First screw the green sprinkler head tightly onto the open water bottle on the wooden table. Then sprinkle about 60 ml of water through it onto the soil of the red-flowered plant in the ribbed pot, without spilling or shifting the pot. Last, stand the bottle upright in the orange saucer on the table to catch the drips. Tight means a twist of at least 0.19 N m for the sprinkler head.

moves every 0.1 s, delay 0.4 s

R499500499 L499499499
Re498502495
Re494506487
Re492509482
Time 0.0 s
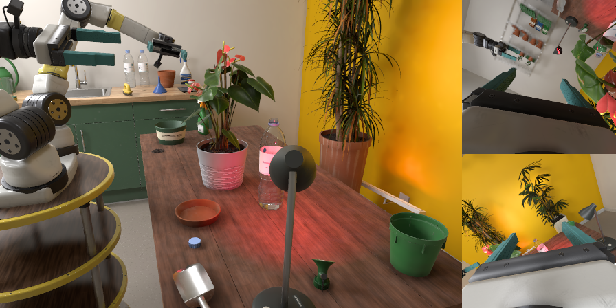C520 R432507442598508518514535407110e285490465 L440515556523508403594525525110e349479590

R499500499500500500460e494508483
R503505498500500503460e502499490 L498502494502499498500
R509511496499501506460e513488499 L496505487505498495500
R518520494497501511500e527476504 L495509478509497490500
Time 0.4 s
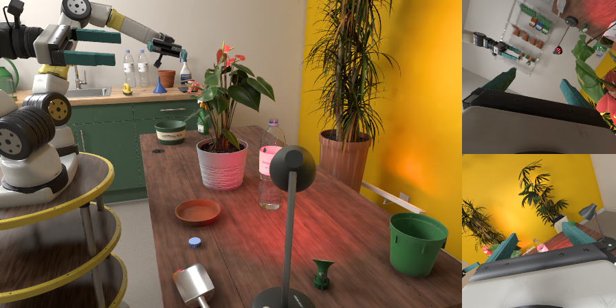C520 R432507442598508518514535407110e283493461 L440515556523508403594525525110e349479590

R525530491496501515500e536471496 L495513470512496485500
R531539489496502519465e545469486 L497517464515495481500
R535544487495503521500e557465492 L499520460518496479500
R537546486495503521500e568464502 L504523461520497478500
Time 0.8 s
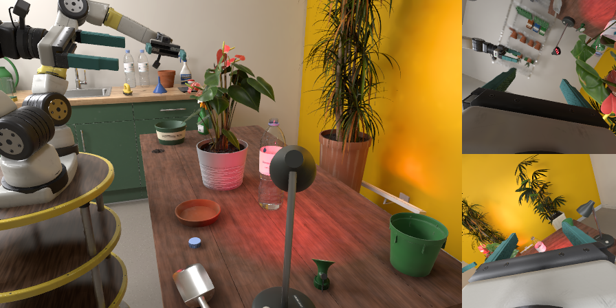C520 R437512441597518517510534406095e289488459 L439517551527513405595515529110e346475585

R536547486495504519500 L508525464520499478500
R535547486494505516500 L512528465521501478500
R535546486494505514500 L515530466522502479500
R535546487495504512500 L518532466523504481500
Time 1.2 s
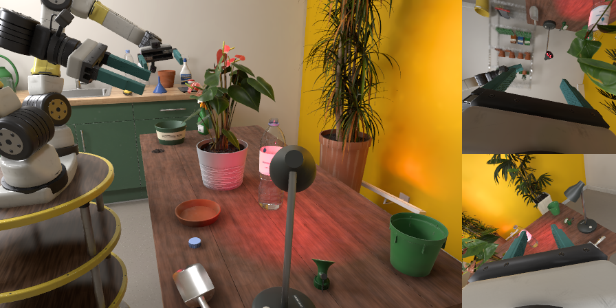C520 R452531436587547511497528404060e313473456 L440526534539526412591477534110e339469570

R534546489495504510500 L520533466524505482500
R534546491495504508500 L522534465524506482500
R533544491495504506500 L522532465524507483500
R526535494496504503500 L519525472519506487500
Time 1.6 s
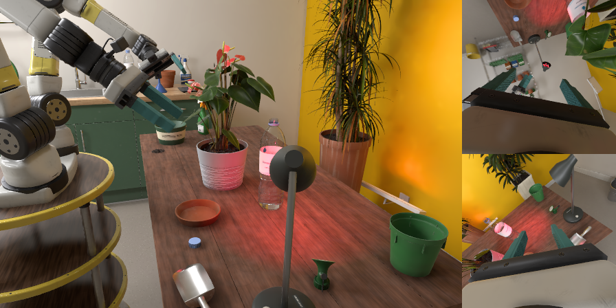C520 R468552430575566502486519403060e344466454 L447540519547540421579441517110e339468566

R518524497 L514516480513504491500
R513518497498502500500 L510512485511503492500
R513517496498502500500e522509485 L510511485510503493500
R514519498498501500500e520512475 L511512485510503493500
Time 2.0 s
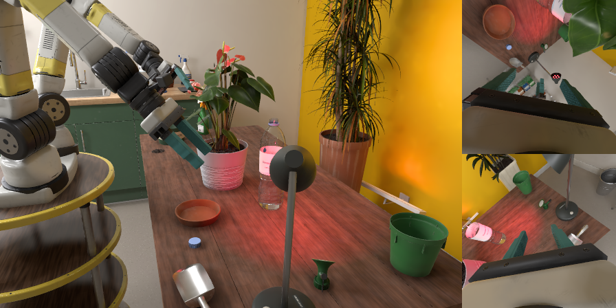C520 R483571426568573493479511403060e369468449 L457554505551553432563423487110e350471571

R515522496498502499500e520516466 L514513483512504492500
R518522496498502498500e523519464 L516514481513504491500
R520523496498502498500e525522468 L517514480513503490500
R524528496498502497500 L522517480516503488500
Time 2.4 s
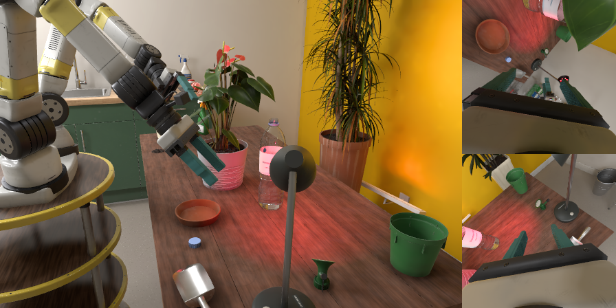C520 R489580425567574490477508403060e378472442 L462559498553558438553420471110e358473572

R530537494496502496500 L531522477521503486500
R535542490495502494500 L538528478524501484500
R537543490495501492500 L541531486525499483500
R537542490495501490500 L540533498525496484500
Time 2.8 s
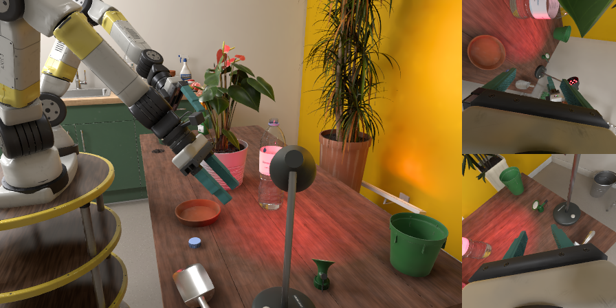C520 R499592423568571485473505404060e389482427 L471566489559562448538422451110e370477568

R537541491495500488500 L538534507526494484500
R535539493496498488500 L535535516526493484500
R530535494496498489500 L531534524526494484500
R523526497496498490500 L527528531526495484500
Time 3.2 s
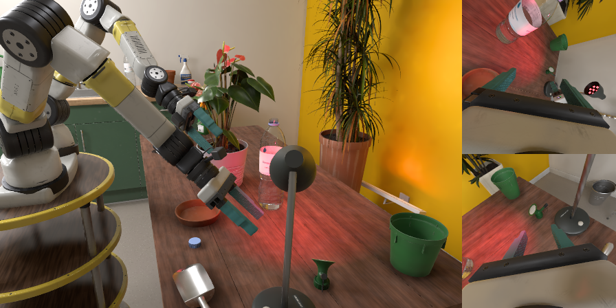C520 R515611418575563479471501404060e407505411 L489580483574561471522438424110e389484551

R516517500497498493500 L523522534525496483500
R508509500499499496500 L519514533524498483500
R502503501500499498500 L515508531521499485500
L511504525516499489500
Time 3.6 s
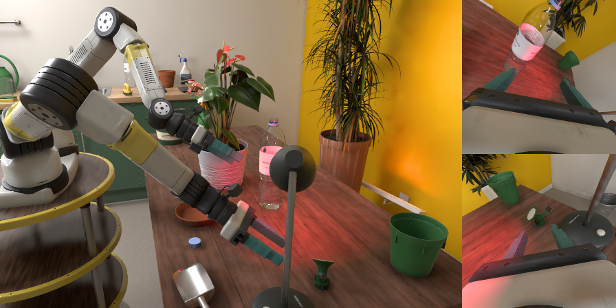C520 R529627415584549477474500404060e416531401 L503595491588547500517468407110e403498537

R499499501 L507501517511500492500
L503500511507500495500
L500500505
hold
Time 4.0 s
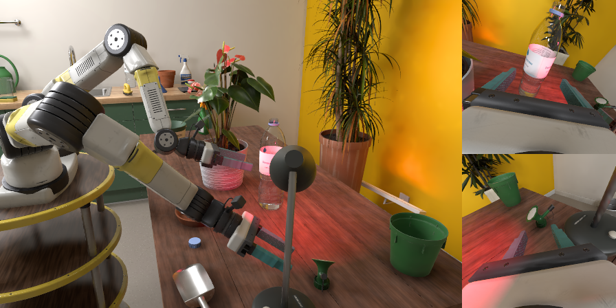C520 R532629415586546478475500403060e417536400 L511599504596526513514495401110e411508530

L499499501
hold
hold
hold
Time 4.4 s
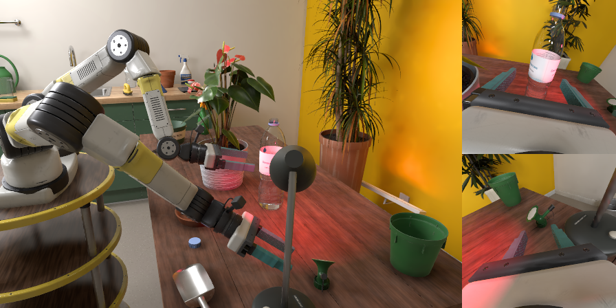C520 R532629415586546478475500403060e417536400 L512599506597521514514500401110e412510529

R498497501 L498498502
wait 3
R500500500499502499492 L501500500
R503501500499503499500 L505500500
R506503499499505498500 L511501500
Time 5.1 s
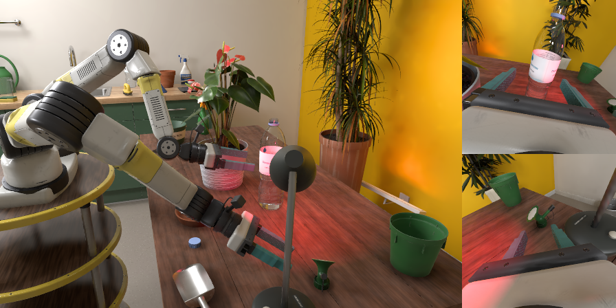C520 R531629415586546478475500403060e417536400 L512599506597521514514500401110e412510529

R509504498499508497500 L515503499
R512506498499510497500 L519504498
R513507498499511497500 L521503499
R513506497498510497500 L521503500
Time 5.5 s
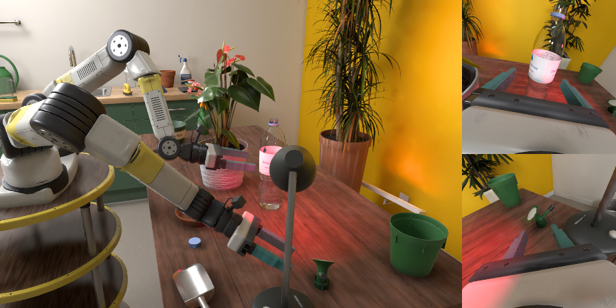C520 R533630415586545475472500404060e420538401 L514599506597521514514500401110e413512529

R512506496498508498500 L519503501
R512505495499505498500 L516503501
R511504494500503499500 L514502502
R511505494 L514502503
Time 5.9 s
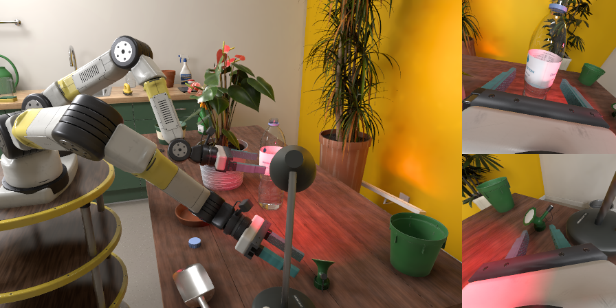C520 R538633413583541462458500409052e427546407 L523602505597521514514500401110e416517528

R511504494 L513502503
R509504495 L511501503
R507502496 L509501502
R505501497 L507500502
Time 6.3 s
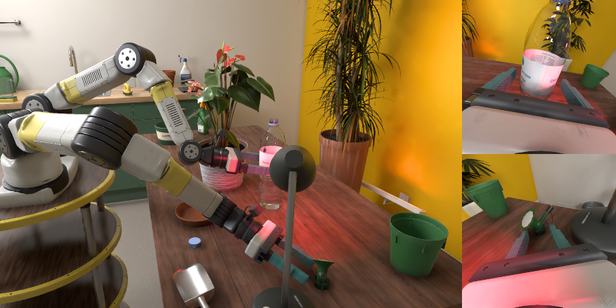C520 R544636411581539456452500412052e431551411 L531603506597521514514500401110e418521528

R503501498 L504500501
R501500500
hold
hold
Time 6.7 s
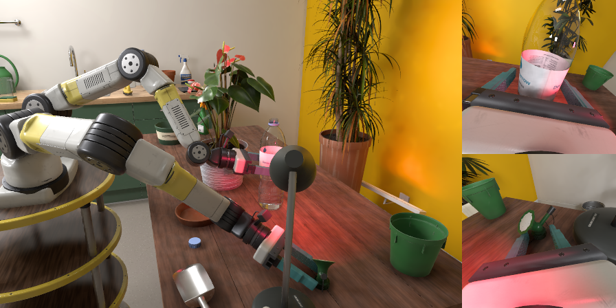C520 R549638408581539456452500412052e432554412 L536604507597521514514500401110e419524528

hold
R499498500500500499460 L499499501499499500460
R499498500500500499460 L499499501499499500460
R498499501500500500460 L499499500500500500460
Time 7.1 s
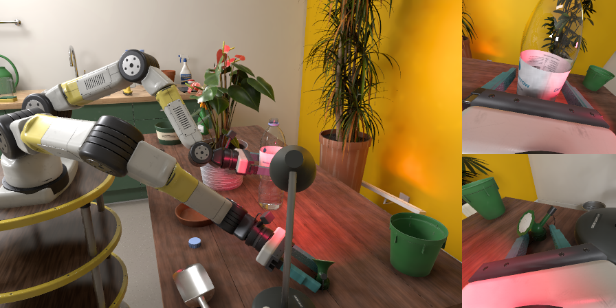C520 R549638408581539456452500412052e432554412 L537604507597521514514500401110e420525528

R499498501500500500460 L498499500500500500460
R499498501500500500490 L498499501500500500490
R499499501500500500490 L499499500500500500490
R499499500499500500490 L498499500500500500490
R499499500 L498499500500500500490
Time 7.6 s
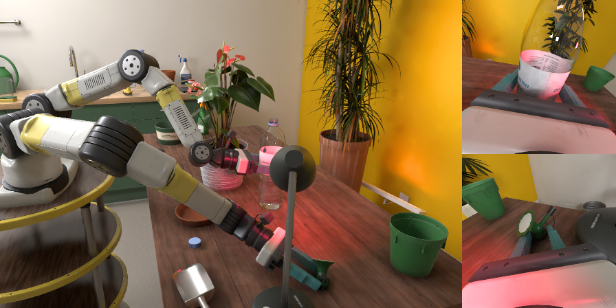C520 R549638408581539456452500412035e432555412 L537604507597521515515500401082e420525528

R498498500500500500500 L499499500500500500490
hold
hold
L498499501500500500490
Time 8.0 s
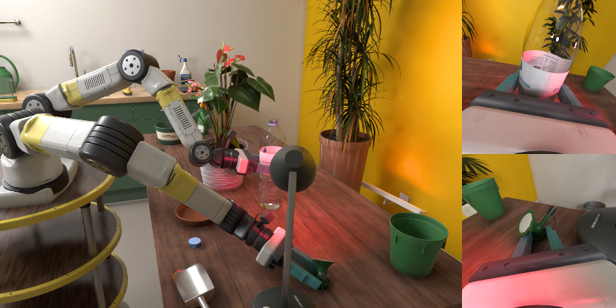C520 R549638408581539455452500412035e432555412 L537604507597521515515500401081e420525528

L498499501500500500490
R499499501 L499499501500500500490
hold
hold
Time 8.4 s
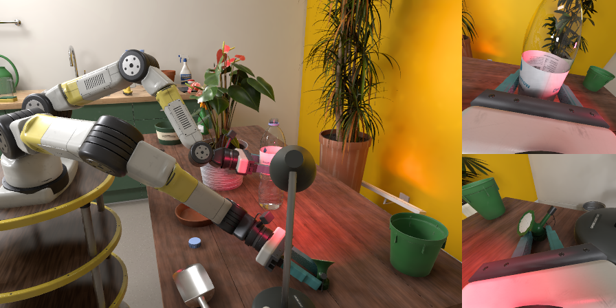C520 R549638408581539456452500412035e432554412 L537604507597521515515500401080e420525528

R498496503500499500500
R496493506 L498499500
R493489511500497500500
R490487517500496500500
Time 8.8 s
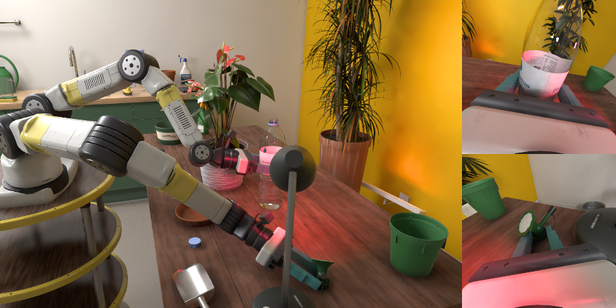C520 R549638408581539456452500412035e432555412 L537604507597521515515499401080e420525528

R486486522500494500500
R483489528500492500500
R480492533500491499500
R479495538500490499500
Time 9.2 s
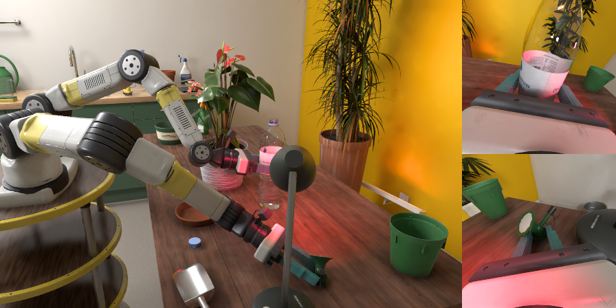C520 R547635411582539458455500411035e431550411 L537604507597521515515499401080e420525528

R478497540500490500500
R477499540500490500500
R477500540500489500500
R477500539500489500500
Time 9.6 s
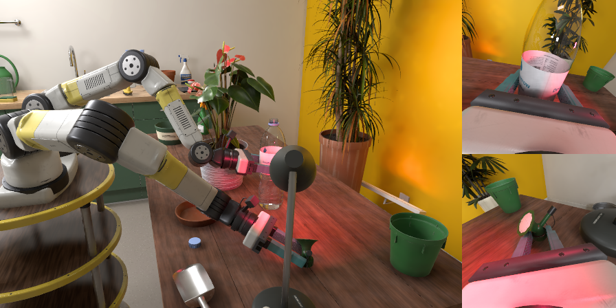C520 R540632425587538468466500406035e428545408 L537604507597521515515500401080e420525527

R479502535500491500500
R483505530500492500500
R487509523500494500500e505508503
R490510516500496499500e505510503
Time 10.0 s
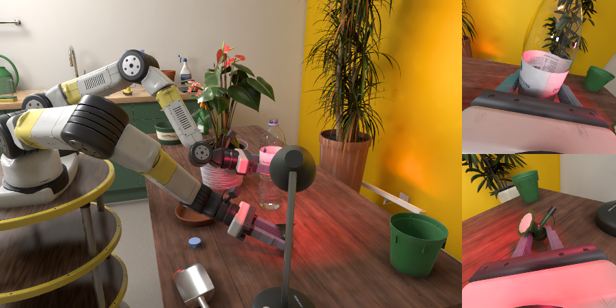C520 R530632442591539483481500402035e426543407 L537604507597521515515500401080e420525527

R493510510500497499500
R496508505
R498505502
R499502501
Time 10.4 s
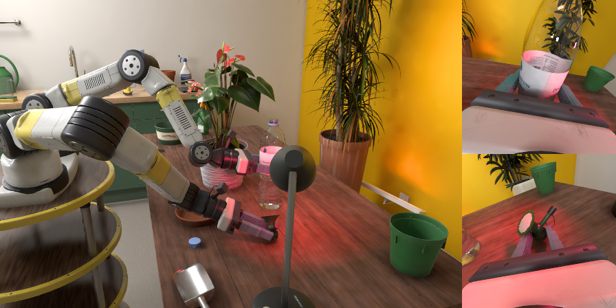C520 R524635454592539492491500400035e428545408 L537604507597521515515500401080e420525527

R499500500
hold
hold
R499499501500500500519
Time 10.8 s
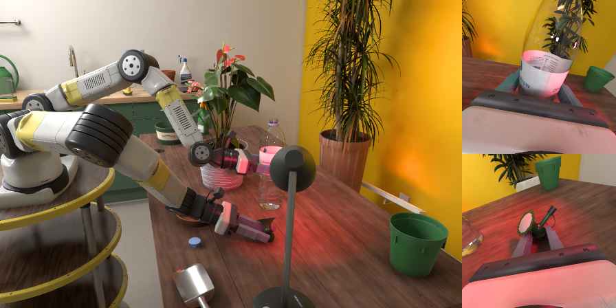C520 R522638456592538494493500400035e428548408 L537604507597521515515500401080e420525527

hold
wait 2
R499499500
hold
R497498500
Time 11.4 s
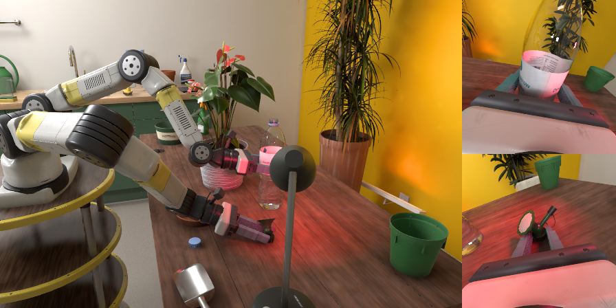C520 R522638456592538494493500400037e428548408 L537604507597521515515500401080e420525527

R493496501
R487493501
R481491502500499500500
R477488503499497502508
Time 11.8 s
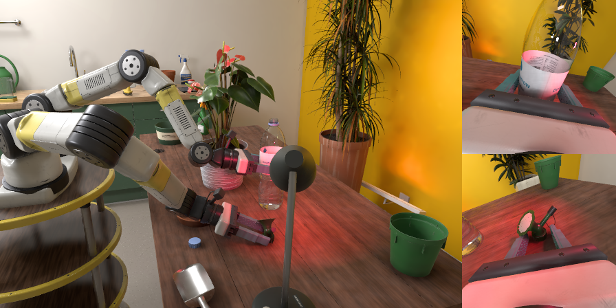C520 R522638456592538494493500400054e428548408 L537604507597521515515500401080e420525527

R478485502497494503500
R481484502494489505500
R486484502492483508500
R491484501491480511500
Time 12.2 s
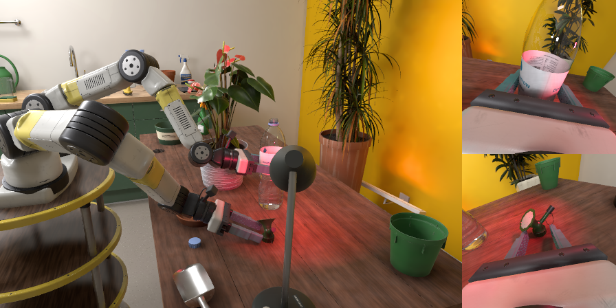C520 R515635456592540496495499400054e425543406 L537604507597521515515500401080e420525527

R494484501490478512500
R496484501489476512504
R499485499489476513500
R502486498489476513500
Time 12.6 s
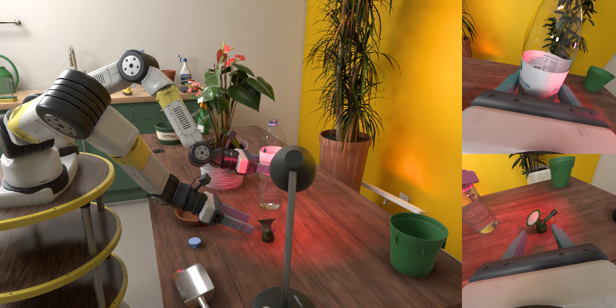C520 R509628457586550511519489402062e417526405 L537604507597521515515500401080e420525527

R505488498489476512500
R507489497489476512500
R509489496489477513500
R509491496489477513500
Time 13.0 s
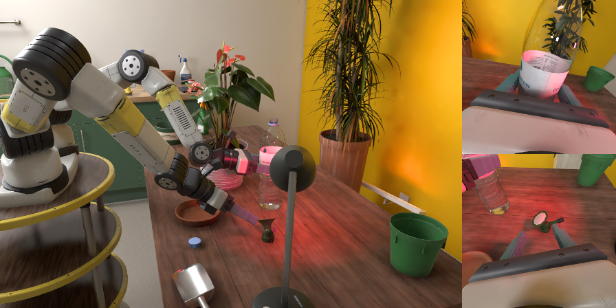C520 R509622456568568529554481418066e410511409 L537604507597521515515500401080e420525527

R509495496489476512500e524519511 L499499501
R510499495489476512500e530526513
R512503495489477513500e537533520
R512506496489478512500
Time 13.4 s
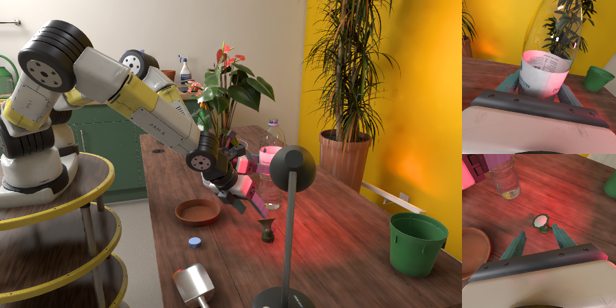C520 R513618455542584536582482446066e414510413 L537604507597521515515500401080e420525527

R511509495490481510500
R509508496492485507500
R506505498495490505500
R502503499497495503500
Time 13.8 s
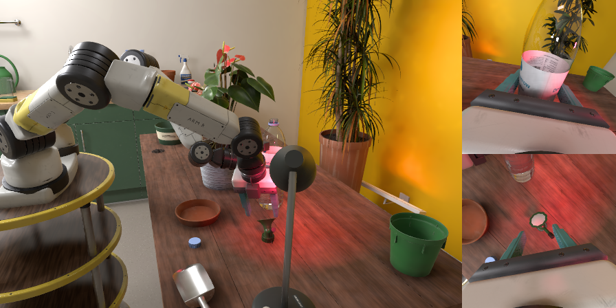C520 R519619452513594531598493481066e428523420 L537604507597521515515500401080e419525528

R500501501498498501500 L499499500
R499499501
R499499501500500500500
L499499501
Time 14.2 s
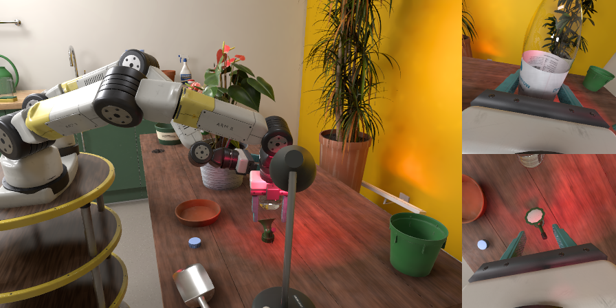C520 R522622450500597525600500498066e436532428 L537604507597521515515499401080e419525528

hold
R498500501500500500496
R498504502
R499509503
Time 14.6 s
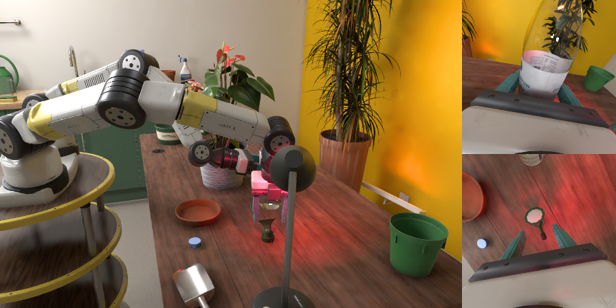C520 R522622450500597524600501498066e437533429 L537604507597521515515499401080e419525528

R499514505500500499500
R498518506
R498520506
R499519506
R499518506
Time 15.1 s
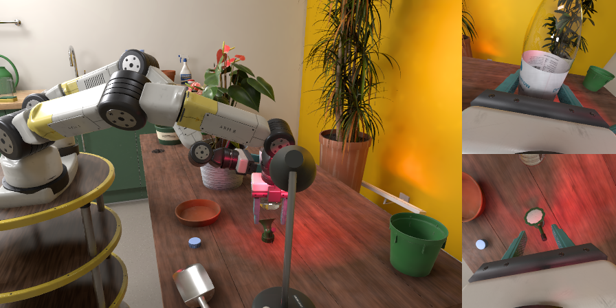C520 R523625451500597524600501498062e438535429 L537604507597521515515499401080e419525528

R499515505
R498512504
R498509503
R499506502
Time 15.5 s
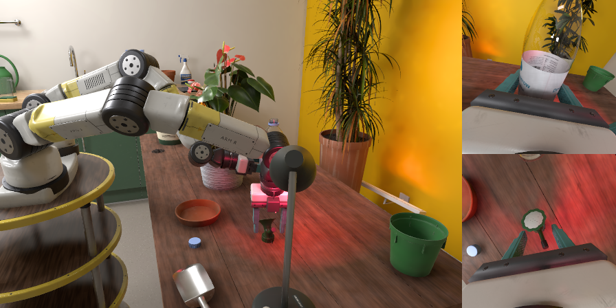C520 R522634454500597524600500498062e439539430 L537604507597521515515499401080e419525528

R499502501
Re501507499
hold
hold
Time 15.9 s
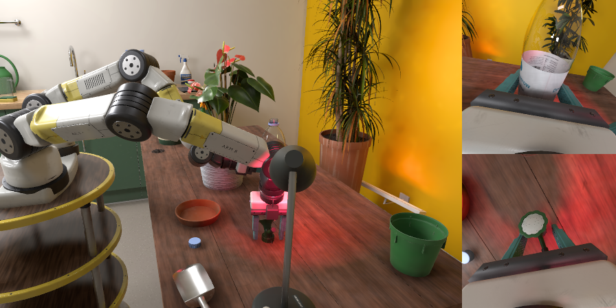C520 R522640455500597524600500498062e440541430 L537604507597521515515499401080e419525528

hold
R499499501500499500460
R499499501500499500460
R498499501500500500460
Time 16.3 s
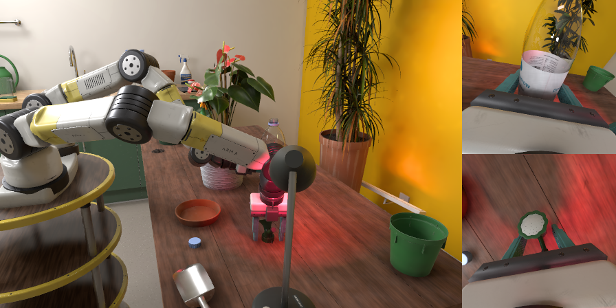C520 R522640455500597524600500498062e440542430 L537604507597521515515499401080e419525528

R498499501500500499460
R499499500500500499465
hold
hold
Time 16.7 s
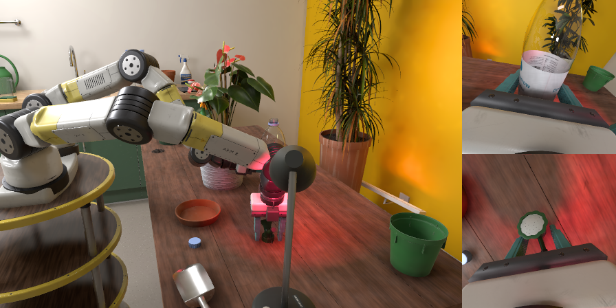C520 R522640455500597525600500499035e440542430 L537604507597521515515499401080e419525528

hold
hold
hold
hold
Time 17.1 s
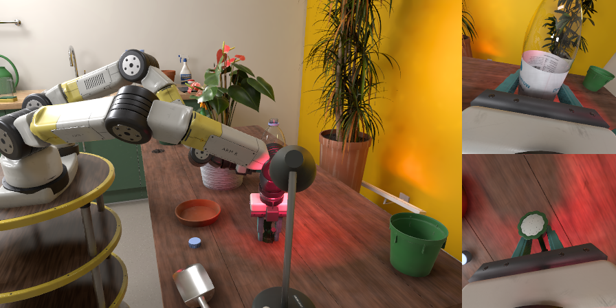C520 R522640455500597525600500499035e440542429 L537604507597521515515499401080e419525528

R499494501
R498487501499500500500
R497475501498497500500
R496465501497492500500
R494455502495486500500
R491448502492480500500
R489444502489474500500e497475517
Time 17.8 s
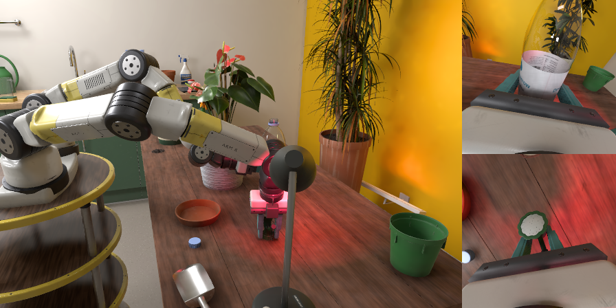C520 R522635455500597523600500501035e439538430 L537604507597521515515499401080e419525528

R488444502488470500500
R488447502488469500500
R488449503488469501500
R488452503488469501500
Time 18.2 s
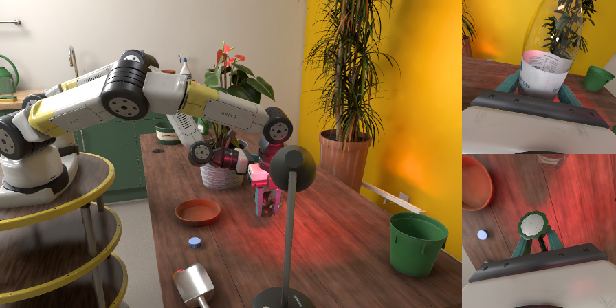C520 R519613456496599511595500530035e436525435 L537604507597521515515499401080e419525528

R487455504488469501500
R487459504488469502500e490480512
R488461505488469502500e490482511
R488464505488469503500e489482510
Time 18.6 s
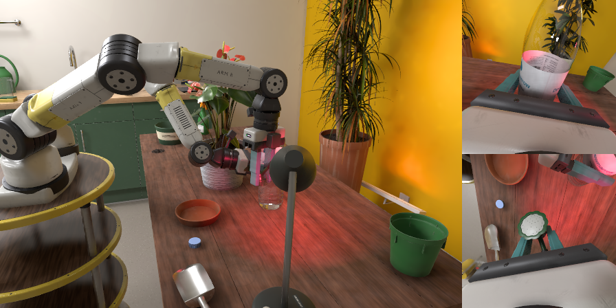C520 R515591457495599491571510570035e432512442 L537604507597521515515499401080e419525527

R487467506488469504500
R487470506489469504500
R487473506490469505500
R487475507490470506500
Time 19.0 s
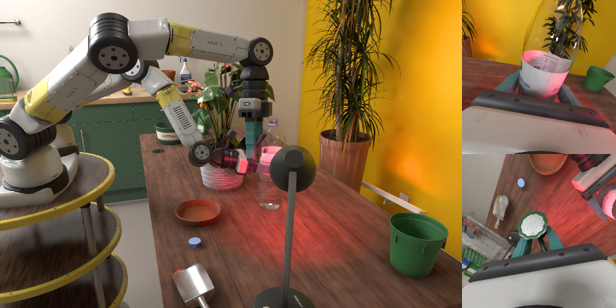C520 R510574458501596472531526592035e426502446 L537604507597521515515499401080e420525527

R487477508490470507500
R486480509490469508500e488489500 L498496500
R486483509491470509500 L498493499500501500500
R486485508491470510500 L495489494500503500500
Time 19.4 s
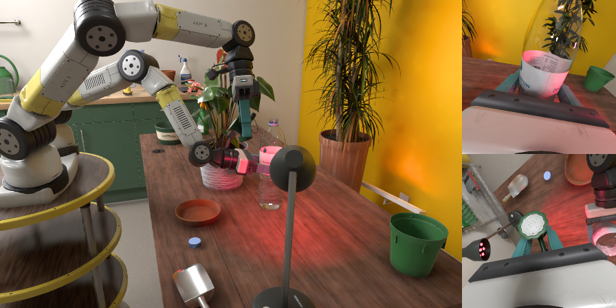C520 R505563461511591460484541590035e418493449 L537604507597521515515500401080e420525527

R486486509492470511500 L490486488500505499500
R485488510493470512500 L485486480500507499500
R485491510494470512500e491495495 L481489474500509499500
R485493510495470513500e492496493 L478492469500512499500
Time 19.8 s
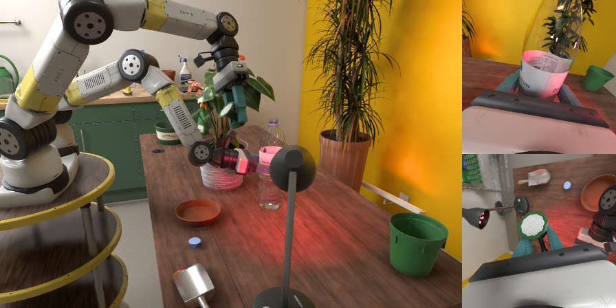C520 R499555464519587454441547565035e411487449 L536604506597522513513500401080e419523528

R486495510496470514500e493497494 L476496467500513500500
R486496511497470514500e494498493 L475498466500513500500
R486497510499470513500e494499491 L474497465500513500500
R486499510500470513500e495500490 L474497466500513500500
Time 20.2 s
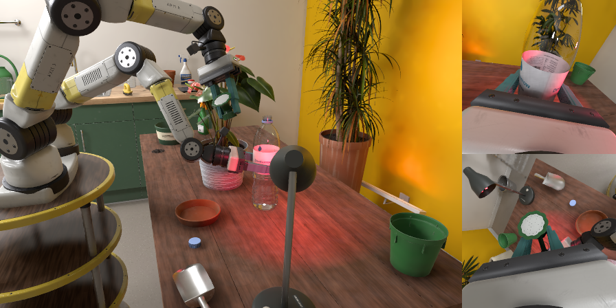C520 R493551468524587456411538526035e405483447 L529600495598521499499500400080e416518528

R487499510501470513500 L475496466501513499500
R488500510501469513500 L476498468500512499500
R488501509502470512500 L476500469500512500500
R489501508502473511500 L481502475500510500500
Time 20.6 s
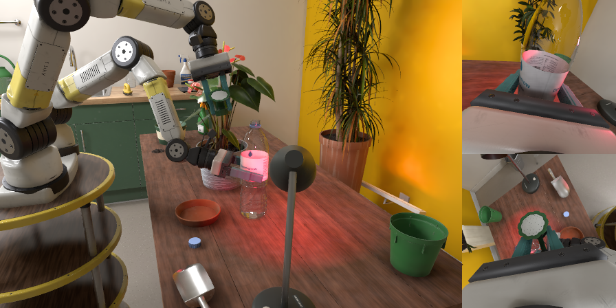C520 R488551473524591465404519481035e401481443 L518600479596521480479499402080e414514529

R491501506502477509500e506508487 L486504483500507499500
R494501504501483506500e507508489 L491506491500504499500
R496500503501489504500 L495506496
R497499503500495502500 L498502499
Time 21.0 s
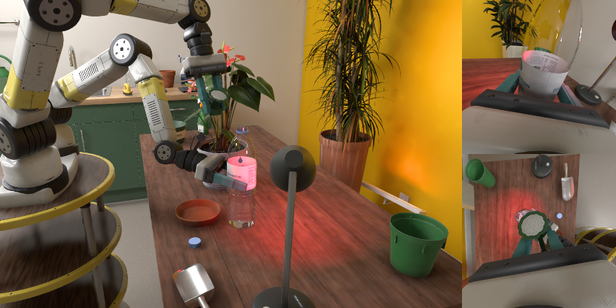C520 R483551477520595478419503441035e399482439 L508601466591521463463500407080e414514528

R498499501 L499500501
hold
L498500501
hold
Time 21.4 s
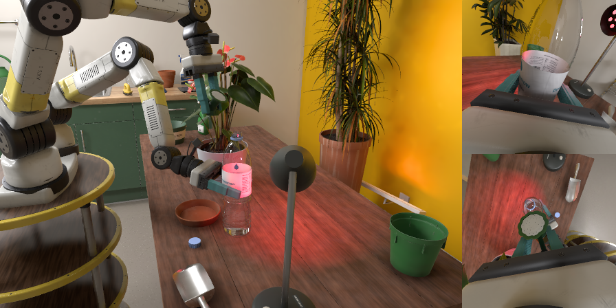C520 R482551478517597482432499427035e400484436 L506604463589520460459500409080e415516527

hold
R502500499500499500500
R506501496
R511501492
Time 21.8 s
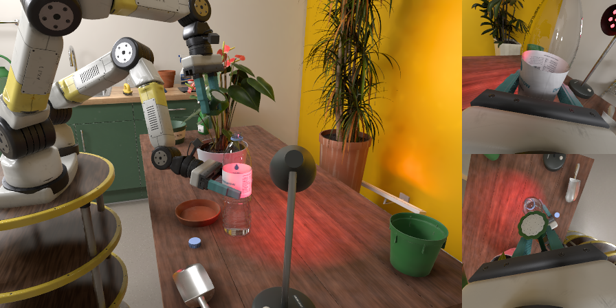C520 R482551478517597482431499427035e400484436 L506604463589520460459500409080e415516527

R516502489500500499500
R521503486
R523504484500500499500
R521505486
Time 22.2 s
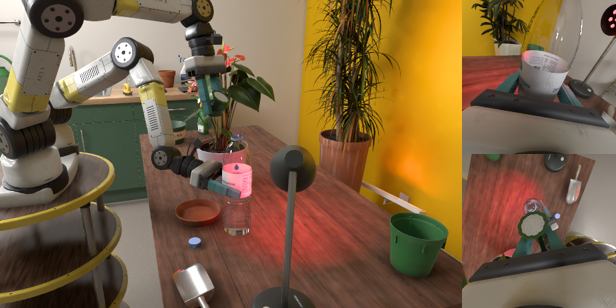C520 R485552476517597482432499427035e402485435 L506604463589520460459500409080e415516527

R517506489
R511508493
R506509495
R501508498
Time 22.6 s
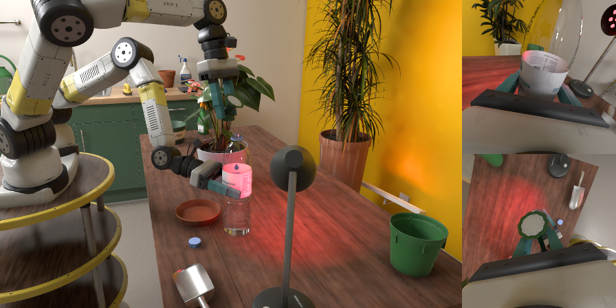C520 R495554469518597483432499426035e408490434 L506604463589521460460500409080e415516527

R499508500
R499506501
R498503501
hold
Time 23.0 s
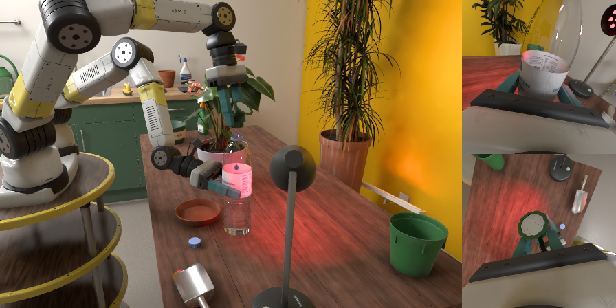C520 R499558467518597483432499426035e411493433 L506604463589520460460500409080e415516527

R498499500
hold
hold
R499499501
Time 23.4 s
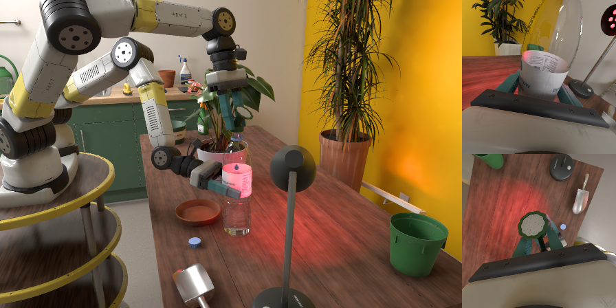C520 R499560467518597483432500426035e411493432 L506604463589520460460500409080e415516527

hold
R498500501
R498501501
R499503500e504506496
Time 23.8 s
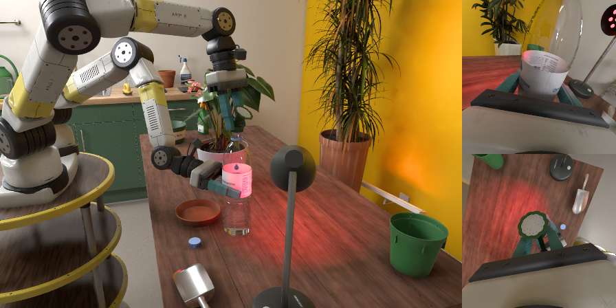C520 R499560466518597483432500427035e411493432 L506604463589520460460500409080e415516527

R499504500
R498505501
R498504502
R499504501
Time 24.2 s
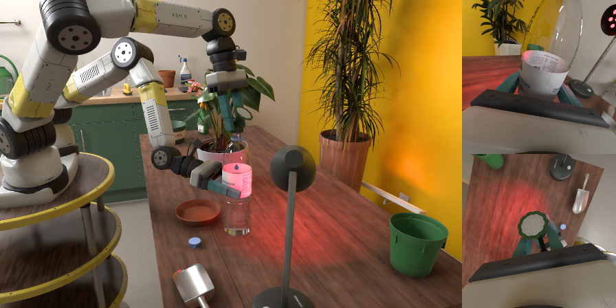C520 R499561467518597483432500427035e411494432 L506604463589520460460500409080e415516527

R499503501501499500500
R498502501
hold
R499499501500500500500 L499498501
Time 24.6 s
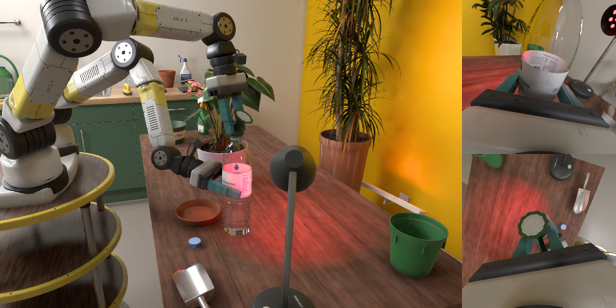C520 R499564466518597483432500427035e412494431 L506604463589521460460499409080e415516528

hold
R498499501
hold
hold
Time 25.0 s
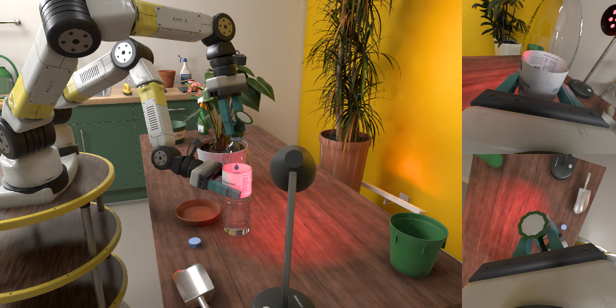C520 R499564466518597483432500426035e412494431 L506604463589521460460500409080e415516527

hold
R498499501500507500500
R498499502500515500500
R499499502500523500500
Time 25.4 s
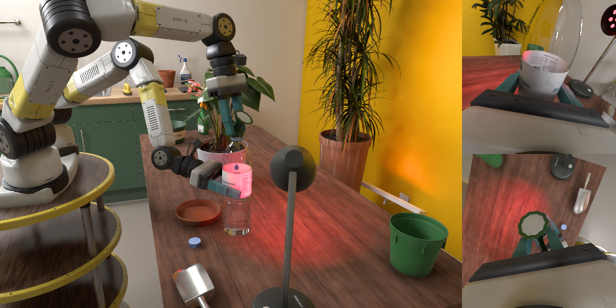C520 R499564466518597483432500426035e412494431 L506604463589521460459500409080e415516527

R499499501500529500500
R499499501500532500500
R499499501500532500500e517510515
R499499501500532500500e517512513
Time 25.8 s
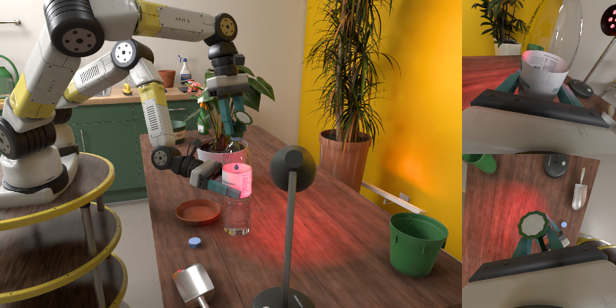C520 R499564467514597479419500442035e414494435 L506604463589520460459499409080e415516528

R499499501500532500500e517512514
R499499501500532500500e516512514
R499499501500532500500
R499499500500532500500
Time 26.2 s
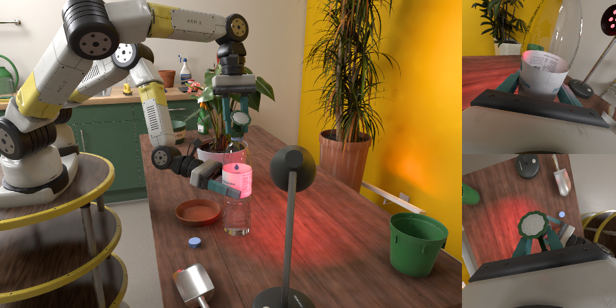C520 R500564467503597475401500487035e420497441 L506604463589521460459500409080e415516528

R499499500500532500500
R499499500500532500500
R499499501500532500500
R498499501500532500500
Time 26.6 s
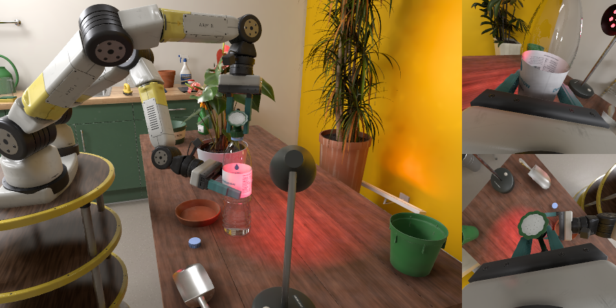C520 R500564467491597477407500535035e425501446 L506604463589521460459500409080e415516528

R498499500500532500500e511514504
R498499500500532500500e510514502
R498499500500532500500
R498499500500532500500
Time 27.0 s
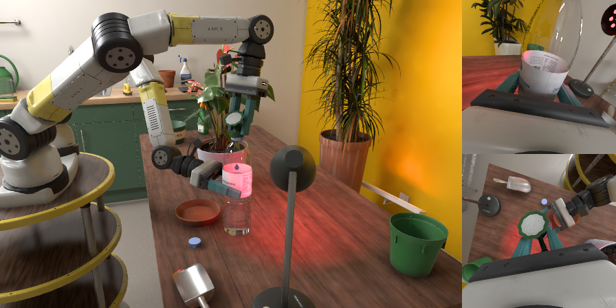C520 R500564466481597484435500576035e429505450 L506604463589521460459500409080e415516528

R498499500500533500500
R498499500500533500500
R498499500500532500500
R498499500500532500500
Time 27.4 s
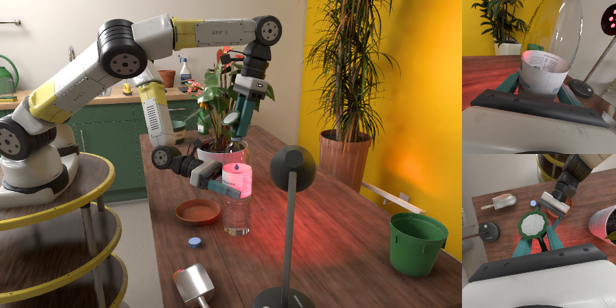C520 R500564466476597495478500598035e431508449 L506604463589521460459500409080e415516528

R498499500500532500500
R498499500500532500500e495497489
R498499500500532501500e493496488
R498499500500532501500e490492490
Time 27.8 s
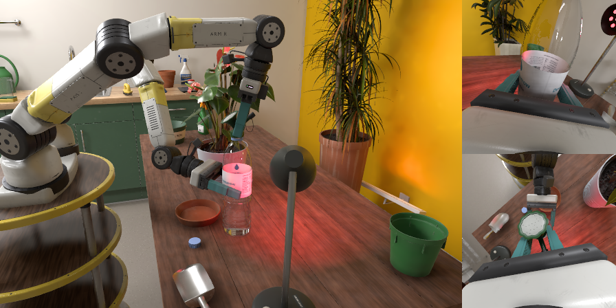C520 R500564466476597507527500596035e429507446 L506604463589521460459500409080e415516528

R497500500500532500500e488489492
R497500500500532500500e487488493
R498500500500532501500e486487495
R498500500500533501500e486487497
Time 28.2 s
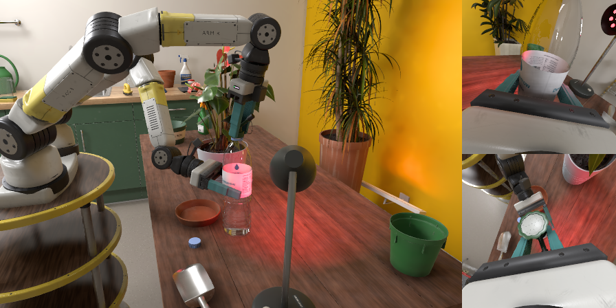C520 R500564466482597518570500572035e425503441 L506604463589521460459500409080e415516528

R497500500499533501500e484486498
R497500500499532500500
R497500501500532501500
R497500501500532501500
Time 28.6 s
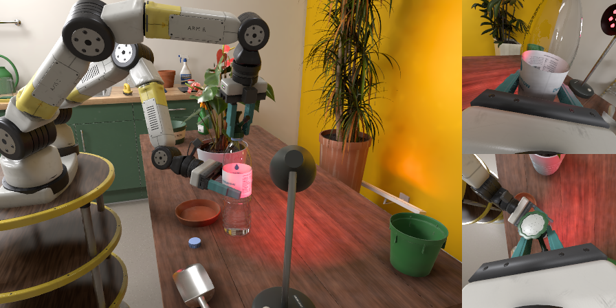C520 R500564465492597524595500530035e417495439 L506604463589521460459500409080e415516528

R497500501499531501500
R497500501500525501500
R497499501500518501500
R498499501500509501500
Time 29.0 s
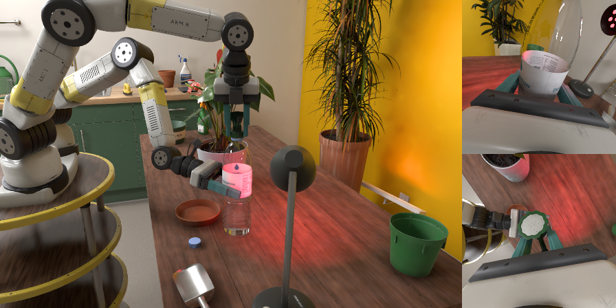C520 R500564465505597525598500481035e408488440 L506604463589520460459500409080e415516528

R498499501500503501500
hold
hold
R498499501500503501500
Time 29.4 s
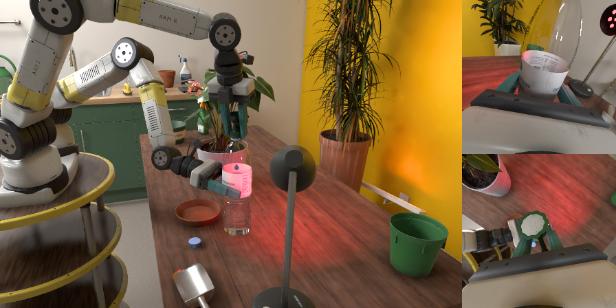C520 R499564465512597523589500455035e404484442 L506604463589520460459500409080e415517528

R498499501500507501500
R497499501500508500500
R497499501500508500500
R498499501500508501500 L499498501
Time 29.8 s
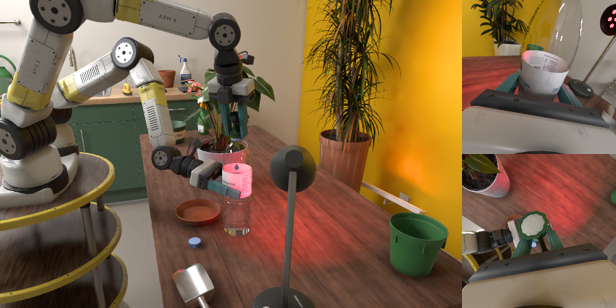C520 R499564465512597522588500453035e404484442 L506604463589520460459500409080e415516528

R498499500500508501500
R498499500500508501500
R498499501500508501500
R498499501500508501500
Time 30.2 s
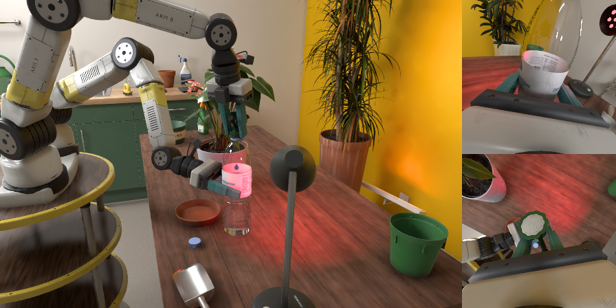C520 R499564466514597521582500443035e402482444 L506604463589520460459500409080e415517528

R497499501500508500500
R497499500500507500500
R498499501500505501500
R499499501500503501500
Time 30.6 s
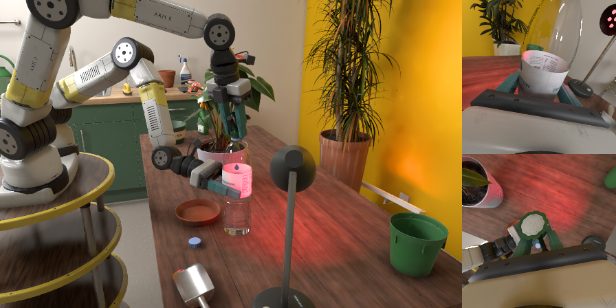C520 R499564466516597519576500435035e401481445 L506604463589520459458500409080e415516528

R498499501500503501500
R498499500500504500500
R498499501500504500500
R498499501500506501500
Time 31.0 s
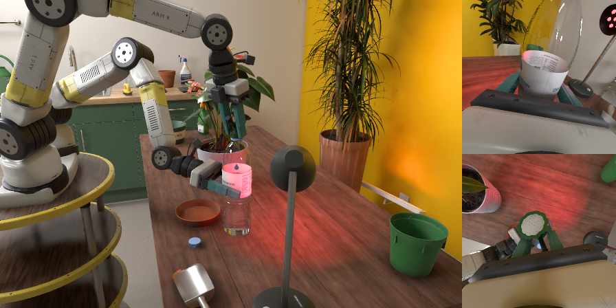C520 R499564466518597518572500430035e400481445 L506604463589520459459500409080e415516528

R498499501500500500500 L499497501500500500500
hold
hold
hold
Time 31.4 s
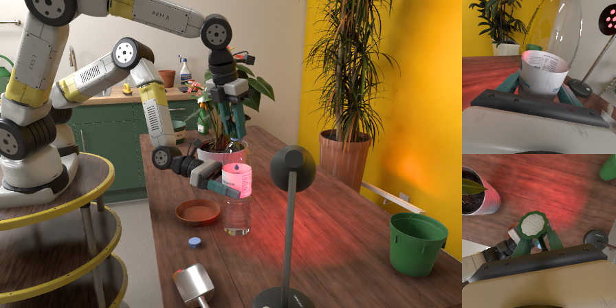C520 R499564466518597517569500428035e400480446 L506604463588520458457500410080e416516529

hold
R499499501500500500529
hold
hold
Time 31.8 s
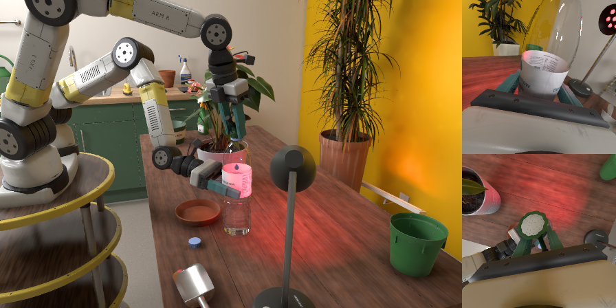C520 R499564466518597518570500429035e400480446 L506604463589520458458500409080e416516528

hold
hold
hold
hold
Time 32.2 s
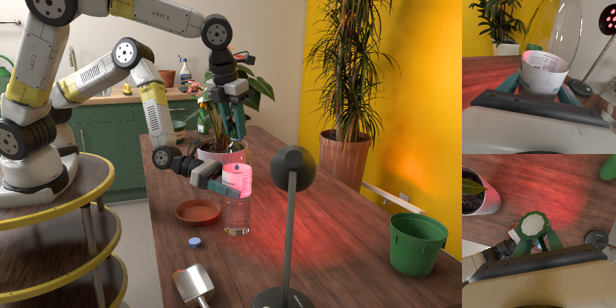C520 R499564466518597518570500429035e400480446 L506604463589520458458500409080e415516528

hold
hold
hold
hold
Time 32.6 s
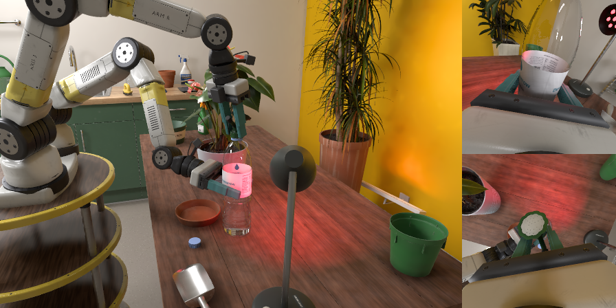C520 R499564466518597518570500429052e400480446 L506604463589520458458500409080e415516528

hold
R497494499
R496487498
R495478497
R493471495
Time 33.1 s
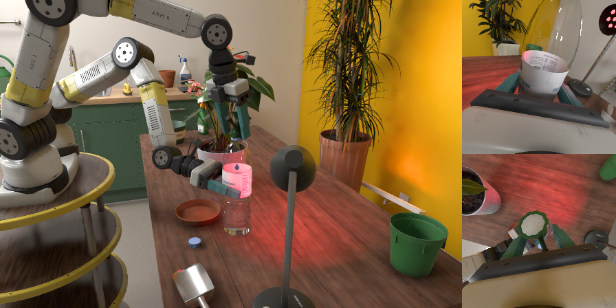C520 R499564466518597518570500429064e400480446 L506604463589520458458500409080e415516528

R491464491499500499500
R489461486497501497526
R485461479495502495500 L498493501
R483463471493503492500 L498488501
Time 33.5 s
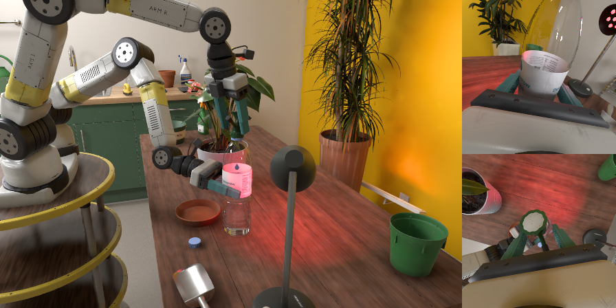C520 R498558464518597518570500429064e397478446 L506604463589520458458500409080e415516528

R481466463491503490500 L498482500499499500500
R479467458489504488500 L499479500497499500500
R478468456488505487500 L499478500494498500500
R478468456488505487500 L500479502491496500500
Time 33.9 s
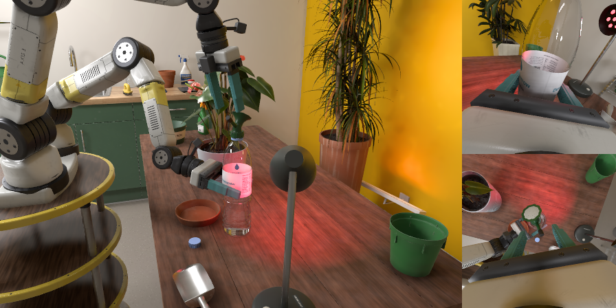C520 R493541456524596512568492427064e385473448 L506603463589520459458500409080e415515529

R480471460490504489500 L500484501488494501500
R483475466491503491500 L500490501486493501500
R487482476493503493500 L500494501485493501500
R491488486496502495500 L500495502484493501500
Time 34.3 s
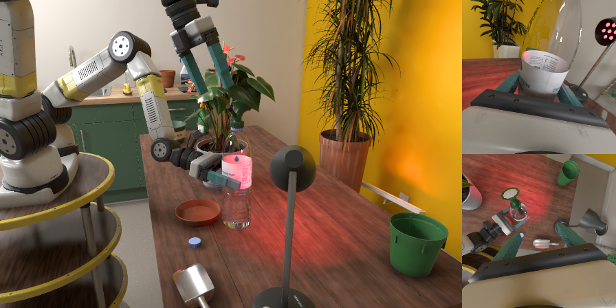C520 R484527438542591495560468426090e365467452 L506595463590518460460494409080e413511530

R495494493498501498500 L500496502484492502500
L499499501484492502500
L499500500483493501500
L499502501483493501500
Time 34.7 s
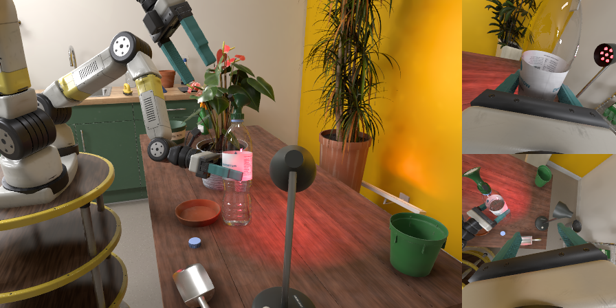C520 R478518424553583482551452428090e355466455 L507592463593512466470473408080e415514531

L500503502484492501500
L500505502484493502500
L499507501483493502500
L499506501483493501500
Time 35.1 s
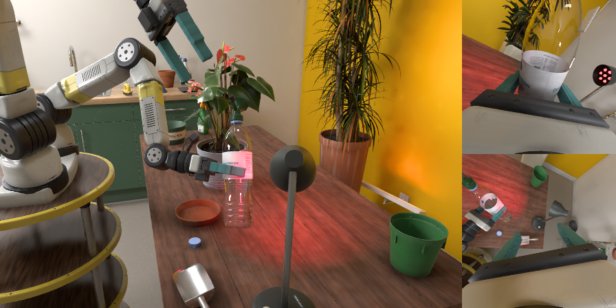C520 R478517423553583481550451429090e355466455 L507593463597507475481451415080e418520530

L499507501483493501500
L499507502483493502500
L499506501483493502500
L499505501483493501500
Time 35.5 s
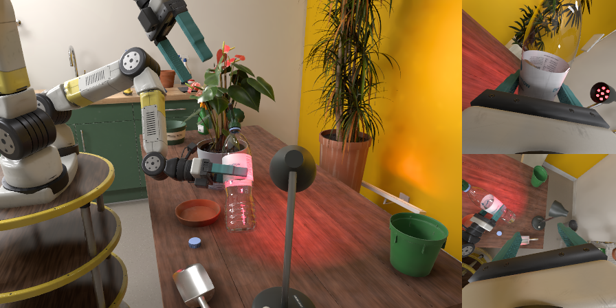C520 R478517423553583481550451429090e355466455 L508597464599505485492431428080e421529529

L499504502484493501500
L499503503485494501500
L498501507486495501500
L496499512487496500500
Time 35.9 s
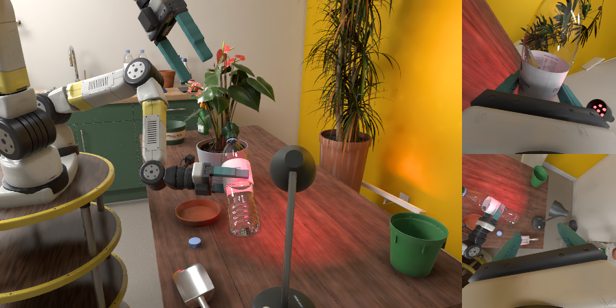C520 R478517423553583481550451429090e355466455 L508601464600505495501416446080e424536528

L494495519489497499500
L492493524492499499500
L492492528495499499500
L492492529496499499500e500495524
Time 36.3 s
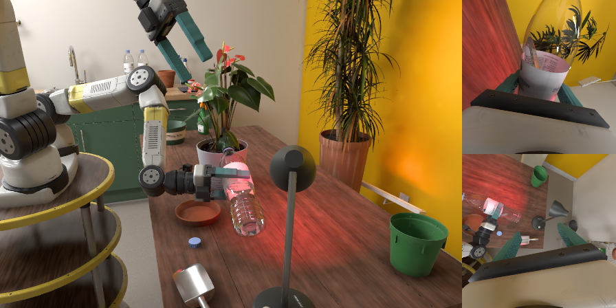C520 R478517423553583481550451429090e355466455 L508603466600507503507407465080e425540529

L493494527497500499500e500496523
L493496526498500499500e499495520
L493497524e498496518
L493497524
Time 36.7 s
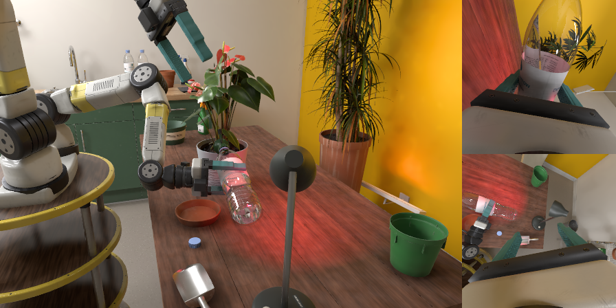C520 R478517423553583481550451429090e355466455 L505601477600506504507404474080e425537539

L494497522
L495497518
L496497513
L497498508
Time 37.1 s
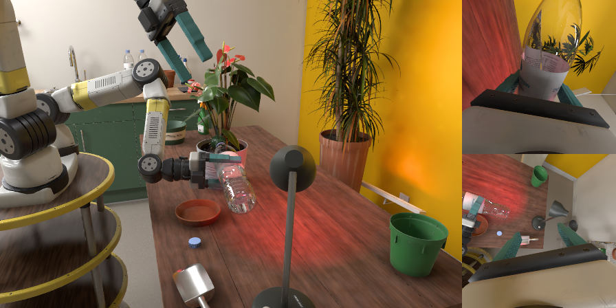C520 R478517423553583481550451429090e355466455 L502600488600506504507403475080e424534548

L498498504
hold
hold
hold
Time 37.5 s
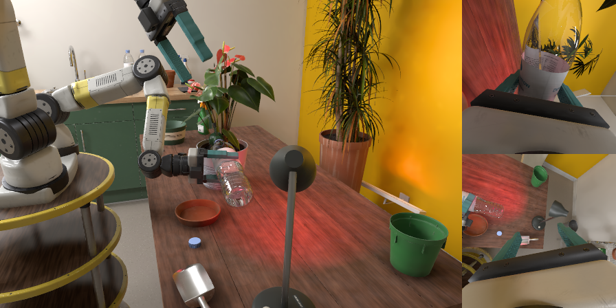C520 R478517423553583481550451429090e355466455 L500600495600506504507403475080e423533552

hold
hold
L499496500
hold
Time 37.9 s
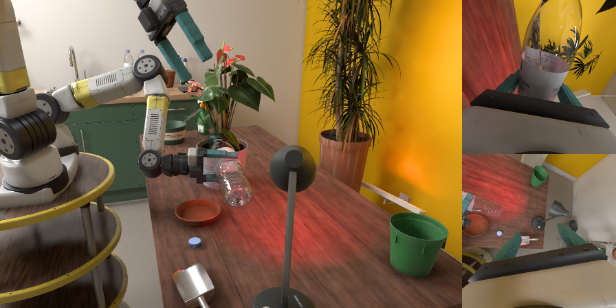C520 R478517423553583481550451429090e355466455 L500600495600506504507403475080e423533552

hold
hold
L498498500498500499500
L498496500497500499500
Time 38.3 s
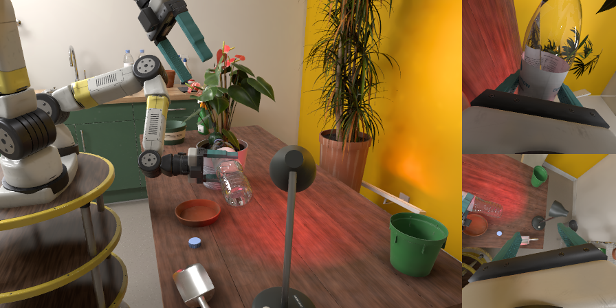C520 R478517423553583481550451429090e355466455 L500600495600506504507404475080e423532552

L499494500496500499500
L499490501495499499500
L499487500493499498500
L499483500490500497500
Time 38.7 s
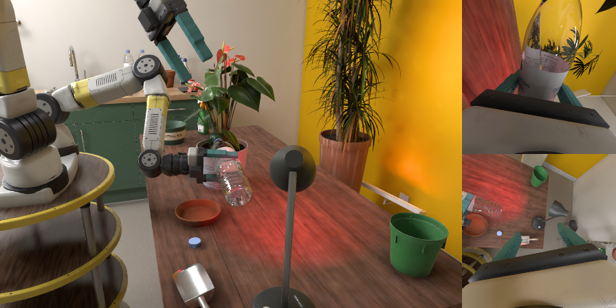C520 R478517423553583481550451429090e355466455 L500600495600506504506403475080e423533552

L499480501489500497500
L499477501489500497500
L499477501489500497500
L499478502489500497500
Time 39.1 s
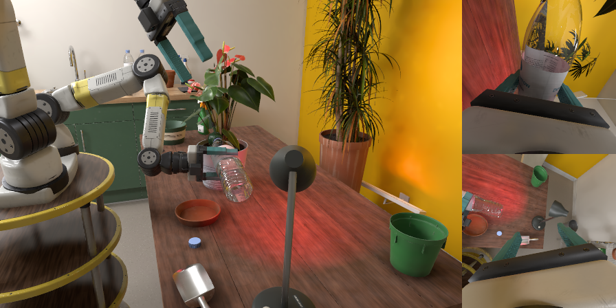C520 R478517423553583481550451429090e355466455 L500597495600504505505402483080e423532554

L498478502489500497500
L498477504489500497500
L498478505490500497500
L498480505490500497500
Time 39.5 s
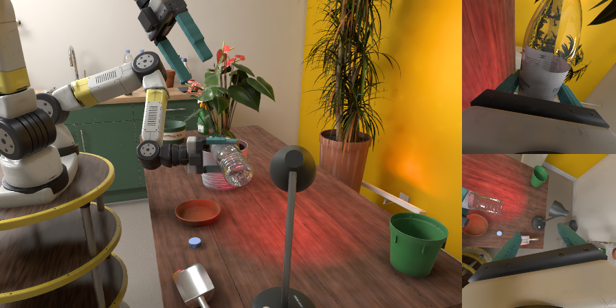C520 R478517423553583481550451429090e355466455 L500588495600501504501400499080e421529558

L498482504491500497500
L498485503494500498500
L498489503496500498500
L498493502
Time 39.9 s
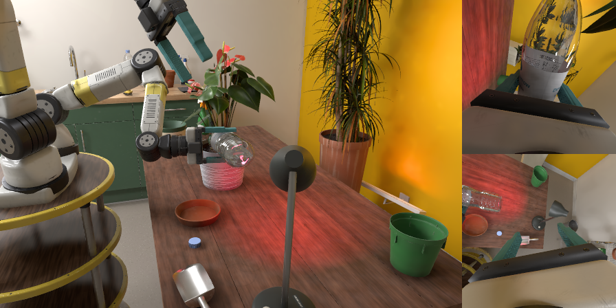C520 R478517423553583481550451429090e355466455 L500579496600498504497401515080e419527562

L499496501
hold
hold
hold
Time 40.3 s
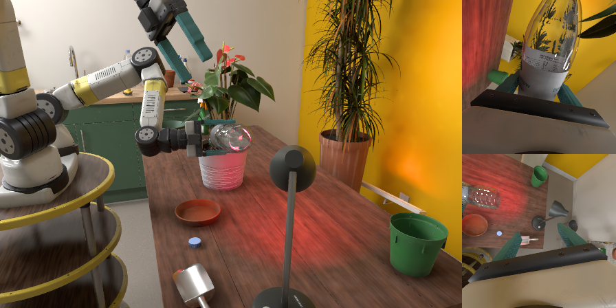C520 R478517423553583481550451429090e355466455 L500575498600495505494403524080e419526564

L498497501501500501500
hold
hold
hold
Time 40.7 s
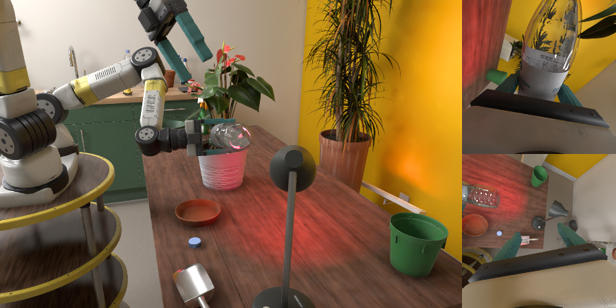C520 R478517423553583481550451429090e355466455 L500574498600495505494403524080e419526564

hold
hold
hold
hold
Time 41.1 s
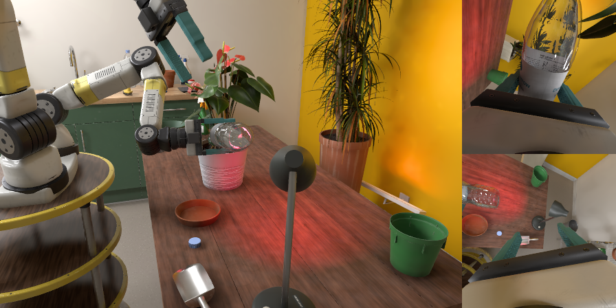C520 R478517423553583481550451429090e355466455 L500574498600496505495403524080e418526564

hold
hold
hold
hold
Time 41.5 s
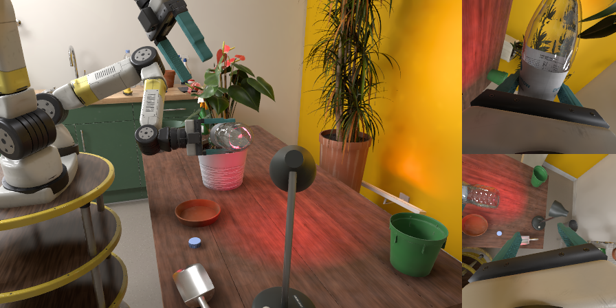C520 R478517423553583481550451429090e355466455 L500574498600496505495403524080e418526564

hold
hold
hold
hold
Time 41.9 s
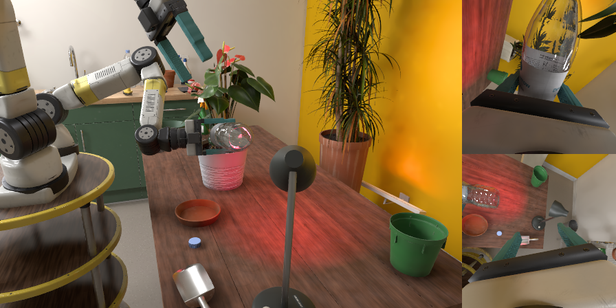C520 R478517423553583481550451429090e355466455 L500574498600496505495403524080e418526564

hold
hold
hold
hold
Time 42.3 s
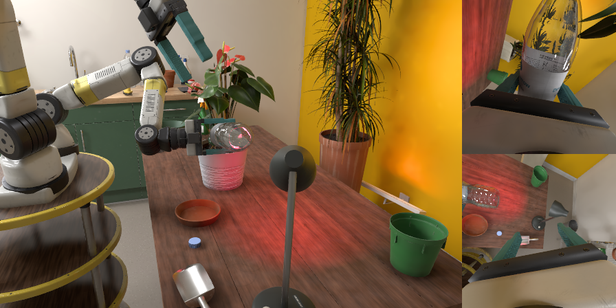C520 R478517423553583481550451429090e355466455 L500574498600496505495403524080e418526564

hold
hold
hold
hold
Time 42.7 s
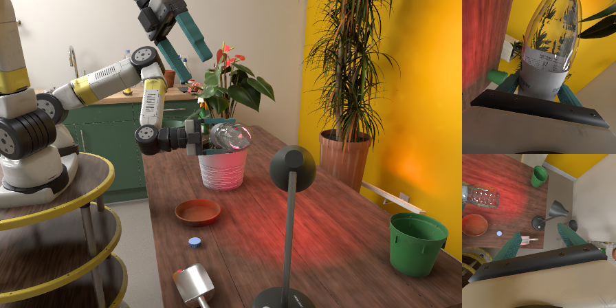C520 R478517423553583481550451429090e355466455 L500574498600496505495403524080e418526564

hold
hold
hold
hold
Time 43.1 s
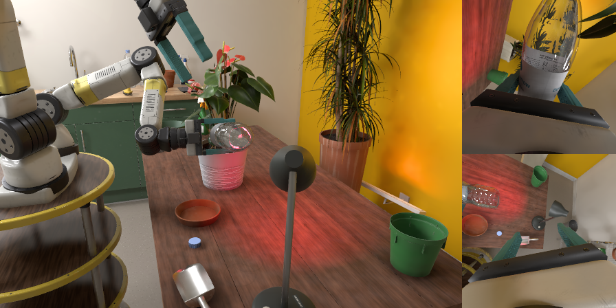C520 R478517423553583481550451429090e355466455 L500574498600496505495403524080e418526564

hold
hold
hold
hold
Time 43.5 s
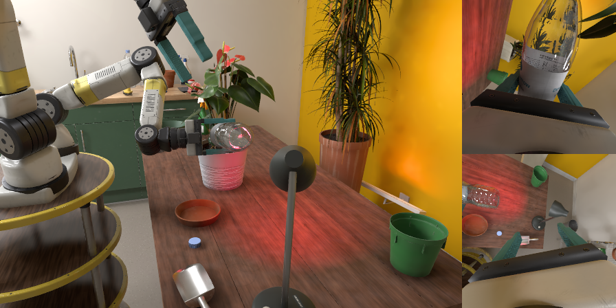C520 R478517423553583481550451429090e355466455 L500574498600496505495403524080e418526564

hold
hold
hold
hold
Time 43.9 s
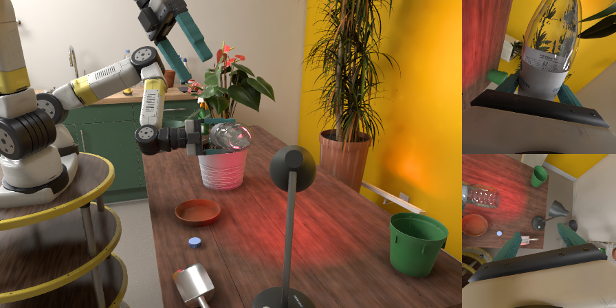C520 R478517423553583481550451429090e355466455 L500574498600496505495403524080e418526564

hold
hold
hold
hold
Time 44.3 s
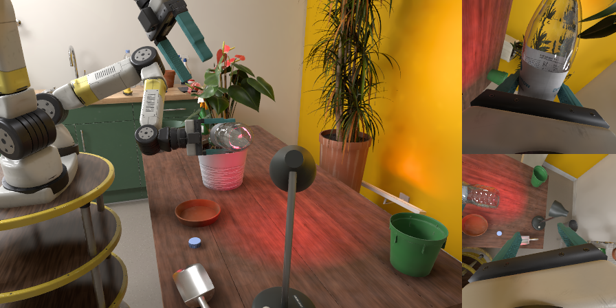C520 R478517423553583481550451429090e355466455 L500574498600496505495403524080e418526564

hold
hold
hold
hold
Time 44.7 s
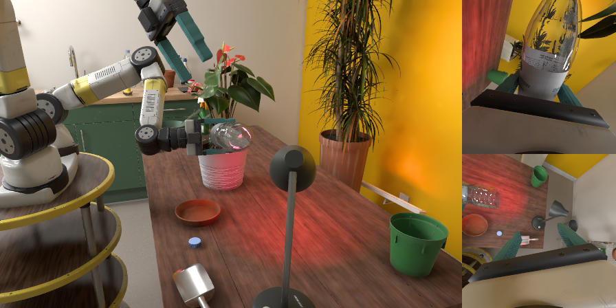C520 R478517423553583481550451429090e355466455 L500574498600496505495403524080e418526564

hold
hold
hold
hold
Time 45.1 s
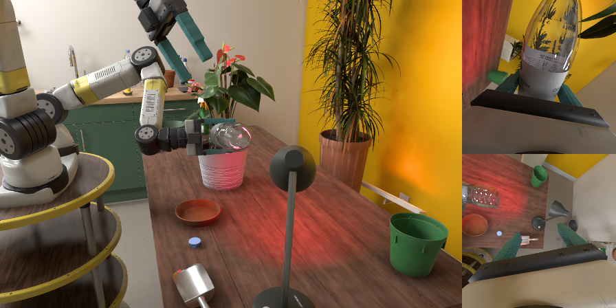C520 R478517423553583481550451429090e355466455 L500574498600496505495403524080e418526564

hold
hold
hold
hold
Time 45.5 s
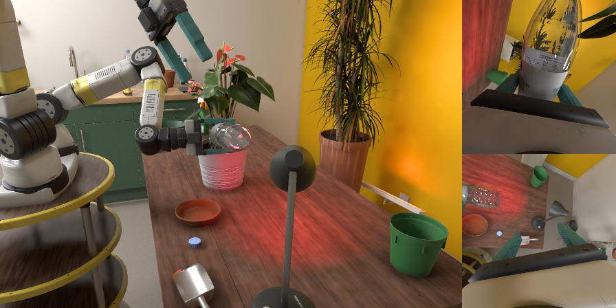C520 R478517423553583481550451429090e355466455 L500574498600496505495403524080e418526564

L500500499502500500500
L500504498505500500500
L500509497507500501500
L500513498508500502500
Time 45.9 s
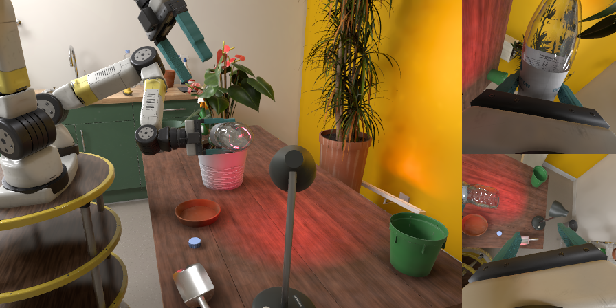C520 R478517423553583481550451429090e355466455 L500574498600496505495403524080e418526564

L500516497510500503500
L499519496512500503500
L499521497512500503500
L499521498512500503500e505510492
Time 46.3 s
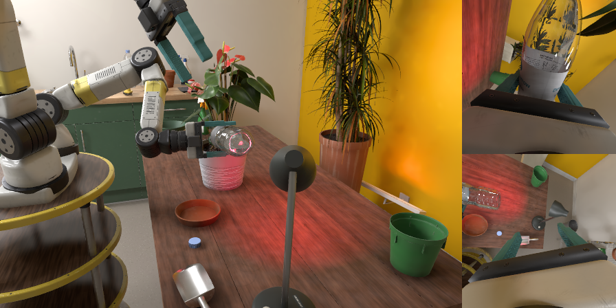C520 R478517423553583481550451429090e355466455 L500578497600496505496401516080e420527561

L499521500512500503500e504510493
L499520500511500503500
L499518499510500503500
L500515495508500502500
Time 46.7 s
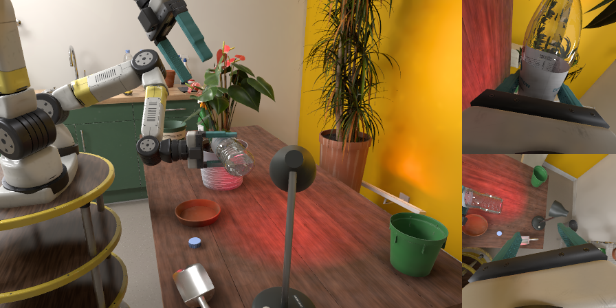C520 R478517423553583481550451429090e355466455 L501587495600500504501400498080e422530557

L501510488505500501500
L503506483503500501500
L504502478
L505499474
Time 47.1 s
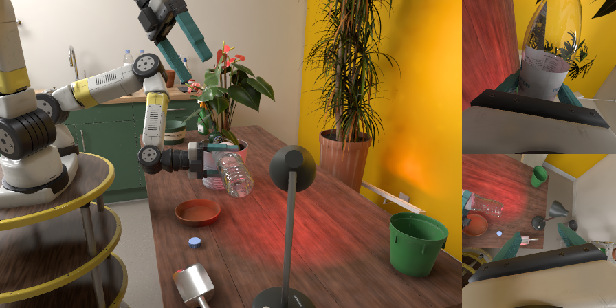C520 R478517423553583481550451429090e355466455 L501597494600504505505402479080e423532552

L506499471499500500500
L506500470500501500500
L506501469501501500500
L506503470503501501500
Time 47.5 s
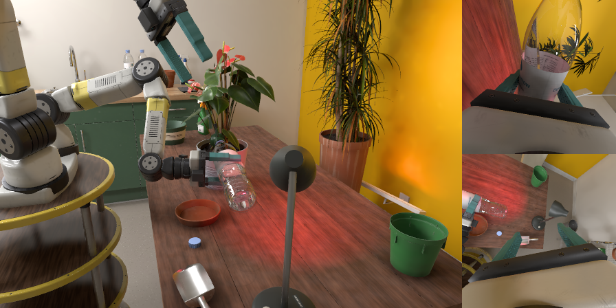C520 R478517423553583481550451429090e355466455 L503600486600506505507404474080e425536543

L505502474506501501500
L503499481509502501500
L501495489511503501500
L500492496513504501500
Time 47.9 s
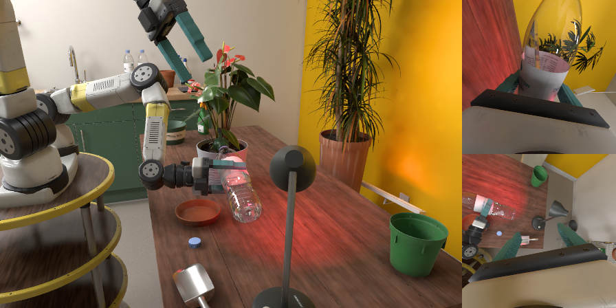C520 R478517423553582481550451429090e355466455 L507602472600506505508405470080e425540532

L498489499515504501500
L497487501515503501500
L495486502514503501500
L495486504514503501500
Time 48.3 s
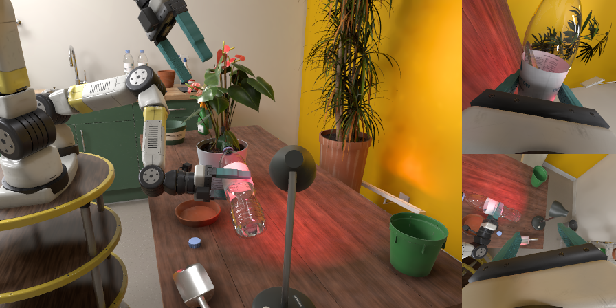C520 R478517423553583481550451429090e355466455 L508602465600508504509412453080e423537526

L493486504515504501500
L491487505515504501500e493482503
L488488507515503501500e493483504
L486490510516503501500
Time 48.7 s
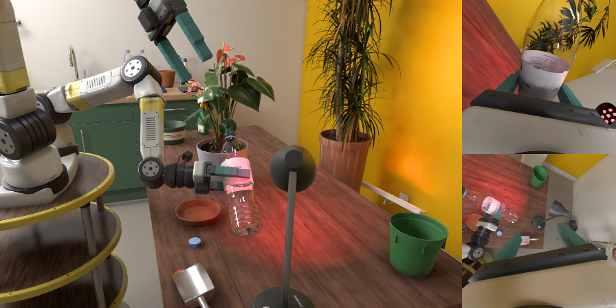C520 R478517423553583481550451429090e355466455 L507598465599511500508427432080e420528525

L483492513516503501500
L480493515516503501500
L476494517515503501500
L472496519515503501500
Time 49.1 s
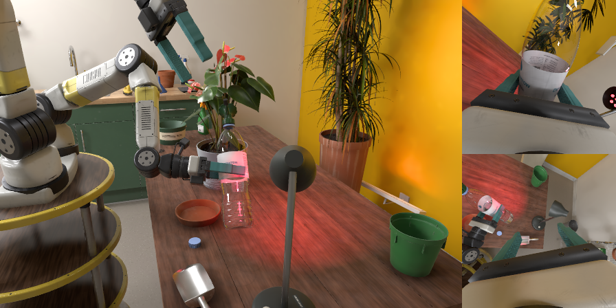C520 R478517423553583481550451429090e355466455 L503594467599514498505448415080e416519526

L468498522515503501500
L467499523514503501500
L469499523512502501500
L472499520510502500500
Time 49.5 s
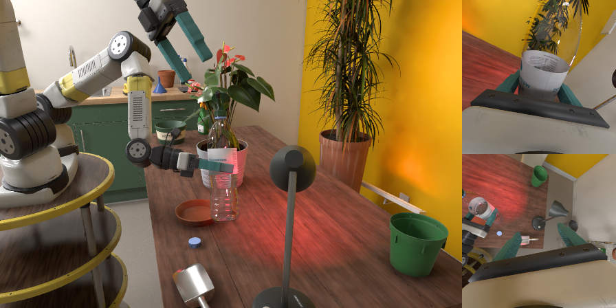C520 R478517423553583481550451429090e355466455 L494592474598517496501472404080e411509528

L479499515507501500500
L487498510504501500500
L494498505502500500500
hold
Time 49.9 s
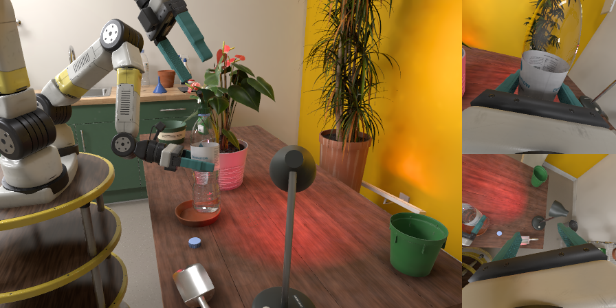C520 R478517423553583481550451429090e355466455 L480592484598520496497493400080e406502530

hold
hold
hold
hold
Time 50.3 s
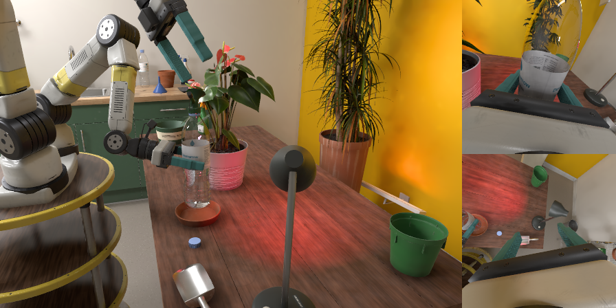C520 R478517423553583481550451429090e355466455 L476592487598521496496499400080e405500530

hold
L498500501501500500500
L498504501
L498508501e509511501
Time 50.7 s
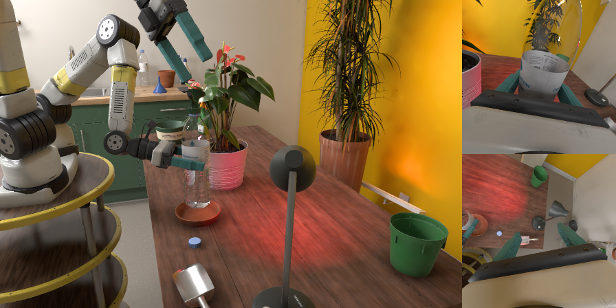C520 R478517423553583481550451429090e355466455 L476592487598521496496499400080e405500530

L498511501e510513500
L498513501
L498512500500501500500
L498509501
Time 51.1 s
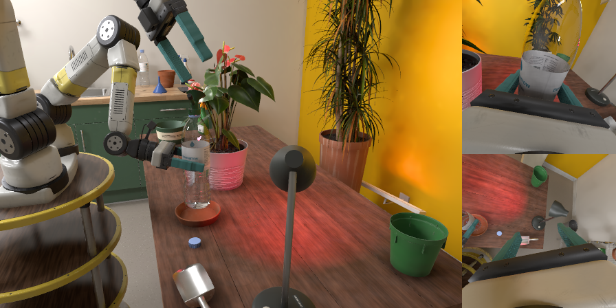C520 R478517423553583481550451429090e355466455 L476594487598521496496500400080e407503530

L498506501
L498503501
L499500500
L499499501
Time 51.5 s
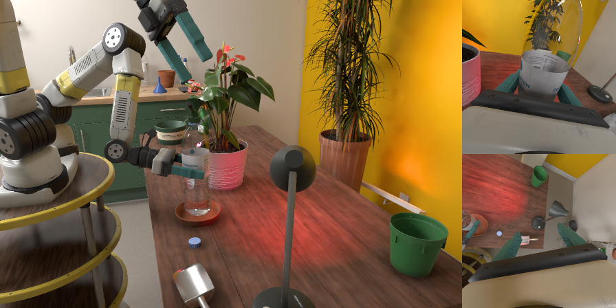C520 R478517423553583481550451429090e355466455 L476601487598521495495500400080e410508528

hold
hold
hold
L499498501
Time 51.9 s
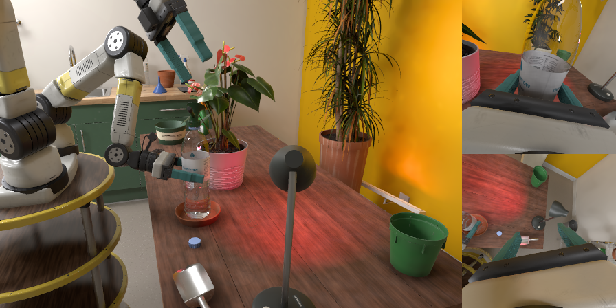C520 R478517423553583481550451429090e355466455 L476602487598521496495500400080e411509528

hold
hold
hold
hold
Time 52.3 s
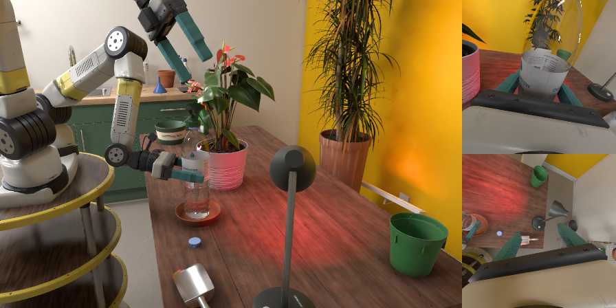C520 R478517423553583481550451429090e355466455 L475602487598521495495500400080e411509528

hold
hold
hold
L499499501500500500530
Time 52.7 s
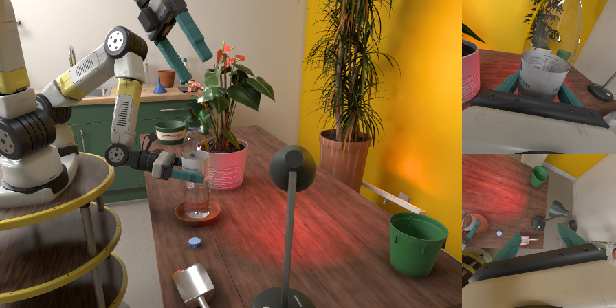C520 R478517423553583481550451429090e355466455 L476602487598521495495500400080e411509528

hold
hold
hold
hold
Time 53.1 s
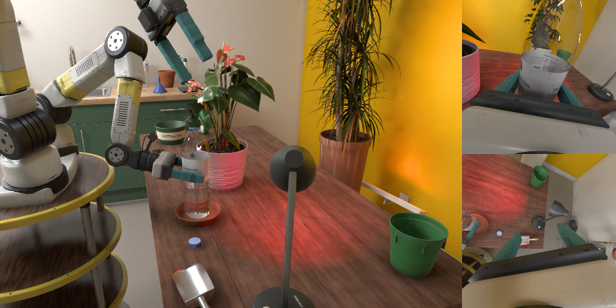C520 R478517423553583481550451429090e355466455 L476602487598521495495500400080e411509528

hold
hold
hold
hold
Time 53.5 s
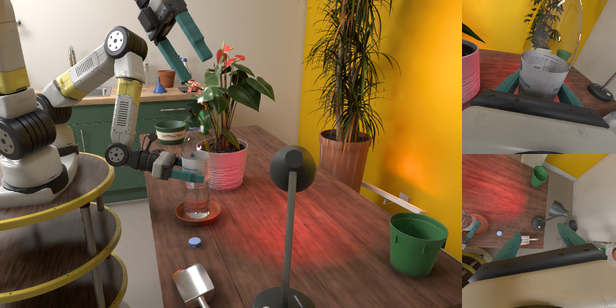C520 R478517423553583481550451429090e355466455 L476602487598521495495500400101e411509528

hold
hold
L498499500
L495499500
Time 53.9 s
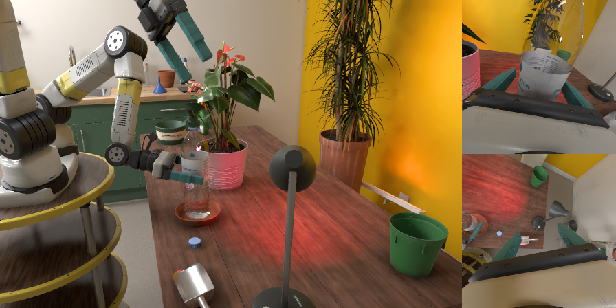C520 R478517423553583481550451429090e355466455 L476602488598521495495500400110e411509528

L490498501
L483496501
L476494501
L470491501
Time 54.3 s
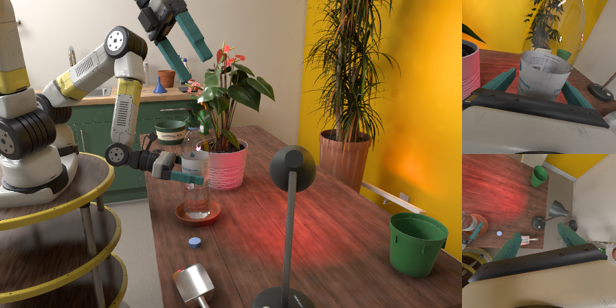C520 R478517423553583481550451429090e355466455 L475602487598521495495500400110e411509528

L465489501
L466488502
L470489502
L478491502
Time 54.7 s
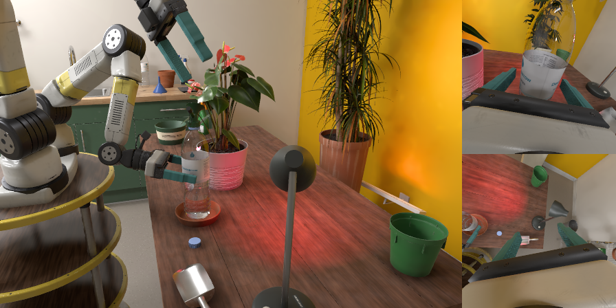C520 R478517423553583481550451429090e355466455 L467601488598521495495500400110e408506526

L485494501
L492497501
hold
hold
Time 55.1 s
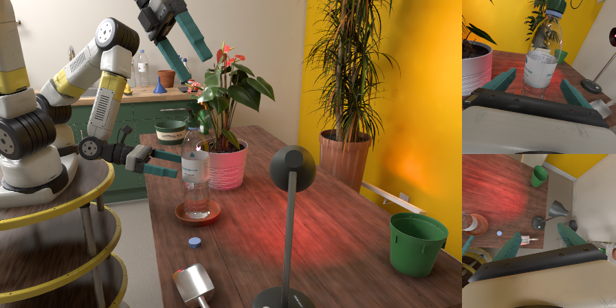C520 R478517423553583481550451429090e355466455 L454596488598521495495500400110e405502523

hold
hold
hold
hold
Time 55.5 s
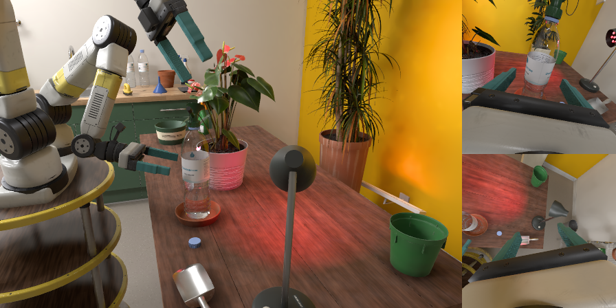C520 R478517423553583481550451429090e355466455 L451595488598521495495500400110e404501523

hold
hold
hold
hold
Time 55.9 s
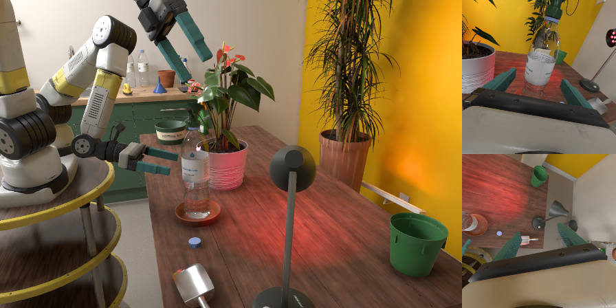C520 R478517423553583481550451429090e355466455 L451595488598521495495500400110e404501523

hold
hold
hold
hold
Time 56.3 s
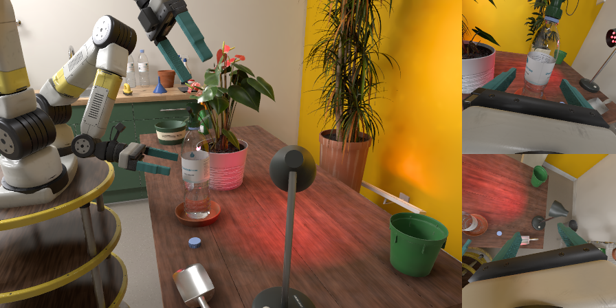C520 R478517423553583481550451429090e355466455 L451595488598521495495500400110e404501523

hold
hold
hold
hold
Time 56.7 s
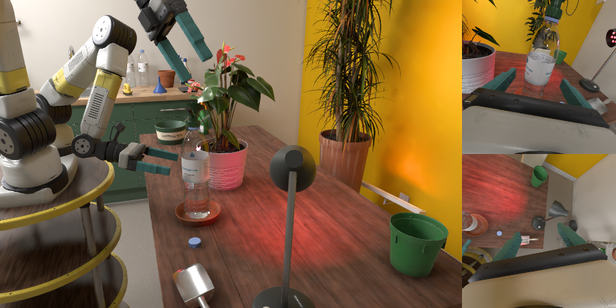C520 R478517423553583481550451429090e355466455 L451595488598521495495500400110e404501523

done
